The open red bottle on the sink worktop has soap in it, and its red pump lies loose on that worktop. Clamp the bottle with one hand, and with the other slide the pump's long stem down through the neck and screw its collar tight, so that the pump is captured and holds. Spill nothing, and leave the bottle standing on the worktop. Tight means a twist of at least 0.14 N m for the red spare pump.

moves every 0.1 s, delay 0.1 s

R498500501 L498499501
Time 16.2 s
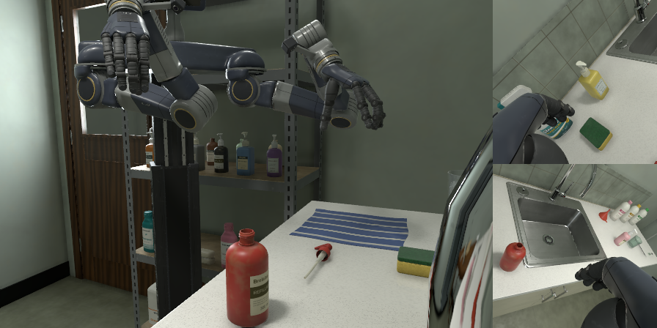C509 R453490414499600501531501405096t515488623i521606624m504606625r487607622l472604602e468499474 L553508442498599489437507577096t515512623i521394624m504394625r487393622l472396602e572501524

hold
Li501500500r500511501l500502501
Li502500500m501500500r500542494l502524507
Li502500500m502500500r502563467l506554496
R499499501 Lr503551448l507561468
Ll505539455
Ll501511465
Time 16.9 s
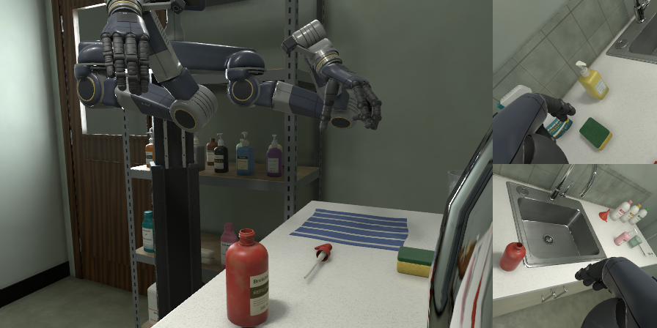C509 R453490414499600501531501405096t515488623i521606624m504606625r487607622l472604602e468499474 L553508442498599489437507577096t515512623i523394624m506394625r490459581l478458587e572501524

Ll500499484
Rt500501500i500499500m500499500r500499500 Lt500499500i501502501m500501500r500500495l500499493
R499503499500500498500t500502500r500495500l500497502e502498504 L498501500t500491501i501512501m500509500
R501508495501500495500t500514503i500493502m500495500e505494509 L497505499499499501500t500489501i500514501m500512500
R504515490503500491500t500503501i500497501m500496500e506490510 L496510498498497501500t500485501i500512500m500512500
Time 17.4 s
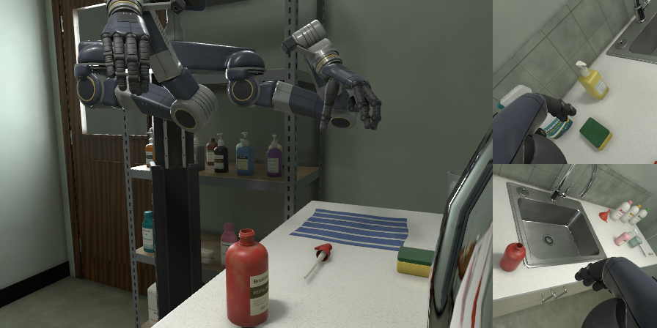C509 R453491413502600501531500405096t515490623i521604624m504605625r488603622l472603603e469497476 L553509442498599489437507577091t515507624i524403626m506399625r490460567l478461560e572502524

R507521486504500488500e507487512 L495514497497496502500t500487500i500510499m500512500
R509526482505499485500m500499500e505484508 L493518495497496503500t500487500i500511500m500512500
R510529481505499484500e502489502 L492523495496495503500t500486500i500512500m500512500
R510531480505500484500 L491526494495494504500t500489500i500506500m500512500
R510531480505500483500 L491528494495493504500t500497500i500505500m500505500
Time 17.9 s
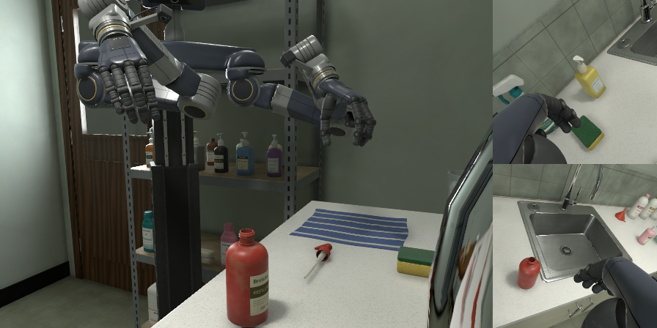C509 R460505405527596511533502406094t515492624i521601626m504602625r487602622l472601604e470492478 L550519439494598483430509571052t515486624i524421625m506418625r490460566l478461559e569512525

R510530480505500483500 L491528493495493504500t500498500i500504500m500505500
R509530480505500483500 L491528494496494504500t500498500i500503500e491521503
R509531480505500483500 L491528494496494504500t501484497i499507499m500508498r500500498l501500498e491520504
R510531480505500483500 L492528494495493504500t500496500i500503500m500502500r500500499l501500500e488522504
R510531480505500483500 L492529495495493504500t500502500i500499500m501499500l500500501e487522505
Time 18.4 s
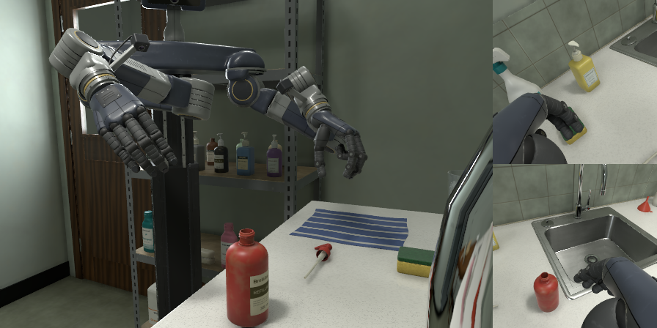C509 R467520395553582521534502406094t515492624i521601626m504602625r487602622l472601604e467494472 L546534435490596474422508562039t515479624i524426625m506426625r490460566l479461559e565522527

R510531480505500483500 L492529496496494503500r500500501
R510532480505500484500 L493529496496494503500m500498500
R510532480505500484500 L494529497496494503500
R511532480505500483500 L495527498496495503500
R511532481505500483500 L496524499497496503500e489513509
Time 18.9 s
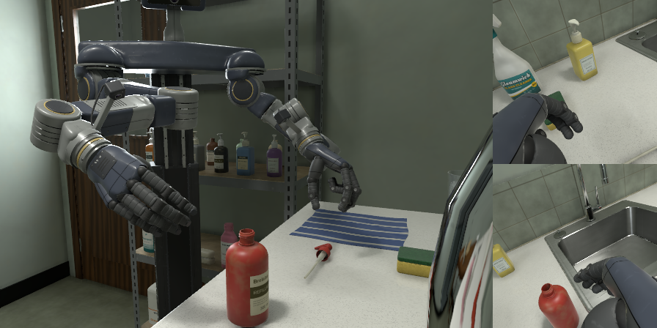C509 R475537383575559529536501407094t515492624i521601626m504602625r487602622l472601604e459499460 L542551431487593465414507551041t515481624i524425625m506425625r490460566l478461560e556534530

R510531482505500484500 L497521500498497502500e491510508
R510530482505501485500 L497518501498497501500e491509507
R508524485504501488500 L497514501498498501500e493508505
R504516491502500492500 L498510501499499501500e495505503
R502509496501500495500 L499505501499499501500
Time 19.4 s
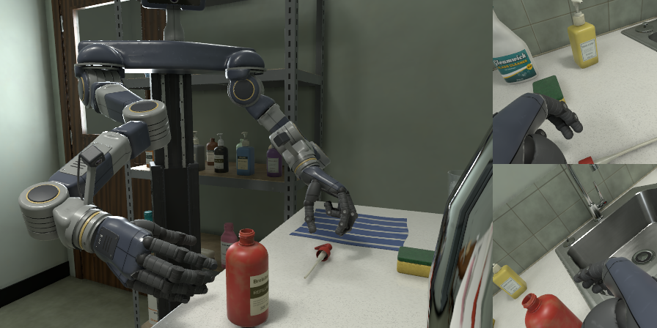C509 R482553373589530535536500407094t515492624i521601626m504602625r487602622l472601604e442509447 L541563431486590460411506546041t515481624i524425625m506425625r490460566l478461560e550541535

hold
L499500501
hold
hold
hold
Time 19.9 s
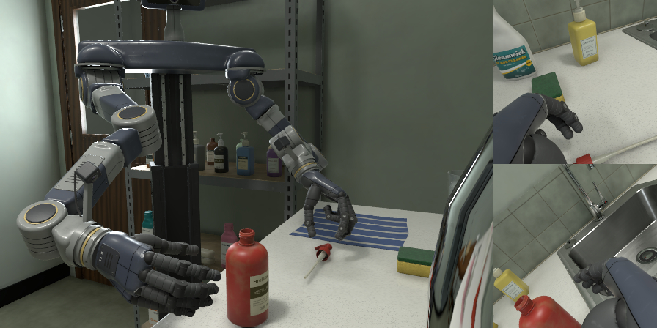C509 R483554372590527535536500407094t515492624i521601626m504602625r487602622l472601604e441510447 L541564430485590459411506545041t515481624i524425625m506425625r490460566l478461560e550541536

R498499501 L499499501
L499499502
R498498502
hold
L499499501
hold
R500500501t500505500i500495500m500495500r500495500l500496502 L499500501
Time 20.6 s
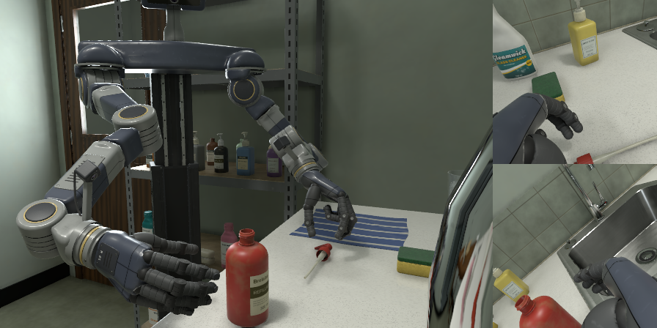C509 R483554372590527535536500407094t515492624i521601626m504602625r487602622l472601604e441510447 L541563431485590459411506545041t515481624i524425625m506425625r490460566l478461560e550541536

R506502503 L498505501
R514505506t500505500m500495500r500495500 L497512501
R524508509t500505501i500499500m500498500l500498501 L497517501
R531510511t500514501i500493501m500496500 L498520501e495504503
R529509512t500500499i500499500m500499500 L499517501
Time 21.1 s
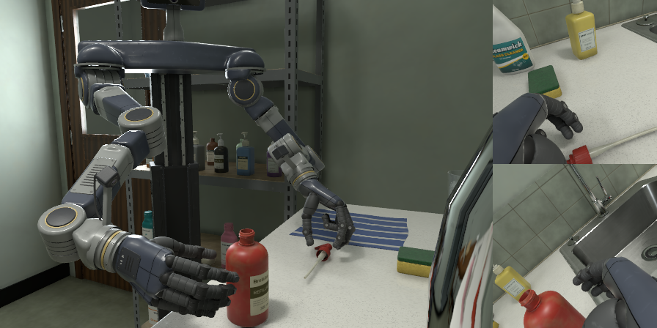C509 R491557375590527535536500407081t515500625i521596626m504596625r488596622l472597606e443511449 L540570431485590459411506545041t515481624i524425625m506425625r490460566l478461560e547543537

R524507510t500496499 L499511501
R518505508 L499505501
R512503506m500501500
R506501504
hold
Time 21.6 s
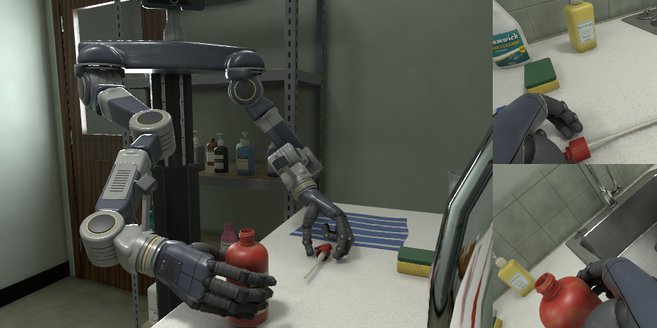C509 R502561379590527535536500407082t515498624i521595626m504595625r488596622l472596606e448513454 L540574431485590459411506545041t515481624i524425625m506425625r490460566l478461560e546544539

hold
Rt500501500m500499500r500499500 Lt500499500
Rt500505500i500496500m500495500r500495500l501496502 Lt500495500i500504500m500504500
hold
Rt500505500i500496500m500495500r500495500 Li500504500m500504500
Rt500505500i500496500m500495500r500495500l500496501 L499499501500501500500t500497500i500504500m500504500
Rt500505500i500496500m500495500r500495500l500492501 Lt500497500i500504500m500504500
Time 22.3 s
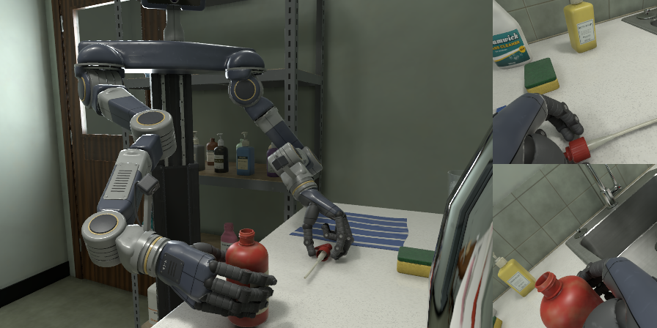C509 R502561379590527535536500407073t515503624i521591626m504590625r488591622l473593608e448513454 L540574431485590459411506545033t515477624i524429625m506429625r490460566l478461560e546544539

Rt500505500i500496500m500495500r500495500 Lt500497500i500504500m500504500
Rt500504500i500496500m500495500r500495500l500494500 Lt500497500i500504500m500504500
Rt500504500i500496500m500495500r500495500l500495500 Lt500497500i500504500m500504500
Rt500504500i500496500m500495500r500495500l500494500 Lt500497500i500504500m500504500
Rt500504500i500496500m500495500r500495500l500494500 L499498500t500501500i501500500m500504500
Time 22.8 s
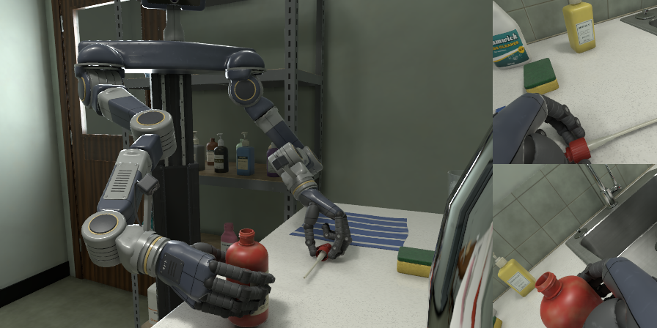C509 R502561379590527535536500407058t515510624i521584626m504582625r488583622l473581609e448513454 L540574431485590459411506546023t515473624i524435625m506435625r490460566l478461560e546544539

Rt500499500i500495500m500495500r500501500l500494500 L499490500t500498500i500501500m500501500
Ri500495500m500498500r500501500l500501500 L499480500500499499500t501489497i499505498m500503498r500499498l501500498
Ri500495500m500501500l500501500 L496470496501501497500t501481495i498508498m500506497r500500497l501500497e512489481
Ri500495500 L492464491502504494500t500489497i499505498m500504498r500500497e517483472
Ri500495500 L487464485503507491500t501489497i499505498m500505498r500500497l501500497e517479464
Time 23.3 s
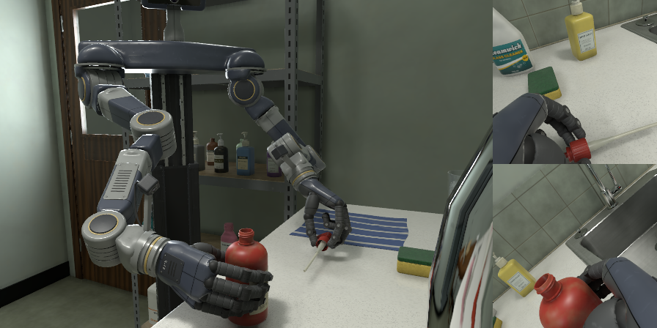C509 R502561379590527535536500407055t515508624i521578626m504579625r488582622l473579609e448513454 L540566430486590460411507546020t515471624i523436625m506436625r490460564l479461558e549542535

Rt500505500i500498500m500498500l500499500 L483466481504510489500t501488497i499506498r500500497e515476458
Rt500514499i500495499m500496499r500499500 L481465478505511488500r500500497l500500498e512472455
Rt501522498i500491498m500494499r500498500l500498500 L480464477505512487500r500500497l500500498e507469454
Rt501522498i500489498r500497500 L479464478504512486500i500506499l500500498e503468456
Rt501522497i499487498m500493499l500497500 L479466479504512486500r500499497l500499498e499468459
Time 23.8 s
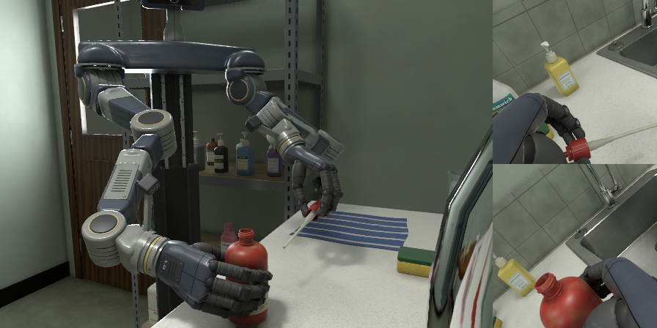C509 R502561379590527535536500407051t515511624i521576625m504578625r488581622l473579609e448513454 L531545418501595470427521564020t515471624i523436625m506436625r491460560l479461554e557524508

Rr500497500 L480468479504512487500e496468463
L481469479504512487500e494469467
L481471481504512487500r499499499l500499498e491469469
L482474482505511487500
L483476482505511486500
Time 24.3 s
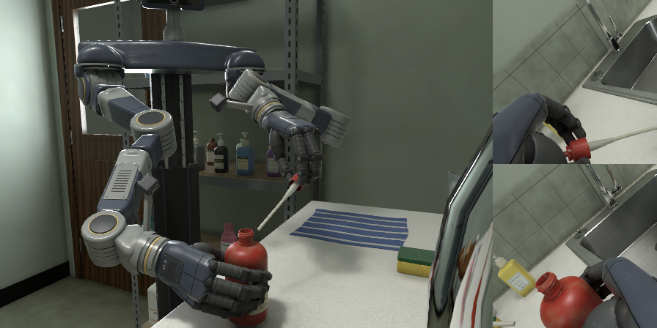C509 R502561379590527535536500407050t516512624i521576626m504578625r487580622l472578609e448513454 L521528406520595476450531581020t515471624i524436625m506436625r490459557l479459552e554507489

L483477483504512486500r500499499l500499499
L483480484504512487500
L484482484504512487500
L485484485504512487500
L485486486504512487500t502487496i499507498m499506498r500499500
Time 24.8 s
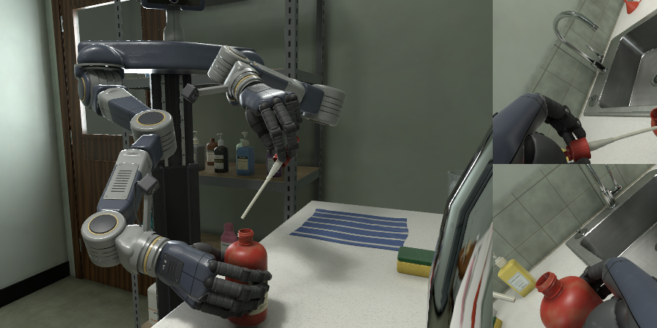C509 R502561379590527535536500407050t516512624i521576626m504578625r487580622l472578609e448513454 L513516396539590479478531592020t515471624i524436625m506436625r490458556l478458550e547494479

L485488488504512486500t502488496i499506498e488481489
L486490488504512486500t502487496
Rt499521497l501497500 L487493489505512487500t501488497m500505498
L488495490505512487500t501487496i499507498
L489495490504512487500t501485496i499508498m500506498
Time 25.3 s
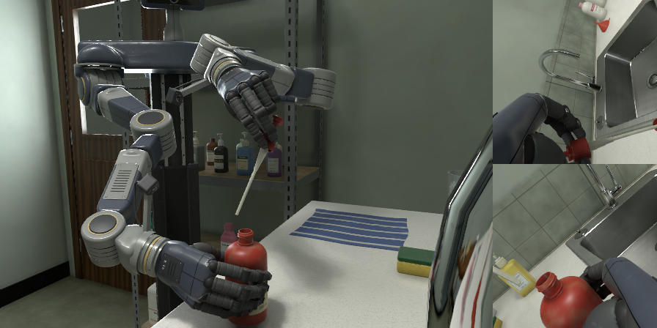C509 R502561379590527535536500407050t516512624i521576626m504578625r487580622l472578609e448513454 L507511389555580477505525597020t516471624i524436625m506436625r490457556l478458550e542487475

L488495490504512487500t501487496i499507498m500505498
L488496490504512487500t501488497i499506498
L488495490504512487500t502486496i499507498m500506498
L489496491504511487500t502484496i499508498m500507498
L490496492504510488500t501486496i499507498m500506498e491491496
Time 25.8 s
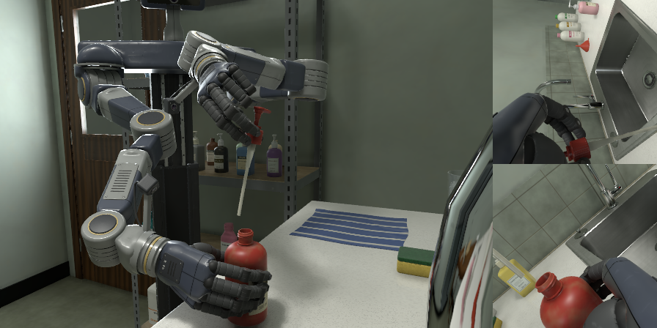C509 R502561379590527535536500407050t515511624i521576626m504578625r487580622l473578609e448513454 L501508382567567469532511594020t515471624i524436625m506436625r490457556l478458550e536483472

L492496494503508491500t501488497i499506498m500505498
L495498497502505495500
L497499500501503498500
L499499501
hold
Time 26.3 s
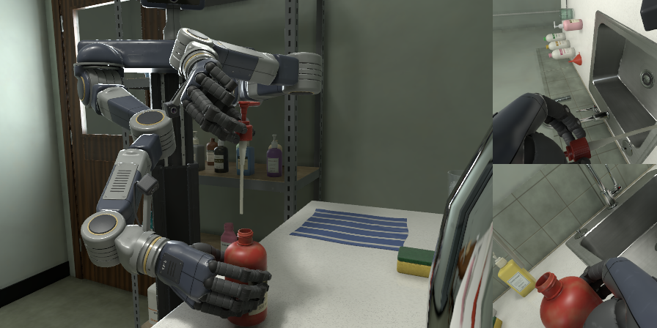C509 R502561379590527535536500407050t515511624i521576626m504578625r487580622l473578609e448513454 L498507378572559464545500589020t515471624i524436625m506436625r490457556l478458550e533480470

hold
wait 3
L500500502
hold
hold
hold
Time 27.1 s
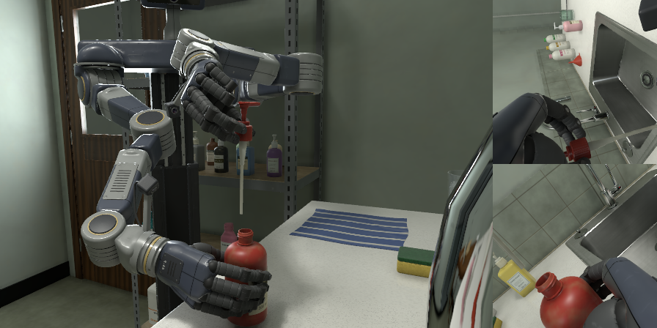C509 R502561379590527535536500407050t515511624i521576626m504578625r487580622l473578609e448513454 L498507379572559463545500589020t515471624i524436625m506436625r490457556l478458550e533480470

L499502501500499498500
Rt498522497i500488498r500497499 L499504500499500497500
L499505500499500497500
L499506501499500498500
L499508501
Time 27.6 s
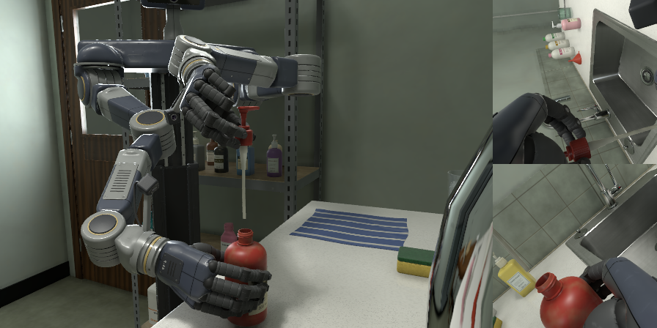C509 R502561379590527535536500407050t515511624i521576626m504578625r487580621l473578609e448513454 L498510378575555463545499589020t515471624i524436625m506436625r490457556l478458550e532481470

L500510501
L500512501
L500513501
L499515501
L500519502e499506499
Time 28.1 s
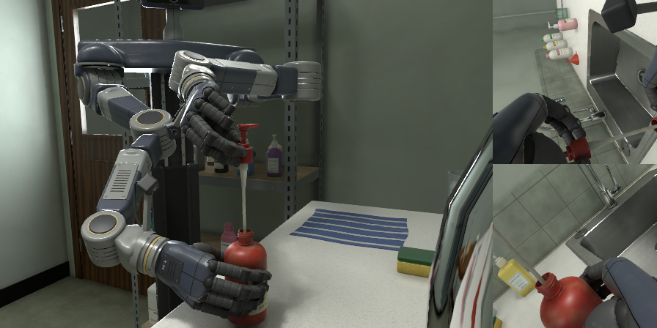C509 R502561379590527535536500407050t515511624i521576626m504578625r487580621l473578609e448513454 L498516378575555463545500589020t515471624i524436625m506436625r490457556l478458550e532484470

L500526502
L501530502
L501533502
L501532502
L500527502
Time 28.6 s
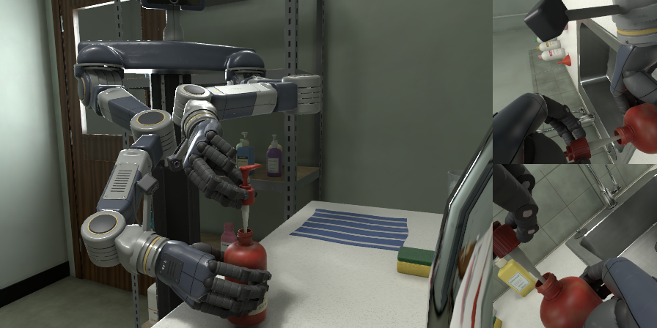C509 R502561379590527535536500407050t515511624i521575626m504578625r487580621l473578609e448513454 L499532379575555463545499589020t515471624i524436625m506436625r490457556l478458550e532491470

Rt501523497m500493499l500498500 L499521502
L499516502e496506499
L500512501
L500509501
L500508502
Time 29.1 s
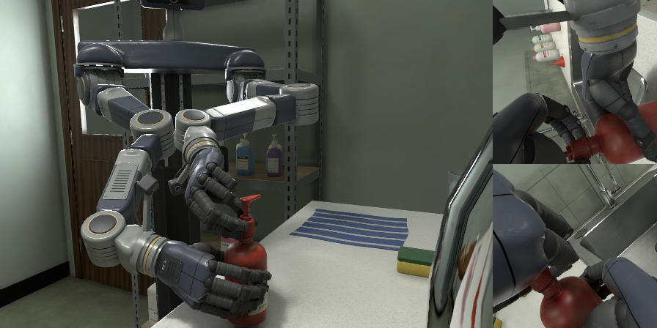C509 R502561379590527535536500407050t516511624i521576626m504577625r487580621l472578609e448513454 L499543379575555463545500589020t515471624i524436625m506436625r490457556l478458550e531497470

L500504502
L500501502500501500500
L500500502500508500500t502487496m499506498
L502500503500517500500t502485495i499507498
L504501504500528500500t502483495i499508498m500508497e538494521
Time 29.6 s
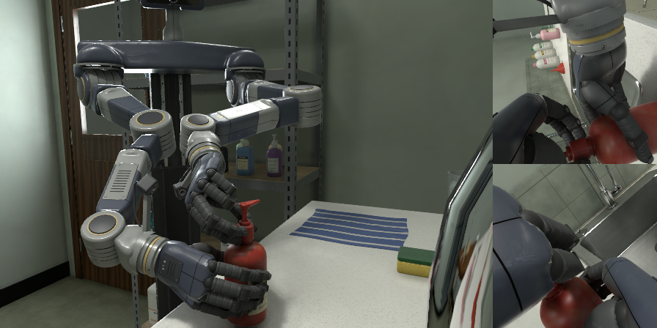C509 R502561379590527535536500407050t516511624i521576626m504577626r487580621l472578609e448513454 L498544379569555454556500583020t515471624i524436625m505436625r490457556l478458550e537498473

L504501505501535500500t502482495i499509498e543487527
L505501505501537501500e536477524
L504501504501536501500e524465516
L504501503500530501500e508457506
L503500501500523501500
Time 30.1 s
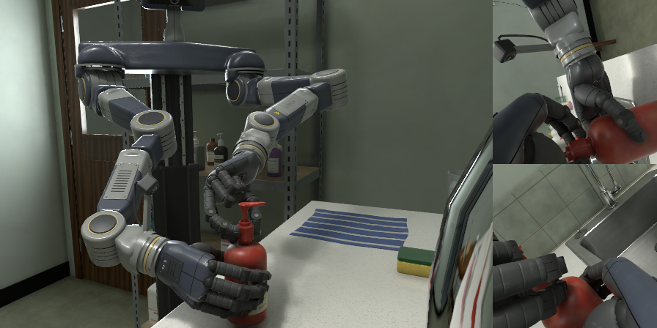C509 R502561379590528535536499407050t515511624i521576626m504578626r487580621l472578609e448513454 L499544380531556423593499537019t515470624i524436625m506436625r490457556l478458550e552488484

L502500500501515500500
hold
L500500501
hold
Rt501524496i500487497l500497501 Lt502484495i498508498
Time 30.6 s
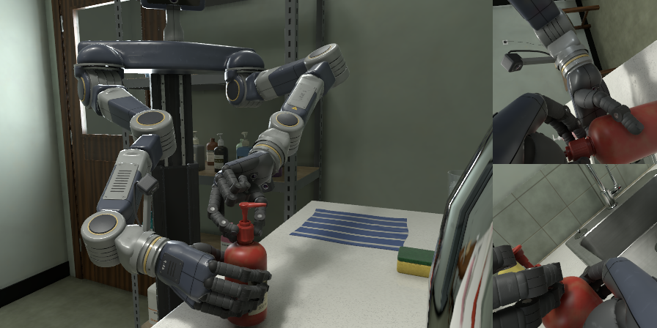C509 R502561379590527535536500407050t515511624i521576626m504577626r487580621l472578609e448513454 L499544380517556419598499520019t515470624i524436625m506436625r490457556l478458550e550474483

Rt502534492i500482496m500490497r500496500 Lt501493498i499504499m500504499
Rt502537491i499481495m501489497 Lt500501500i500499500m500499500
Rl501498500 L500500500499501500500t500502500i501498500m500498500
Rr501495500 L500500501t500503500i500497500m500497500
Ri500480495 L499498507500499501500t500504500i500497500m500496500
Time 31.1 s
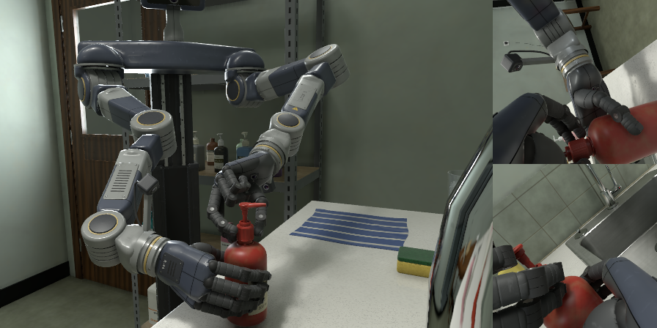C509 R502561379590528535536499407049t516512624i521575625m504577625r487580622l472578609e448513454 L499544380516556418598500519024t515473624i525434625m506433625r490457556l478458550e551475483

L496494516501498502500t500508500i500492500m500492500r500502502l500501501
L494490525501494505500i500493500r500503504l501502505
L493487530501490509500r500502506l500502504
L494485524502484515500l501501506
L496486511503477520500i499500500r500500503l500501504
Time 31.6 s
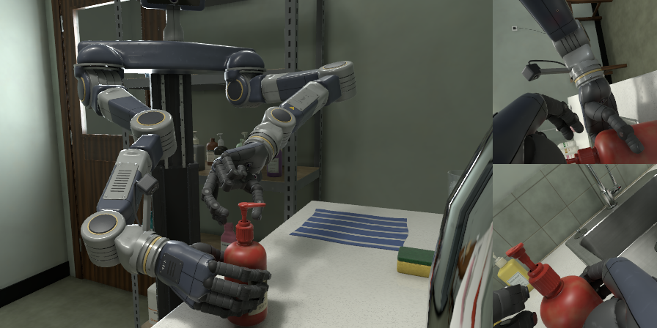C509 R502561379590528535536500407049t517512624i522575625m504577625r488580622l473578609e448513454 L497539391520560423593514535040t515480624i524426626m506426625r490460562l478460555e561489494

L498487502504472524500r500500502l501501504
L499487499504469526500r500500502l500500502
L499487500503468527500r500500502
L499488501503468528500r500500502l500500501e466546494
L499490500502468528500e465533490
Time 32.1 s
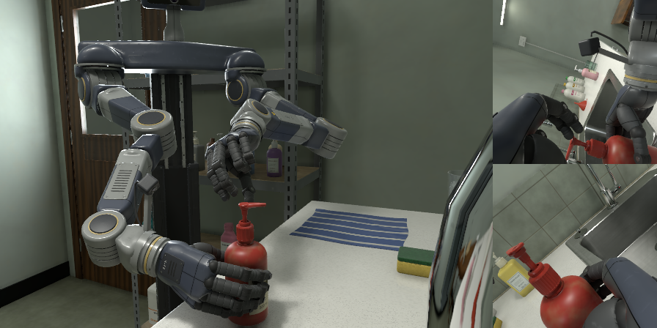C509 R502561379590527535536500407049t517512624i522575625m504577625r488580622l473578609e448513454 L497533393524578442541546579040t515481624i523426625m506426625r490460565l478461559e550524497

L499492500500468528500e464525487
L499495500498467528500e465519486
L498497500497467528500e466513485
L498499500495468527500
L498501500494468526500
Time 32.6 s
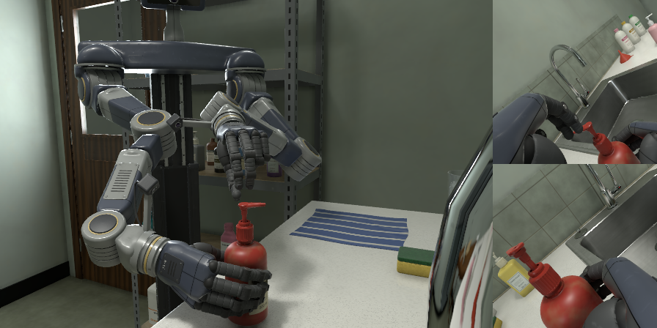C509 R502560379590527535536500407049t517512624i522575625m504577625r488580622l473578609e448513454 L497531393512586450461550577040t515481624i523426625m506426625r490460566l479461560e531534490

L498504500491468526500
Rt499536491r500495499l501498500 L498507500489467525500e471503490
L498510501488467523500e472500489
L497511500487467523500e470499489
L498512498487467523500e469497489
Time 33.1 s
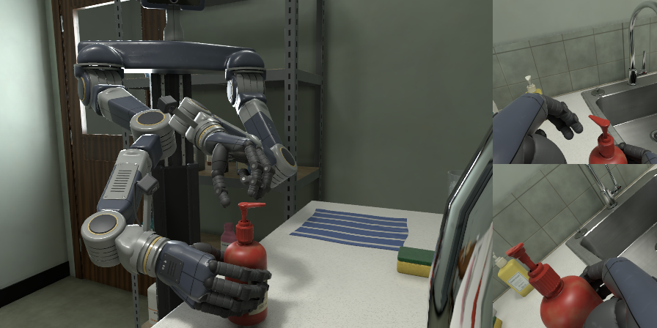C509 R502561379590527535536500407049t516512624i522575625m504577625r488580622l473578609e448513454 L497536392507578437407528524040t515481624i523426625m506426625r490460566l479461560e515537485

L499513496487468522500e470493487
L501513487490475517500
L503512476494485510500
L504510475497492506500
L503507480498496504500
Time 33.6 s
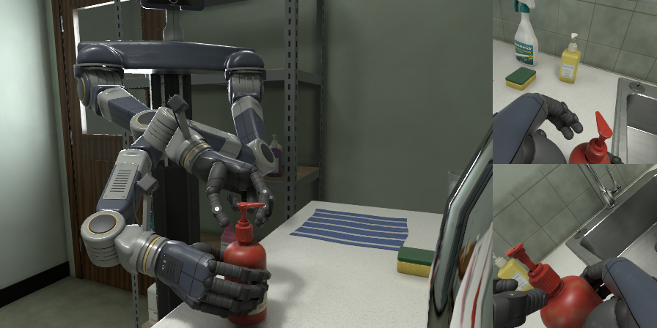C509 R502561379590527535536500407049t516512624i522575625m504577625r488579622l473578609e448513454 L499543383514570430402502482040t515481624i523426625m506426625r490460566l479461560e503531478

L502503489
L501500497
L500499501500500500500
hold
hold
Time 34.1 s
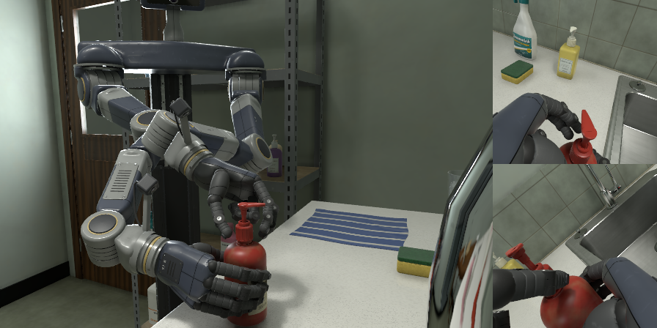C509 R502561379590527535536500407049t516512624i522575625m504577625r488580622l473578609e448513454 L499544380514569429402500481040t515481624i523426625m506426625r490460566l479461560e502529476

L500499501
hold
R501499502 L501499500
hold
L500499501
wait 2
Lt500496500i500505500m500505500
L499499501
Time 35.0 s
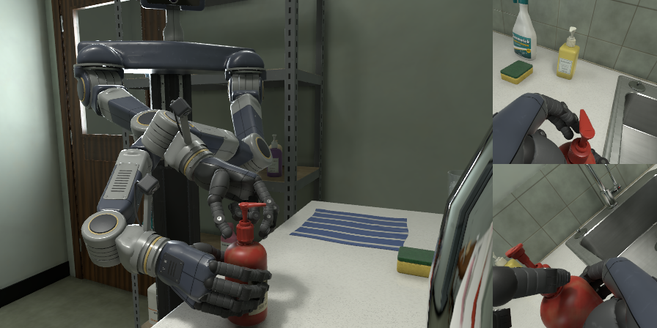C509 R502561379590528535536500407049t516512624i522575625m504577625r488580622l473578609e448513454 L499544379514569429402500481038t515480624i523427626m506426625r490460566l479461560e502529476

L499499501500501500500t500496500i500505500m500505500
Lt500497501i500505500m500505500
Lt500497500i500505500m500505500
Lt500497500i500506500m500505500
Lt500495500i500506500m500505500
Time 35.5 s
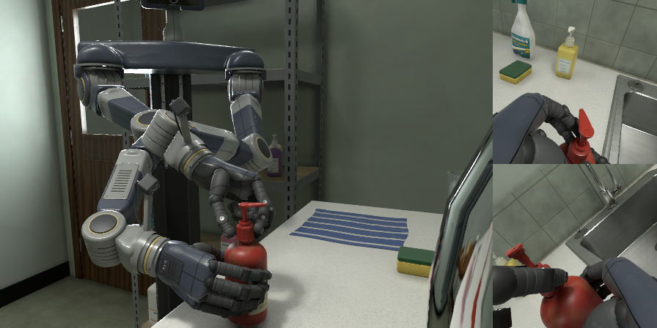C509 R502561379590527535536500407049t516512624i522575625m504577625r488580622l473578609e448513454 L499543379513569429402500482025t515474624i523435626m506434625r490460566l479461560e502529476

Li500506500m500501500
Lt499500500i500502500m500501500
L500500501499502500500t500496499i500503499m500503499l500500499
L501500501499508500500t501491498i499505498m500506498r500500498l501500497
Ri499481496m500490498 L503500501500515500500t501487496i499507497m500507497r500500497
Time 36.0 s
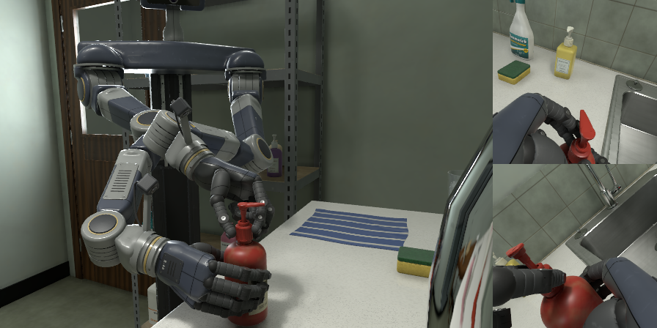C509 R502560379590527535536500407049t516512624i522575625m504577625r488580622l473578609e448513454 L499544379511569428401500485021t515473624i524438626m506436626r490460566l478461559e502529477

L504500501501524500500l501499497
L504500501500531500500t500486496i499507498m499507498r500500497l501500497e534520525
L504499501500534500500r500500497l500500498e535517526
L504499500500535500500t500487497i499508498l500500498e531513524
L503500499500535500500r500500497l500500498e528507519
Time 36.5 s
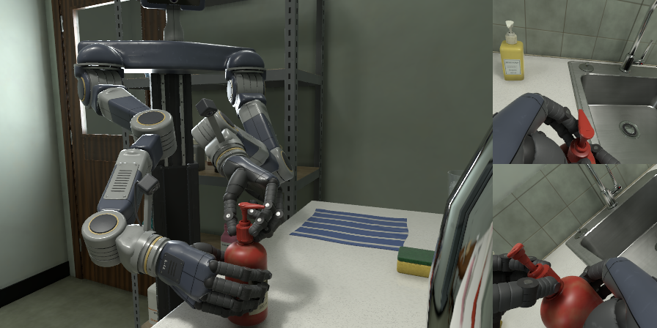C509 R502561379590527535536500407049t516512624i521575625m504577625r488580622l473578609e448513454 L500544379474570433407500537019t516472624i524439625m506437625r490460561l479461555e517539488

L503500499500535500500
L502500499500535500500r500499497l500499498
L502500498500535500500
L502500497500535500500
L502500497500534500500r499499499l500499499
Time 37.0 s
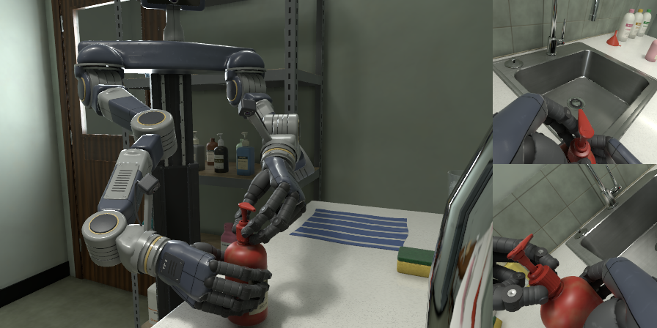C509 R502561379590528535536500407049t515512624i521575625m504577625r488580622l473578609e448513454 L500544379436570468456501590019t516472624i524439626m506437626r491459557l479460552e534535493

L502500497500532500500
L501500497501532500500
L499499497500528500500r500498499l500499499
L498499498500522501500
L498498501500513501500
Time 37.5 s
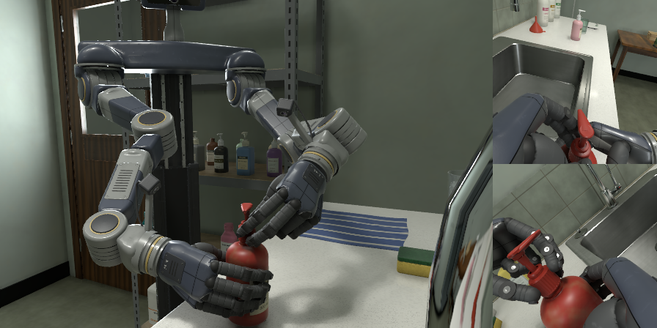C509 R503561379590528535536500407049t516512624i521575625m504577625r488580622l473578609e448513454 L501544378428569506508500600019t516472624i524439626m506438625r490457556l478458551e532518478

L498498502500505500500
hold
hold
hold
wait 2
L498498503
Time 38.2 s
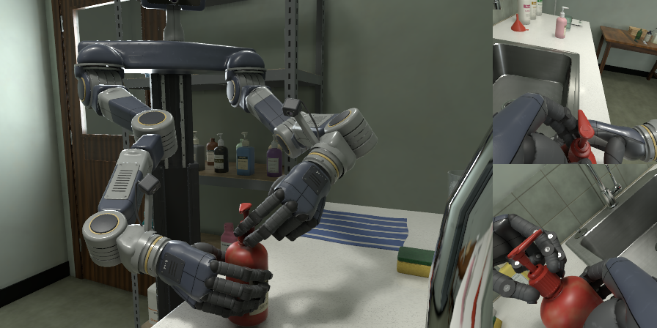C509 R502561379590528535536500407049t516512624i521575625m504577625r488580622l473578609e448513454 L500544378429569509513500599019t516472624i524439626m506438625r490457556l478458550e531516476

hold
hold
Lt500488497i498507498m501505498
Lt500494499i499503499m500502499
L499499503500501500500t500501500i501500500m499500500
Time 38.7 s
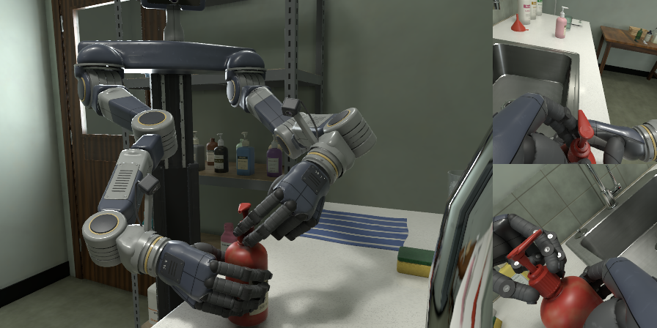C509 R502561379590528535536500407049t515512624i521575625m504577625r488580622l473578609e448513454 L500544378429569509513500599019t515472624i524439626m506438626r490457556l478458550e531516477

L499499503500500500500t500502500i501498500m499499500
Rt502536491m500490498 L500499503500492500500t500503500i500497500m500498500
L500500504500482499500t500504500i500496500m500496500
L499500506500474499500t500506500i499491500m500492500r500501502l500501501e514532530
L498500506500469500500t500503500m501492499r500502506l501502505
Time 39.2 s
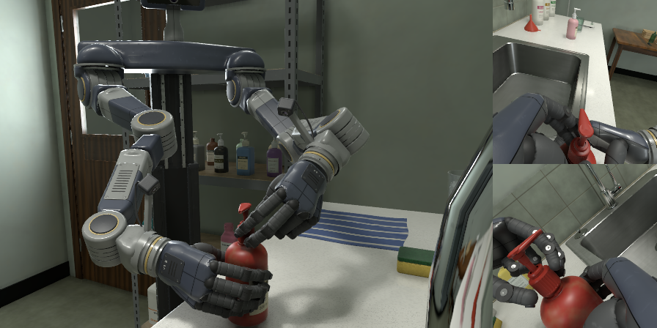C509 R502561379590527535536500407049t516512624i521575625m504577625r488580622l473578609e448513454 L500544378429570500499500600026t515475624i524435626m505434626r490457556l478458550e534523482

L497499506500467501500i499495499m501496499r500501505l500502504
L495498505499467501500r500501503l501502506
L495499504499466501500m500501500r500500502
L495499504500465501500r500500502l501500504
L495499503500463500500r500500502l500500502
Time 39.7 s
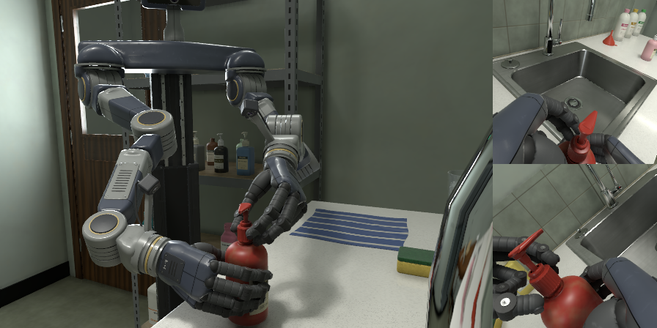C509 R502561379590527535536500407049t516512624i521575625m504577625r488580622l473578609e448513454 L500544379442569457441500581036t515478624i523428625m506428625r490459561l479461557e533537495

L496500503500460500500r500500502
L495500503500458500500r500500502l500500501e466492474
L494500502501457500500r500500502e463480466
L494499501501456500500e455471462
L494499501500462500500r500501501
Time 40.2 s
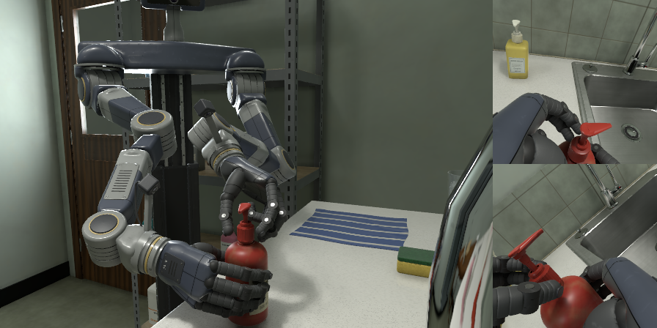C509 R502560379590527535536500407049t516512624i521575625m504577625r488580622l473578609e448513454 L499544379486569429402500518036t515478624i523428625m506428625r490459565l479461560e516537485

L495499501500471499500
L497499502501482500500
L499499503501492500500
hold
hold
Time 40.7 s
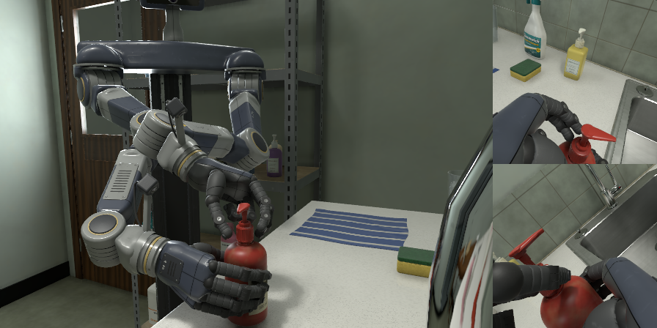C509 R502560379590527535536500407049t516512624i521575625m504577625r488580622l473578609e448513454 L499544379520569430404500472036t515478624i523428625m506428625r490460566l479461560e499525474

hold
hold
Rt500536492l500498500 L500500501
hold
L501500501
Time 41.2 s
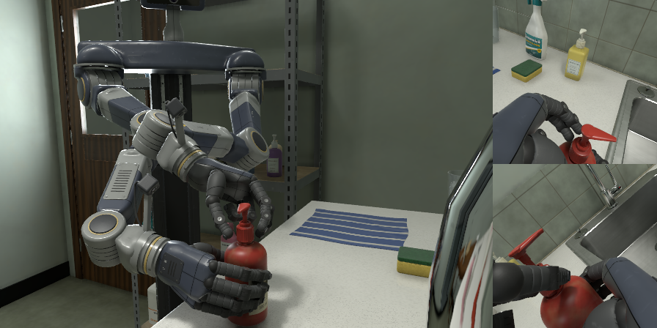C509 R502561379590527535536500407049t516512624i521575625m504577625r488580622l473578609e448513454 L499544379520569430404500472036t515478624i523428625m506428625r490460566l479461560e499525474

hold
hold
Lt500499500i500499500
Lt500495500i500503500m500505500
L500499501500501500500
Lt500495500m500505500
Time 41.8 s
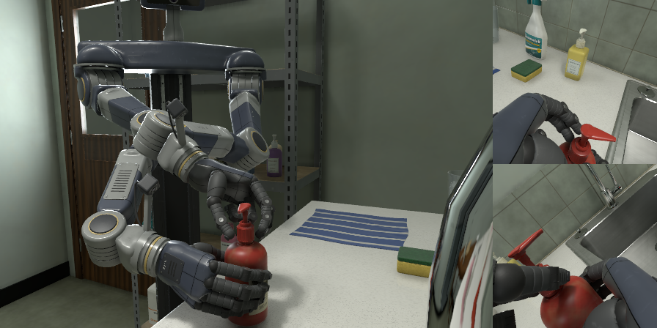C509 R502561379590527535536500407049t516512624i521575625m504577625r488580622l472578609e448513454 L499544379520569430404500473031t515476624i524429625m506431625r490460566l479461560e499525474

L500499501500501500500t500496500i500503500m500505500
Lt500496500i500503500m500505500
Lt500496500i500503501m500505500
Lt500501500i500503501m500499500
L500500501500501500500i500504500
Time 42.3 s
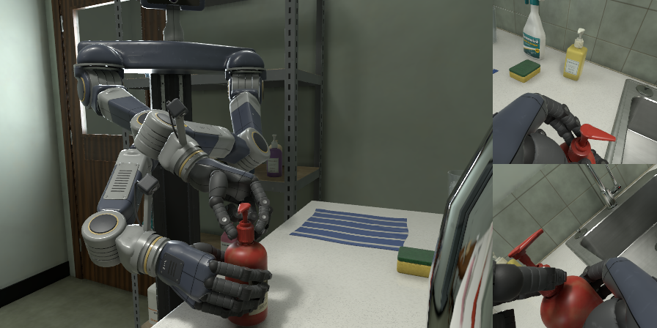C509 R502560379590527535536500407049t516512624i521575625m504577625r488580622l472578609e448513454 L499544379519569430404500474023t515472625i524434626m506435626r490460566l479461560e500525474

L501500501500508500500i500506499m500499499
L503500501500516500500i500506500
L505500501500524501500t500495499i500502499m500503499
L505500501500531501500t500489498i499503499m500505499r500500498l500500498
L504500502499535500500t500488497i499503498r500500497l501500497e538521528
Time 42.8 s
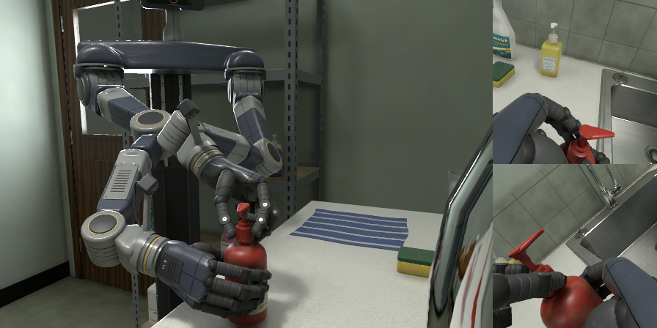C509 R502560379590527535536500407049t516512624i521575625m504577625r488580622l472578609e448513454 L500544379498569428400500503021t516473625i524438625m506435625r490460566l479461560e508532479

L504499501499535500500i499504498
L504499500500535500500t500489497i499505498m500505498r500500497l501499497
L503499499500535500500t500488497i499506499m500507498r500500497
L503499498499536500500l500500498
L503499498499536500500r500500497l500500498e531487503
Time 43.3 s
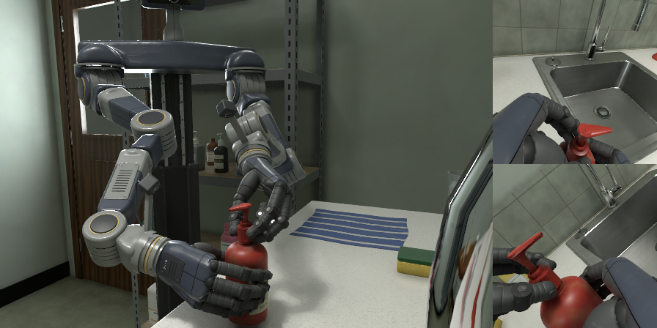C509 R502561379590528535536500407049t516512624i521575625m504577625r488580622l472578609e448513454 L500544379453569445424500565019t516470624i523437625m507436625r490460561l479460555e526540493

L503500498500534500500i500506498m499506497l500500498
L503500497501532500500
L503500497501532500500t499489497r500499498l500499498
L502500497500533501500
L501499497500529501500
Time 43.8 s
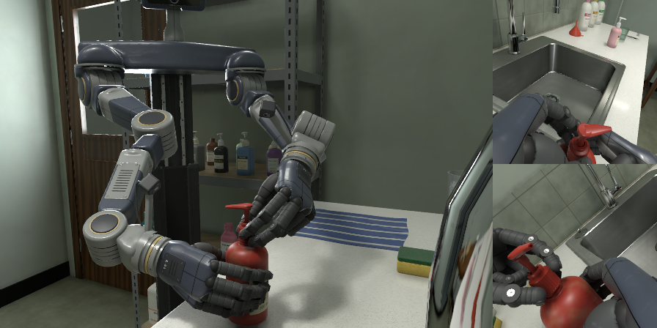C509 R503561379590528535536500407049t516512624i521575626m504577625r488580622l472578609e448513454 L501545379430570484477500597019t517471624i524438625m506436624r490459558l479460552e538530490

L500498498500522500500i499505499r499499499l500499499
L499498500500513500500
Rt499536491r501494499l502498500
L499498502500501500500t498488496r500498499
hold
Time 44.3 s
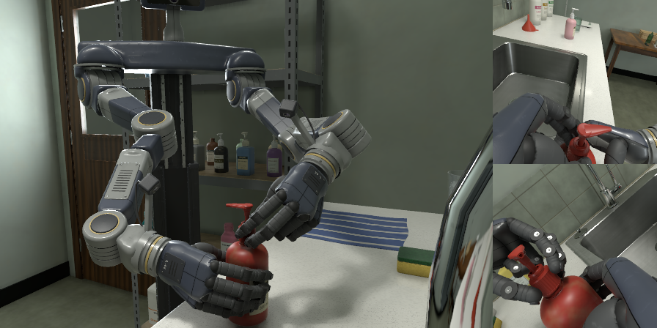C509 R503561379590528535536500407049t516512624i521575626m504577626r488580622l473578609e448513454 L500544378428569504506500600019t516471624i524438625m506436624r490458557l478458551e534519480

Lt498489497i499504499m500505499
Lt499495499i500502499m500502499r500501500
Lt501500500i500499500m500500499
L500499501500501500500t501502500i500498500m500498500
Lt500503500i500497500m500497500
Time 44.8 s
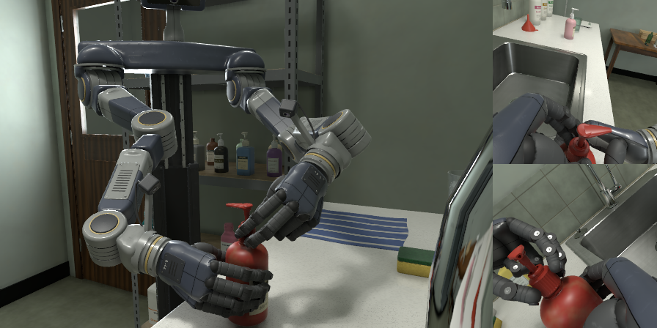C509 R502561379590528535536500407049t516512624i521575626m504577626r488579621l473578609e448513454 L501544378428569504506500600022t517473625i524437625m506435624r490458556l478458551e534519479

L499499502500494500500t500504500i500496500m500496500
L499500504500485500500t499505500i500493500m500494500r500501503l500501501
Rl500498500 L500500505500477500500r500501504l501502505
L499500506500472500500t499502500i500496500m500497501r500501507l500501504
L497500506500469500500l500501503
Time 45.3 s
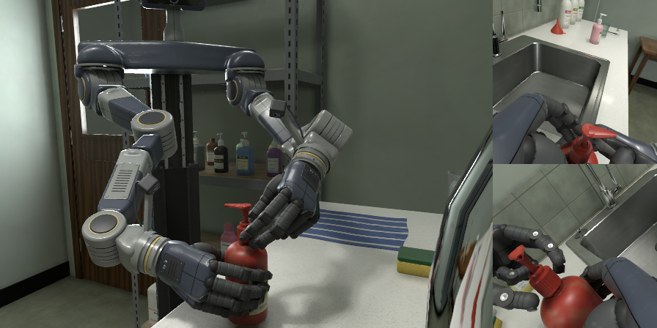C509 R502561379590528535536500407049t516512624i521575626m504577626r488580621l473578609e448513454 L501544379430569481474500597035t516478625i524429625m506429625r490459561l478460555e538529490

L495499505500469500500r500500504l500500502
L495498504500469500500r500500502
L495499503501467501500r500500502l500500502
L496500503501464501500e474509492
L495501503500462500500l500500502e471502485
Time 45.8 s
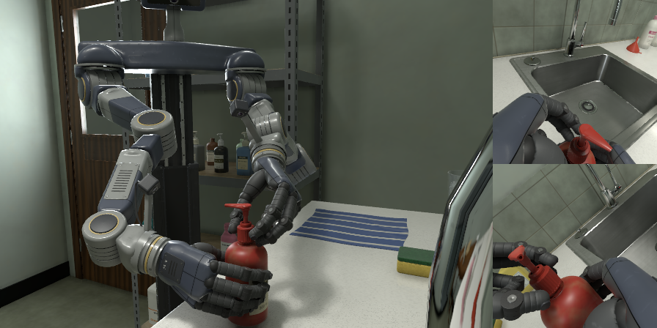C509 R502561379590527535536500407049t515512624i521575626m504577626r488580621l473578609e448513454 L500544379450569447427499568035t515478625i524428625m506428625r490459565l478460557e532537494

L495500503500459499500r500500501e465494476
L495500502501458499500l501500501e460485468
L494500501501458500500e455476464
L494500501501461500500l501501501e453470466
L495499502501469499500e458470473
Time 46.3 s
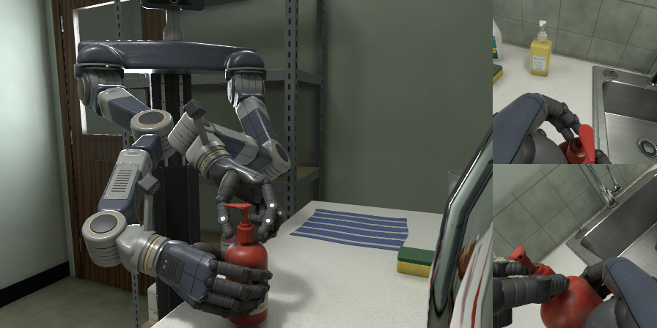C509 R502560379590527535536500407049t515512624i521575626m504577626r488580621l473578609e448513454 L500544379505569428400499492035t515478625i524428625m506428625r490459566l479461559e509530478

L496499503501479499500
L499499503500490500500
hold
hold
Rt501536492r500495499 L500500501
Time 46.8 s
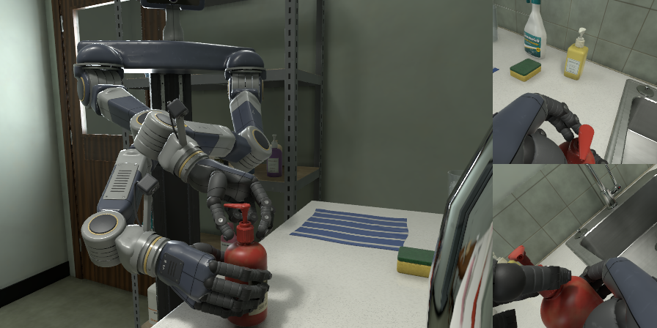C509 R502561379590527535536500407049t515512624i521575626m504577626r488580621l473578609e448513454 L499544379519569430404500473035t515478625i524428625m506428625r490460566l479461560e501524473

hold
hold
Lt500494500i500505500m500505500
hold
L500499502500501500500i500505500m501505500
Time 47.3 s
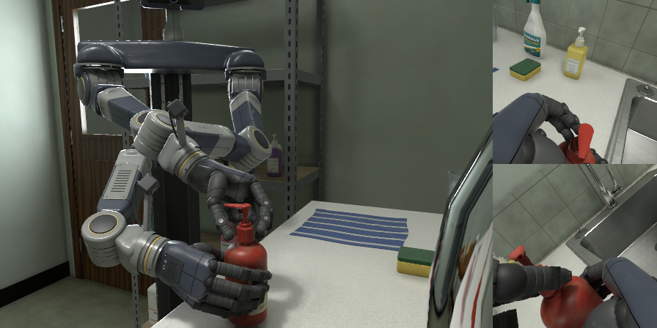C509 R502561379590527535536500407049t516512624i521575626m504577626r488580621l473578609e448513454 L499544379519569430404500473028t515474625i524432625m506432625r490460566l479461560e501524473

Lt500495500i500505500m501505500
Lt499496500i500505500m500505500
Lt499498500i500505500m500501500
Lt500497499i500501499m500502499
L500500501500501500500t501491498i499503499m500504498r500500498l500499498
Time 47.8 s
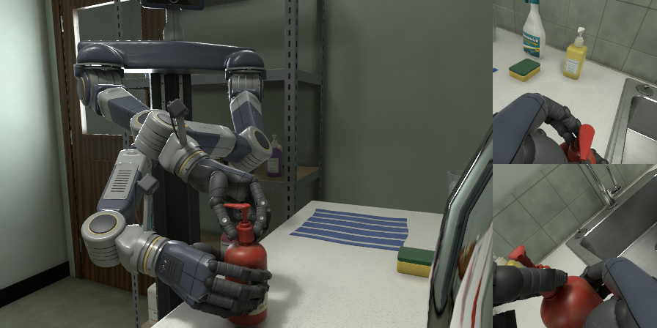C509 R502560379590527535536500407049t516512624i521575626m504577626r488580621l473578609e448513454 L499544379519569430403500474022t515472625i524436626m507435626r490460566l479461560e501524473

L501500501500508500500t501486496i499505498m499507497r500500497l500500497
L503499501500516500500i499506498l501500497
L505500502500525500500t501486496i499507498m500507498r500500497l501500497
L505500501500533500500r500500497
L505500501500536500500l500500498e540521528
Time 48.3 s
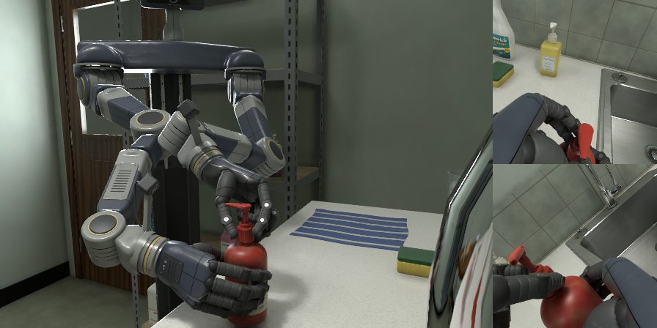C509 R502561379590527535536500407049t516512624i521575626m504577626r488580621l473578609e448513454 L500544379492569428401500511020t516470624i524437625m506436625r490460562l479461555e514534483

L504500500500537500500t500487496r500500497l500500498e538514527
L504500499500537501500e533508523
L503500499500536501500r500499497l500499498e530501518
L503500499500535500500
L503500498500534500500
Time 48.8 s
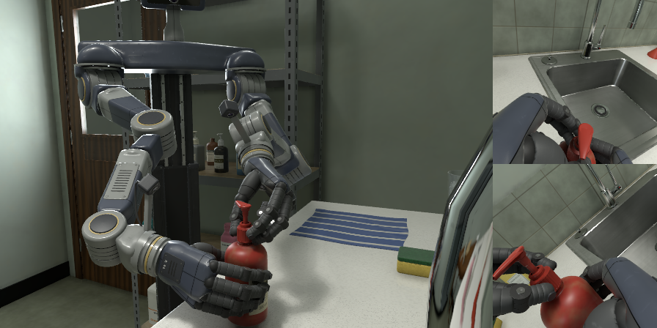C509 R502561379590528535536500407049t515512624i521575626m504577626r488580621l473578609e448513454 L500544379448570450430499572020t516470624i524437625m507435625r490459558l479460553e532537494

L502500497500533501500r499499498l500499499
L502500497500532501500
L502500497500532500500
L502500497500531500500
L500500497500529501500r500498499l500499499
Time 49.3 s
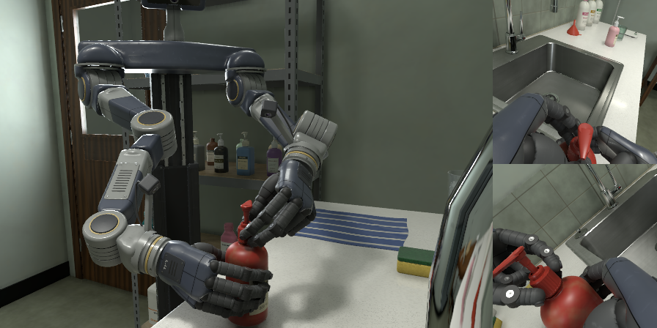C509 R502561379590528535536500407049t516512624i521575626m504577626r488580621l473578609e448513454 L501545379430570485479499598020t516471624i524437625m507436625r490458557l478459552e539528490

L499499497500525501500
Rt502536492l499497500 L498499499500519500500
L498499501500510500500
hold
hold
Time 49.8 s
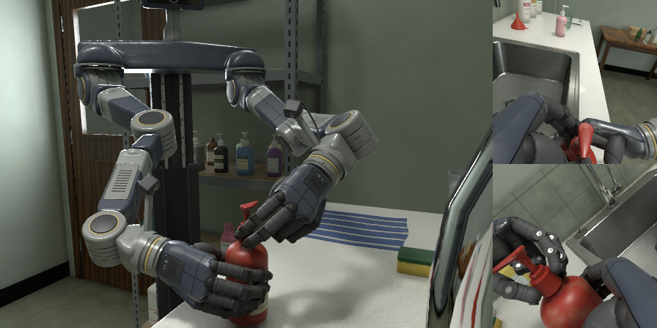C509 R502561379590528535536500407049t516512624i521575626m504577626r488580621l472578609e448513454 L500544378428569510513500599020t516471624i524437625m507436625r490457556l478458551e533514476

hold
Lt498486497
Rt501536491m501490498l501497500
L498499502
hold
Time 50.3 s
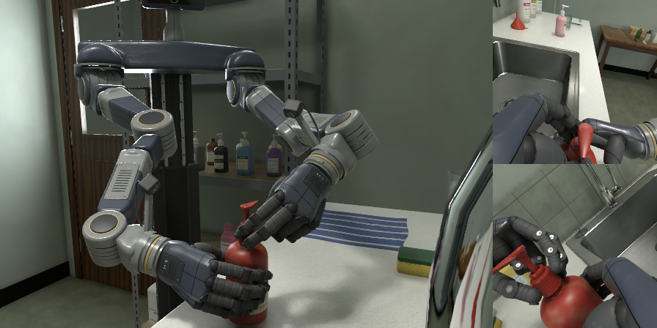C509 R502561379590528535536500407049t516512624i521575626m504577626r488580621l472578609e448513454 L500544378428569510513500599020t516471625i524437625m507436625r490457556l478458551e533514476

hold
Lt499487496
L499499502500501500500t499494498i500503499m500503499
Lt500501500i500499500m500499500
Lt500502500i500498500m500498500
L499499502500499500500t500503500i500497500m500497500
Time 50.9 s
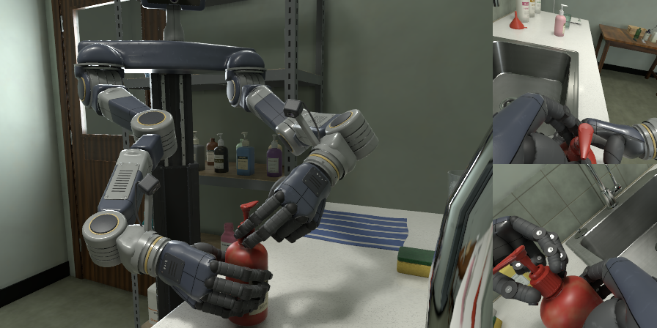C509 R502561379590527535536500407049t516512624i521575626m504577626r488580621l473578609e448513454 L500544378428569510513499599021t516472625i524436625m507435626r490457556l478458551e532514476

L499499503500492500500t500504500i500496500m500496500
L500500504500484499500t500507500i500493500m500493500r500502502l500501502
Rt499536492 L500500505500477499500t500505500i500495500m500495500r500501503l500501503
L499499505500472500500t499503500m500498500r500502507l501502506
L497499505500469501500t499500500r500500505l501501503e511521525
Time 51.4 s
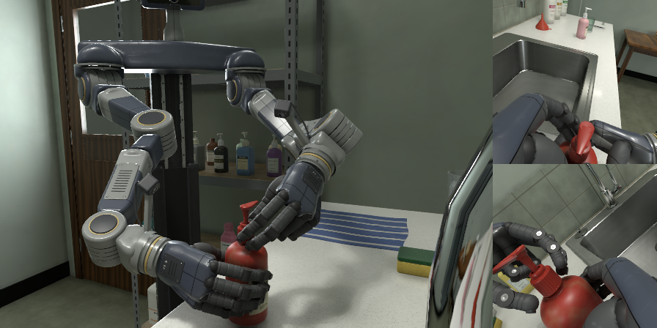C509 R502561379590527535536500407049t517512624i521575626m504577626r488580621l473578609e448513454 L501545378429570494491499600035t516478625i524429625m507428626r490458558l478459552e537524485

L495498505499469501500r500501502l501502504e504516518
L495498505499470500500r500500502l501501503e493516510
L496499504500469500500r500500502
L496500503501466500500r500500502l500500502
L496500503500463500500r500500502
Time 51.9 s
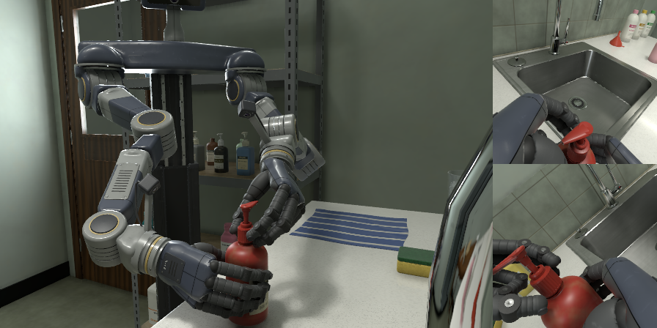C509 R502561379590527535536500407049t516512624i521575626m504577626r488580621l473578609e448513454 L500544379444569455437500578036t515478625i524428625m507428626r490459563l479461558e537535494

L496500503500460499500e467500479
L495500502501458499500r500501501e463489470
L495499501500456500500r500501501e455480464
L494499501500457500500e449472463
L494499502501464499500e453470470
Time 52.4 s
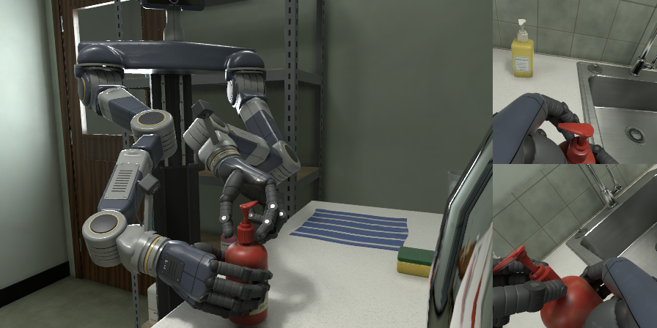C509 R502561379590527535536500407049t516512624i521575626m504577626r488580621l473578609e448513454 L500544379496569427400499505035t515478625i524428625m507428626r490460566l478461559e512530478

L495499503501473499500
L498499503501485500500
hold
L501500502
hold
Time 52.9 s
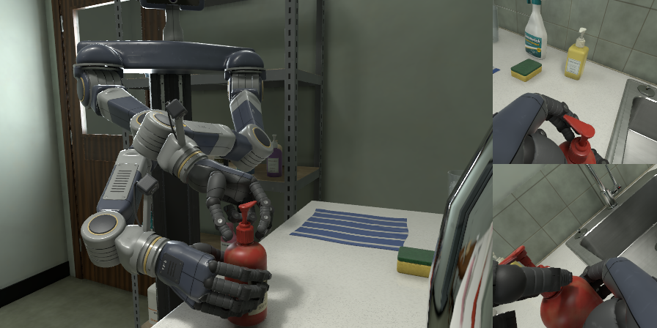C509 R502561379590527535536500407049t516512624i521575626m504577626r488580621l473578609e448513454 L499544379520569431404500473035t515478625i524428625m507428626r490460566l478461559e502523473

L500499501500500500500
hold
Lt500494500i500505500m500506500
hold
L501500501500501500500t500494500i500505500m500506500
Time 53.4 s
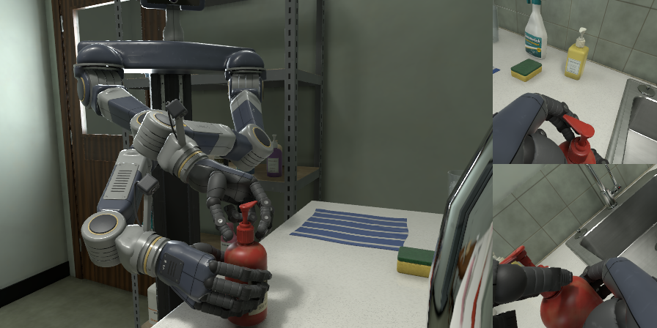C509 R502561379590527535536500407049t516512624i521575626m504577626r488580621l473578609e448513454 L499544379520569431404500473033t515477625i524429625m507429626r490460566l478461559e502523472

Lt500494500i500505500m500506500
Lt500495500i500505500m500503500
Lt500500499i500505500m500500499
Lt500496499i500501500m499503499
Rt500536491i499481496m500490498l502497500 Lt501491498i499502499m499505498r500500499
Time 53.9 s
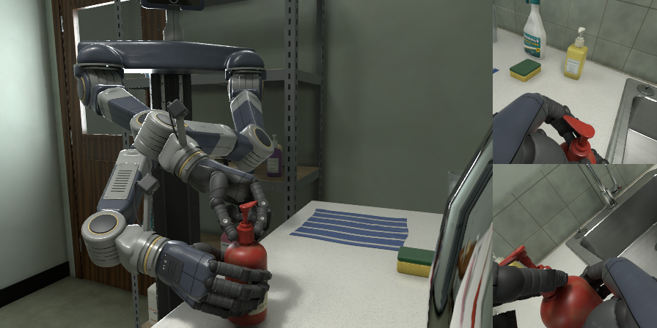C509 R502561379590527535536500407049t516512624i521575626m504577626r488580621l473578609e448513454 L499544379519569431404500473022t515472625i524436626m507435626r490460566l478461559e502523473

L500499501500504500500t501486497i499504499m499507498r500500497l501500498
L501499501500511500500t501484496i499506498m500508497
L503500501500520500500r500500497l501499497
L505500501500529500500i499506498m500509497r500500497
L506500501500534501500l501500498e543523528
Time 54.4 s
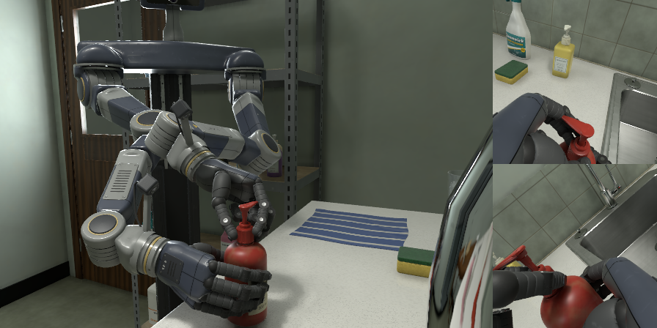C509 R502560379590527535536500407049t516512624i521575626m504577626r488580621l473578609e448513454 L499544379503570428400500496019t515470625i524437625m506436625r490460563l479460557e513531480

L505500501500536500500m500508498r500500497l500500498e541518529
L504500500500537500500e536512527
L503500499500537500500t499485496r500499497l500500498e532506523
L503500499499536500500
L503500498500534501500r500499498l500499498
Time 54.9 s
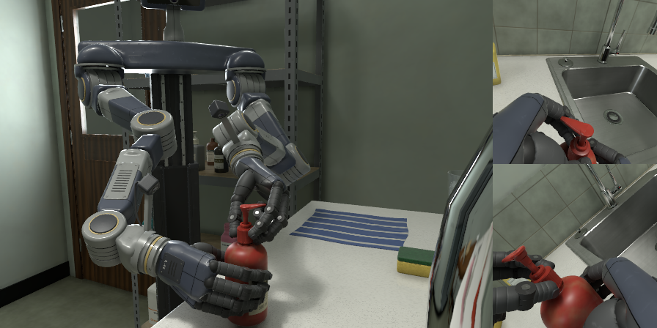C509 R502561379590527535536500407049t516512624i521575626m504577626r488580621l473578609e448513454 L500545379461570441417500555019t516470625i524437625m507436626r490460559l479460554e529537491

L502500498500532501500
L502500497500531500500
Rl500497500 L502500497500530500500m499508497r499499499l500499499
L502500497501530500500
L501500497501531500500
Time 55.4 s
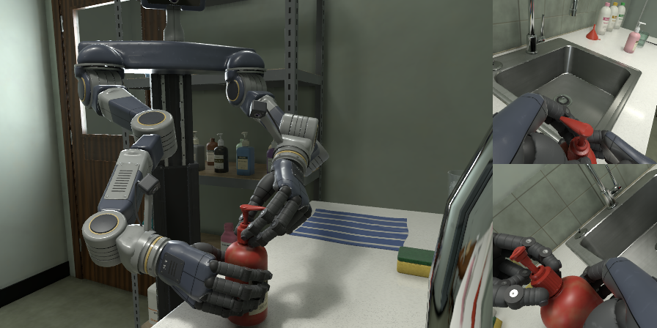C509 R502561379590527535536500407049t516512624i521575626m504577626r488580621l473578609e448513454 L500545379433570474464500593019t516470625i524437625m507436626r490459557l478459552e540529492

L500500497500529501500r500499499
L499500497500524501500
L498499499500517500500
L498499501500508500500t498485495l500500499
hold
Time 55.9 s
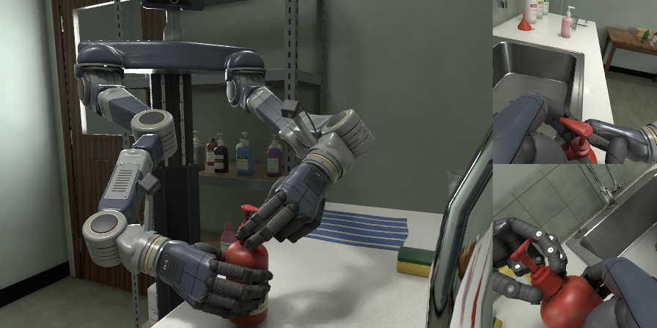C509 R502561379590527535536500407049t516513624i521576626m504577626r488580621l473578609e448513454 L501545378429569509512500599019t516471625i524437625m506436626r490457556l478458551e533514477

hold
hold
Lt499491497i500503499m500504498
L499499502500501500500t500498500i500501500m500501500
Lt500501500i500499500m500499500
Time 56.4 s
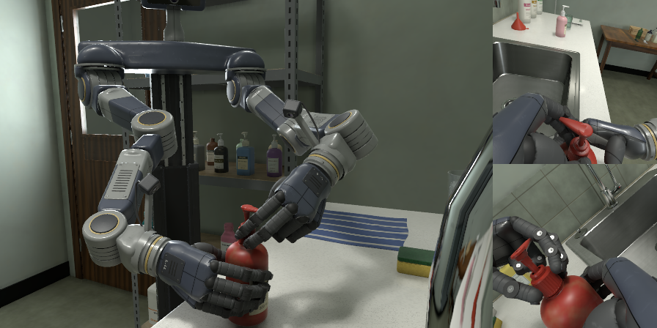C509 R502561379590528535536500407049t516513624i521576626m504577626r488580621l473578609e448513454 L501545378428569509513500599020t516471625i524437625m506436626r490457556l478459551e533514476

L499499502500499500500t500502500i500497500m500497500
L499499502500492500500t500503500i500496500m500496500
L500500504500483499500t500506500i500494500m500494500r500501502l500501501
L500500505500476499500t499506499i500495500m500494499r500503503l500501503e520526529
L498499506500471500500t499504499i500496500r500502506e512527528
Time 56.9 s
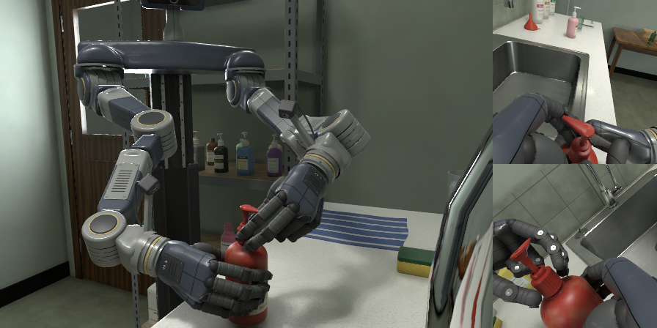C509 R502561379590527535536500407049t516512624i521575626m504577626r488580621l473578609e448513454 L501545378428570500500499600028t516475625i524432625m506432626r490458556l478459551e537520482

L496499505500469501500t499501500m500499500r500501504l501501506e502526523
L496498504499469501500r500500503l501500504e496521516
L496498504500469500500t500499500r500500502
L496499504500468500500r500500502l500500502
L496499503500466500500r500500502
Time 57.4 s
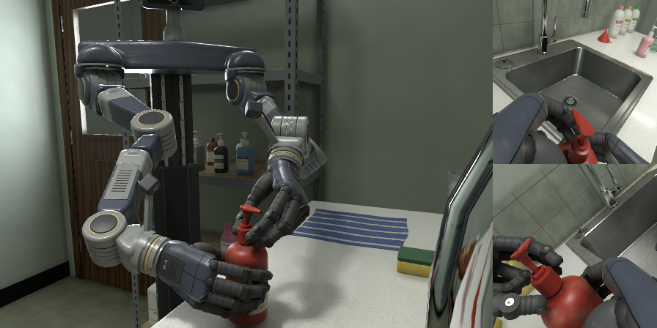C509 R502561379590527535536500407049t516512624i521575626m504577626r488580621l473578609e448513454 L500545379442570457440500580035t515478625i524429625m506428626r490460563l478460557e536535494

L496499503500464500500r500500502
L496500503500461500500r500500502l501500501e466499479
L495501502500458500500r500500502e462488470
L494500501500456500500l501501501e455478463
L494499501501457499500
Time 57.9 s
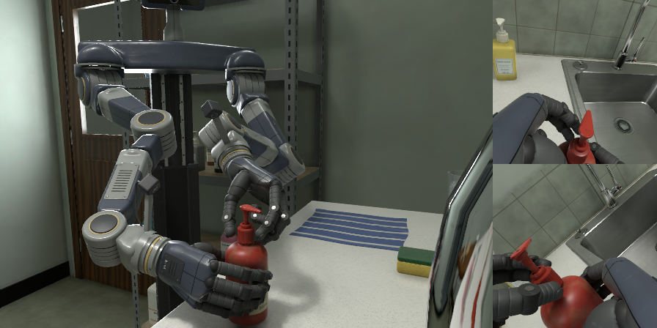C509 R502561379590527535536500407049t516512624i521575626m504577626r488580621l473578609e448513454 L500545379479569431404500528035t515478624i524428625m506428626r490460565l479460559e522535486

Rt499535492 L494499502501465499500
L495499502500475500500
L498499502501486500500
hold
hold
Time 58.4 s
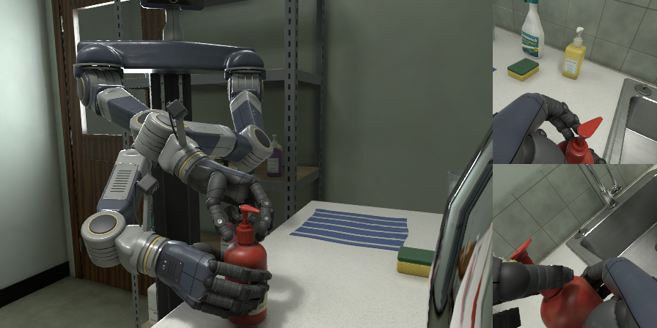C509 R502560379590527535536500407049t516512624i521575626m504577626r488580621l473578609e448513454 L499544379520569430404500473035t515478624i524428625m506428626r490460566l479461560e501523473

hold
hold
hold
L501499501
hold
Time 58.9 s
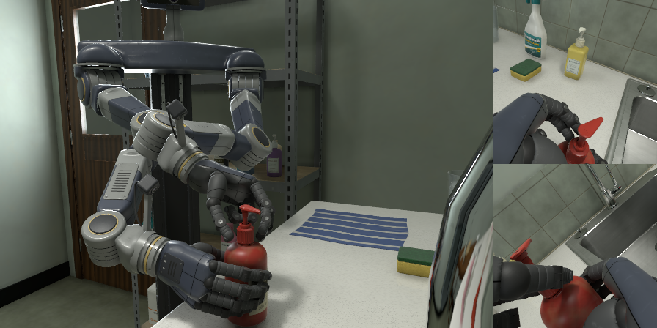C509 R502560379590527535536500407049t516512624i521575626m504577626r488580621l473578609e448513454 L499544379520569431404500472035t515478624i524428625m506428626r490460566l479461560e501523472

hold
hold
Lt500495500i500504500m500506500
L500499501499501500500
Li500504500m500506500
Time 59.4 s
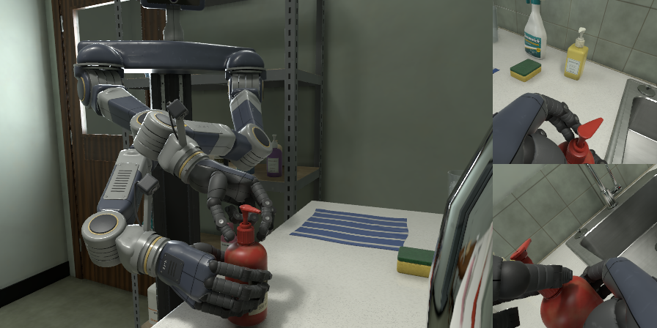C509 R502561379590527535536500407049t516512624i521575626m504577626r488580621l473578609e448513454 L499544379520569431404500472033t515477624i524429625m506430626r490460566l479461560e501523472

L501500502500501500500t500496500i500504500m500506500
Lt500496500i500504500m500506499
Lt500499500i500504500m500500499
Lt500501500i500504500
L500499501500501500500i500504500
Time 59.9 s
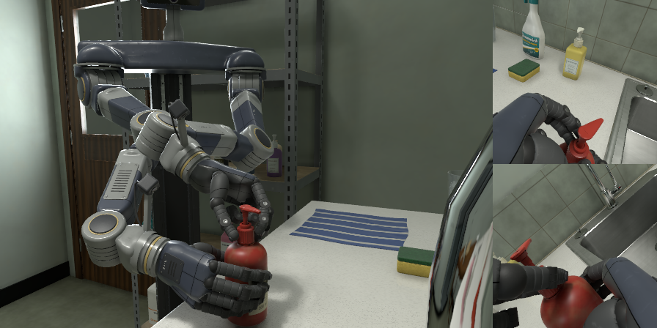C509 R502560379590527535536500407049t516512624i521575626m504577626r488580621l473578609e448513454 L500544379519569430403500474022t515473625i524436625m506436626r490460566l479461560e502524473

L500499501500507500500i500505500
L501500502500514500500t500493498i499502499m500502499
L504500502500522500500t501485496i499505498m500506498r500500497l500500498
L505500501500529500500t500486497l501500497e538521522
L504499501500531500500t500486497i499506498m500507498r500500497e538519524
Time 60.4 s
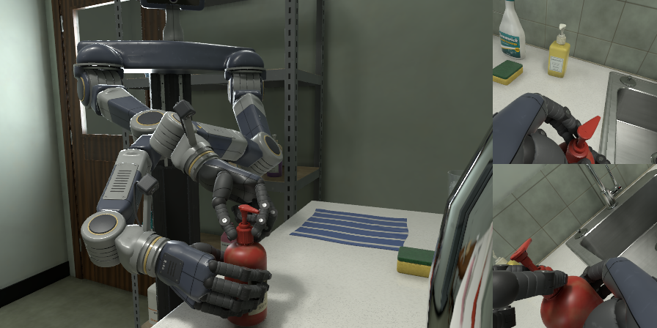C509 R502561379590527535536500407049t516512624i521575626m504577626r488580621l473578609e448513454 L500544379504569428400500494020t516472624i524439625m506436625r490460565l479461559e510530478

L504499501500532500500t500484495i499508497m499508497r500500497l501499497e533516525
L503499500500532500500t501481494i498509497m499509497r500500497e530511524
L503499500500532500500t501479493i498510497m499510496r500500497l500500498
L503499499499532500500t501477491i498511496m500512495r500500497l500500498
L503499499499532500500t501476491l500500498e528493510
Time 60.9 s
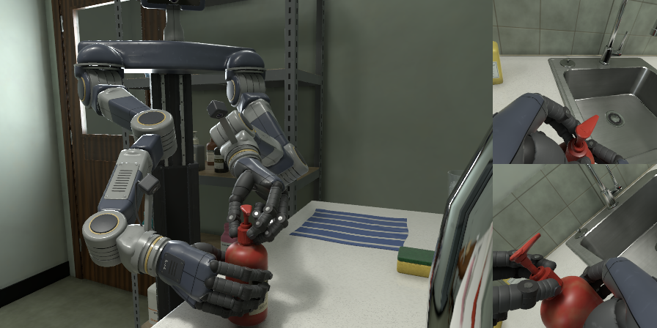C509 R502561379590528535536500407049t515512624i521575626m504577626r488580621l473578609e448513454 L500544379462570439415500553018t516470624i523439625m506436625r490460561l479460555e528537491

L503499499500531500500r500499497l500499498
L503499498500531501500l500499498
L503499497500531501500
L503499497500530500500
L503499497500530500500t499476491r499498499l500499499
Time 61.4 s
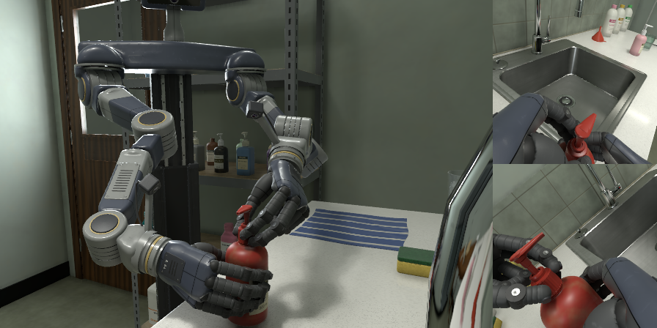C509 R503561379590528535536500407049t515512624i521575626m504577626r488580621l473578609e448513454 L500545378434570471460500591017t517470624i523440624m507437624r490459557l479459552e540530492

L502498497500530500500
L500498498500526500500t496475490m499509497
L499498499500521500500
L499497501500513501500
Lt494474490i499509497m500507498r500499500
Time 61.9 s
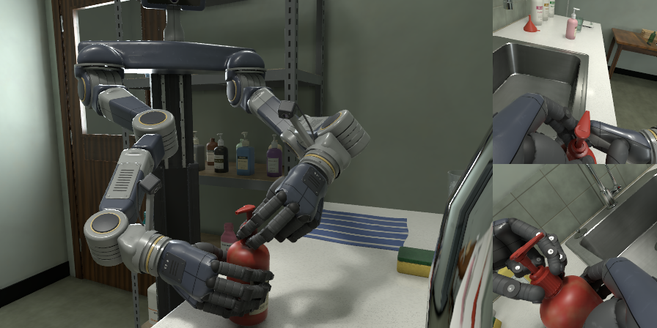C509 R503560379590528534536500407049t516512624i521576626m504577626r488579621l473578608e449513454 L501545378429570505508501600016t520471624i523441624m505439623r490458556l478458551e535516479

hold
Lt493474490
Lt496477492i498508498m500506499
L499498502501501500500t496489497i499503499m500503499
Rt497536491l500497500 Lt500501500i500499500m501500500
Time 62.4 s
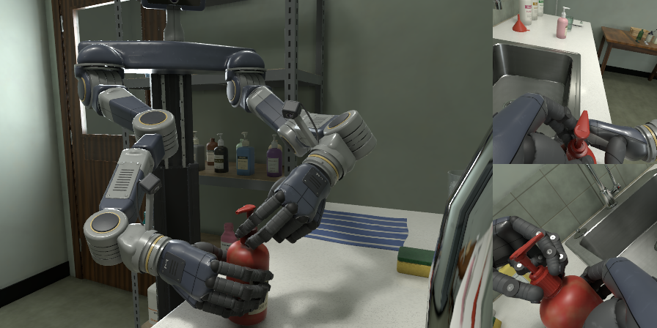C509 R503560379590528534536500407049t517512624i521576626m504577626r488579621l473577608e449513454 L500545378429569508512501599016t520470624i524441625m505439623r490457556l478458551e534514477

L499498502500502500500t500502500i500498500m500499500
Lt500503500i500497500m500497501
L500499503500495500500t500503499i500497499m500496500
L500499504500487500500t498506500i500492500m500491501r500501502l500501501
L500500505501479500500t496505500i500490501m501493502r500502506l501502505
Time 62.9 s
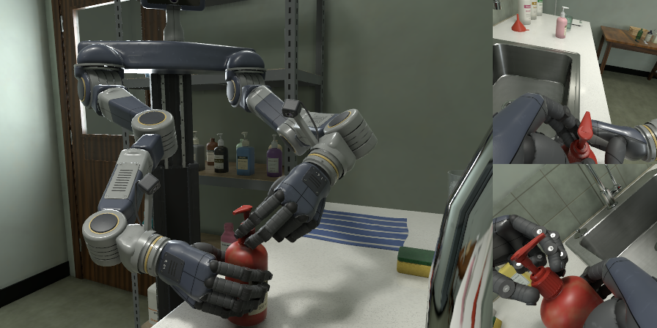C509 R502560379590528535536500407049t515512624i521575626m504577626r488579621l472578608e448513454 L500544378429570507510501599023t520475625i524437625m505436623r490457556l478458551e534515478

L499500505501473500500t496503500i500493501r500501504l500501504
L498500505500470500500t497500500r500503504l500501503e514520526
L496499505499470501500r500502503l500500502
L495499504499471501500m500499500r500502503
L496499503500475501500l501500502
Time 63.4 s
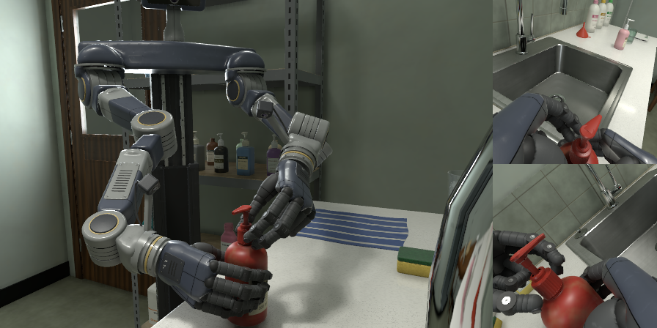C509 R502560379590527535536500407049t515512624i521575626m504577626r488580621l472578608e448513454 L500545379436570468456500590035t516478624i524428625m506429625r490461563l478460556e541530493

L498499503500480501500r500500502
Rt500536492 L499499502500487500500r500499501l500500502
Lr500499501l500500502
Lr500499501
hold
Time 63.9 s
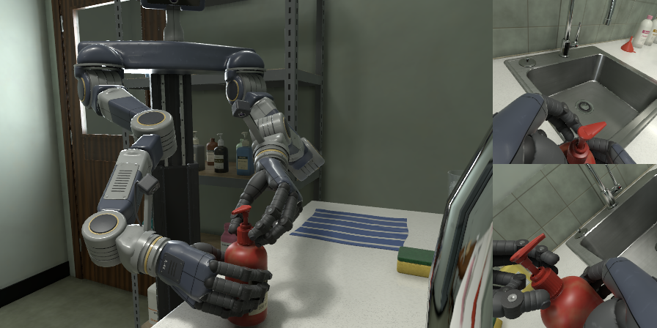C509 R502560379590527535536500407049t515512624i521575626m504577626r488580621l472578608e448513454 L500544379445569452435501576036t516478624i524428625m506428625r490460565l478460558e538533494

L499500501500500500500t499497500i500502500m500502500l501501501
Lt499495500i500505500m500505500
Lt500495500
L500499502500501500500t500495500i500505500m500505500
Lt500495500i500505500m500505500
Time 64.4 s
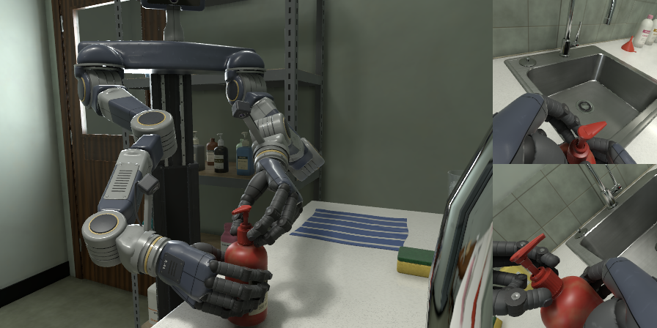C509 R502560379590527535536500407049t515512624i521575626m504577626r488580621l472578608e448513454 L500544379445569452435500576028t515474624i524432625m506432625r490460566l479461560e538534494

Lt500495500i500505500m500505500
Lt500501500i500505500m500502500
Li500503500m500499500
Lt501487497i499504499m500505498r500500499l500500499
Rt501536491 Lt502472491i498509496m500511495r500500497l500500497
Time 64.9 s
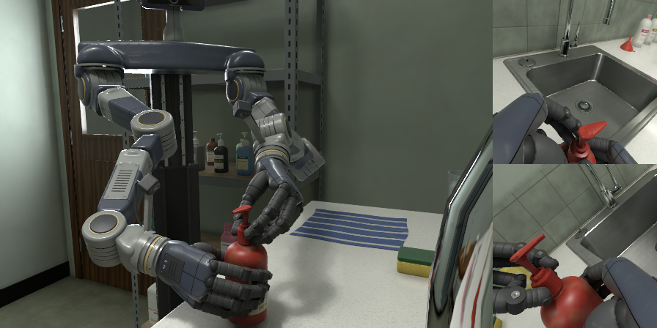C509 R502560379590527535536500407049t515512624i521575626m504577626r488580621l472578608e448513454 L500544379445569453435500576022t515474625i524438626m506435626r490460566l479461560e538534494

L499499501i498510496l501500497
Lt502476491m499511495r500500497
L499499501500501500500t503475491i498511496m499512495r500500497l501499497
L500499500500506500500
L501500500500512500500r500500497l500500498
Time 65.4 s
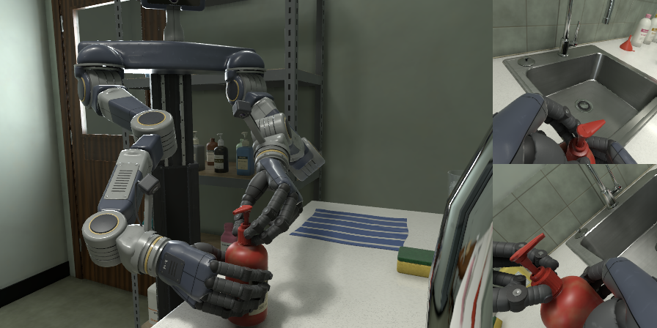C509 R502561379590527535536500407049t515512624i521575626m504577626r488580621l472578608e448513454 L500544379445569454436500577018t515470624i524438625m506436625r490460562l479461556e538533494

L501500499500519500500r500500497l500500498
L501500499500525500500t502472489i499513496m499513495l500500498
L502500498500529500500t501468487i498514495m499513495r500499498l500499498
L501499497500530500500t500465484i498515494m500513495r500499498l500499498
L499498498500527500500
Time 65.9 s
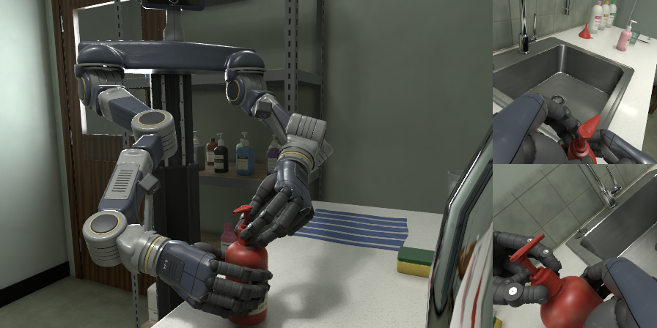C509 R503561379590528534536500407049t516512624i521575626m504577626r488579621l472578608e448513454 L501545378431569478470500595017t519470625i524439625m505439623r490460558l479460553e542526491

L498498500500522501500t497465484i498514495r500499499l500499499
Rl501496501 L498498501500515501500t496465484
hold
L498497503500503500500t494465484m500511497r499498499
Rt498536491l500498500
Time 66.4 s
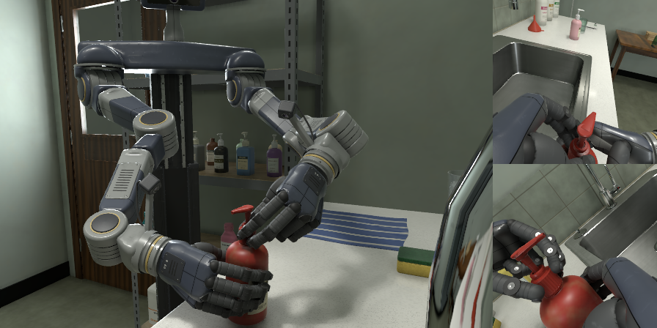C509 R503561379590528534535500406049t517512624i521575626m504577626r488579621l473576609e449513455 L501545378428569501502501600016t521470625i523439624m506439623r490459557l478459551e538518481

L498498503
Rt498519497i500490498m500495499r500498500l500499500 Lt495481494i499507498m500506499
Rt500499500i500500501m500499500r500501500l501500500 L498498503500500501500t501500500i500501500m500501500r501501500
Rt500499500i500502500m500502500r500502500l500501500 L498498503500499501500t500502500i500499500m500499500
Rt500498500i500504500m500503500r500503500l500502500 L499498503501499500500t500502500i500497500m500497500
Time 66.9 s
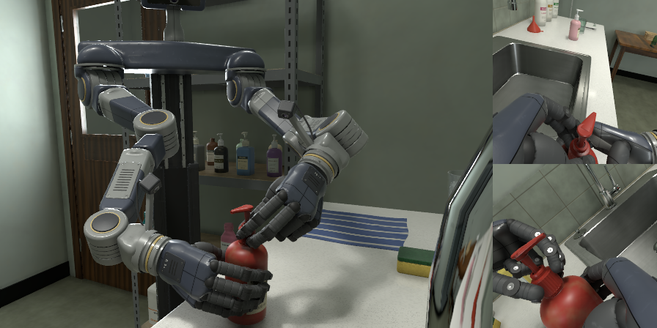C509 R503561379590528534535500406049t517511624i521574626m504577626r488578621l473577609e449513455 L500545378428569500502501600018t521471625i524438625m506439623r490457556l478459551e538519482

Rt500498500i500505500m500505500r500504500l500504500 L503497502501499500500t499502499i500496499m500495500
Rt499494500i500510500m500508500r500508500l500511500 L511494502t498508499i500492500m500490501r500501502l500501501
Rt499487500i500516500m500515500r500515500l500513499 L520491502500499500500t496515499i500483500m500482502r499501504l501503503
Rt498482499i500522499m500521500r500518500l500516496 L526489502500498500500t495520500i500477501m500476502l500502505e509488500
Rt499484498i500516499m500520499r500518500l500513495 L524486506500495500500t496516500m500482501r499501506l500501503
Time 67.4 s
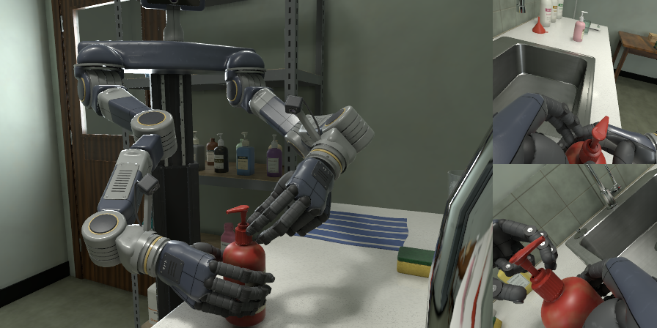C509 R502561379590527535536500407068t517503625i521586626m504587626r488588621l472589609e448513454 L505542378428569499500500600038t520481624i524428625m506428624r491459558l478460552e539518482

Ri500509499l500510495 L517482512500491500500m500491500l500500502
R499499502i500505499l499507496 L510481517500487500500r500500504l501500502
Rm500501500 L507478519500484500500t499501500r500500502
Rt499500500 L506477520500484500500t499500500r500500502l501500502
L506478519500485500500l500500502
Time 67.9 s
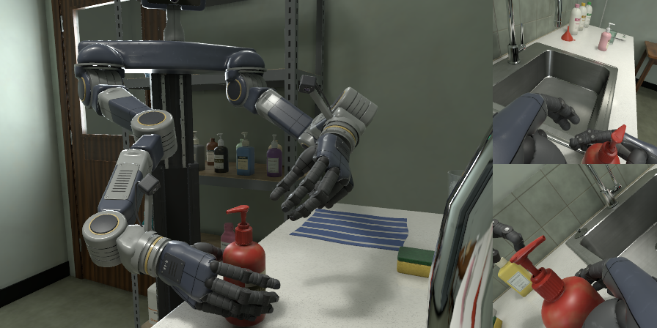C509 R502561379590527535536500407096t516487623i521605625m504606625r488606621l473602604e448513454 L515533384429569485479500598071t516496624i524411625m506410625r490460564l479461557e550520493

R494499499 L505482515500488500500
R486497496 L503487510500491500500
R478495493 L501493506500495501500l500500501
R472492491e488495488 L499497503
R469488490 L498499501500500500500
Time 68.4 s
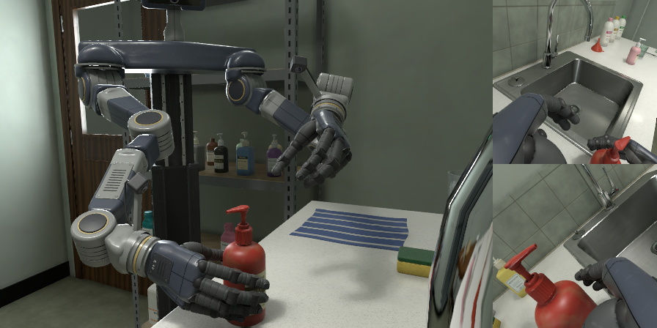C509 R497560377590527535536500407096t515488623i521605625m504606625r488606621l472602603e446513452 L518524390434569470460501591071t515496624i524411625m506410625r490460566l478461559e555521502

R469485490 L498499501
R469483491
R468479491
R471480491
R478485493
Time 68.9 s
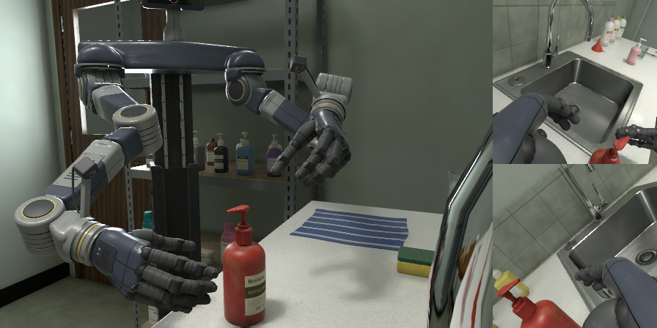C509 R479550370590528535536500407096t515488623i521605625m504606625r488606621l472603603e440509445 L518524391434569470460501591071t515496624i524411625m506410625r490460566l478461560e555521502

R487490496
hold
hold
hold
hold
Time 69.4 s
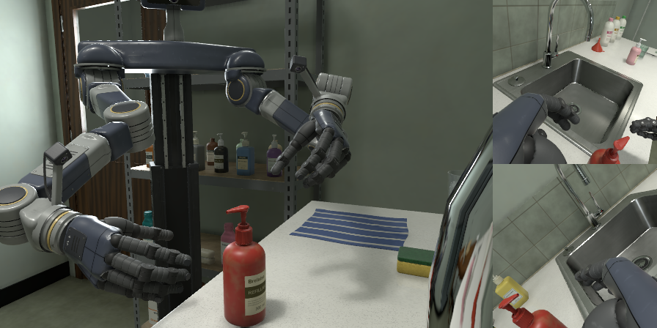C509 R474547369590527535536500407096t515488623i521605625m504606625r488606621l472603603e438508444 L518524390434569470460501591071t515496624i524411625m506410625r490460566l478461560e555521502

hold
hold
hold
hold
hold
Rl500501499
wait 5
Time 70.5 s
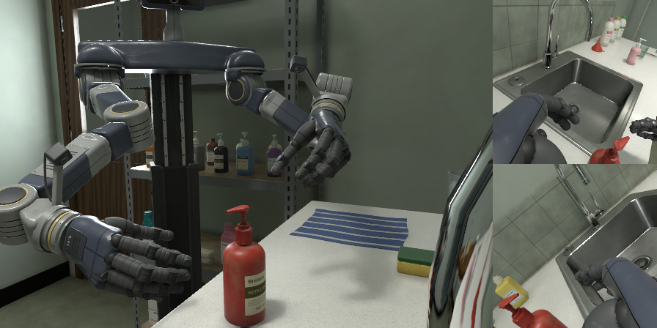C509 R474547369590527535536500407096t515488623i521605625m504606625r488606621l473601604e438508444 L518524390434569470460501591071t515496624i524411625m506410625r490460566l478461560e555521502

hold
hold
hold
hold
hold
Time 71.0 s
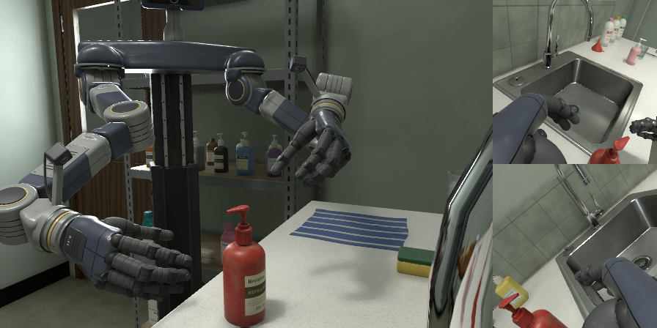C509 R474547369590527535536500407096t515488623i521605625m504606625r488606621l473601604e438508444 L518524390434569470460501591071t515496624i524411625m506410625r490460566l478461560e555521502

done
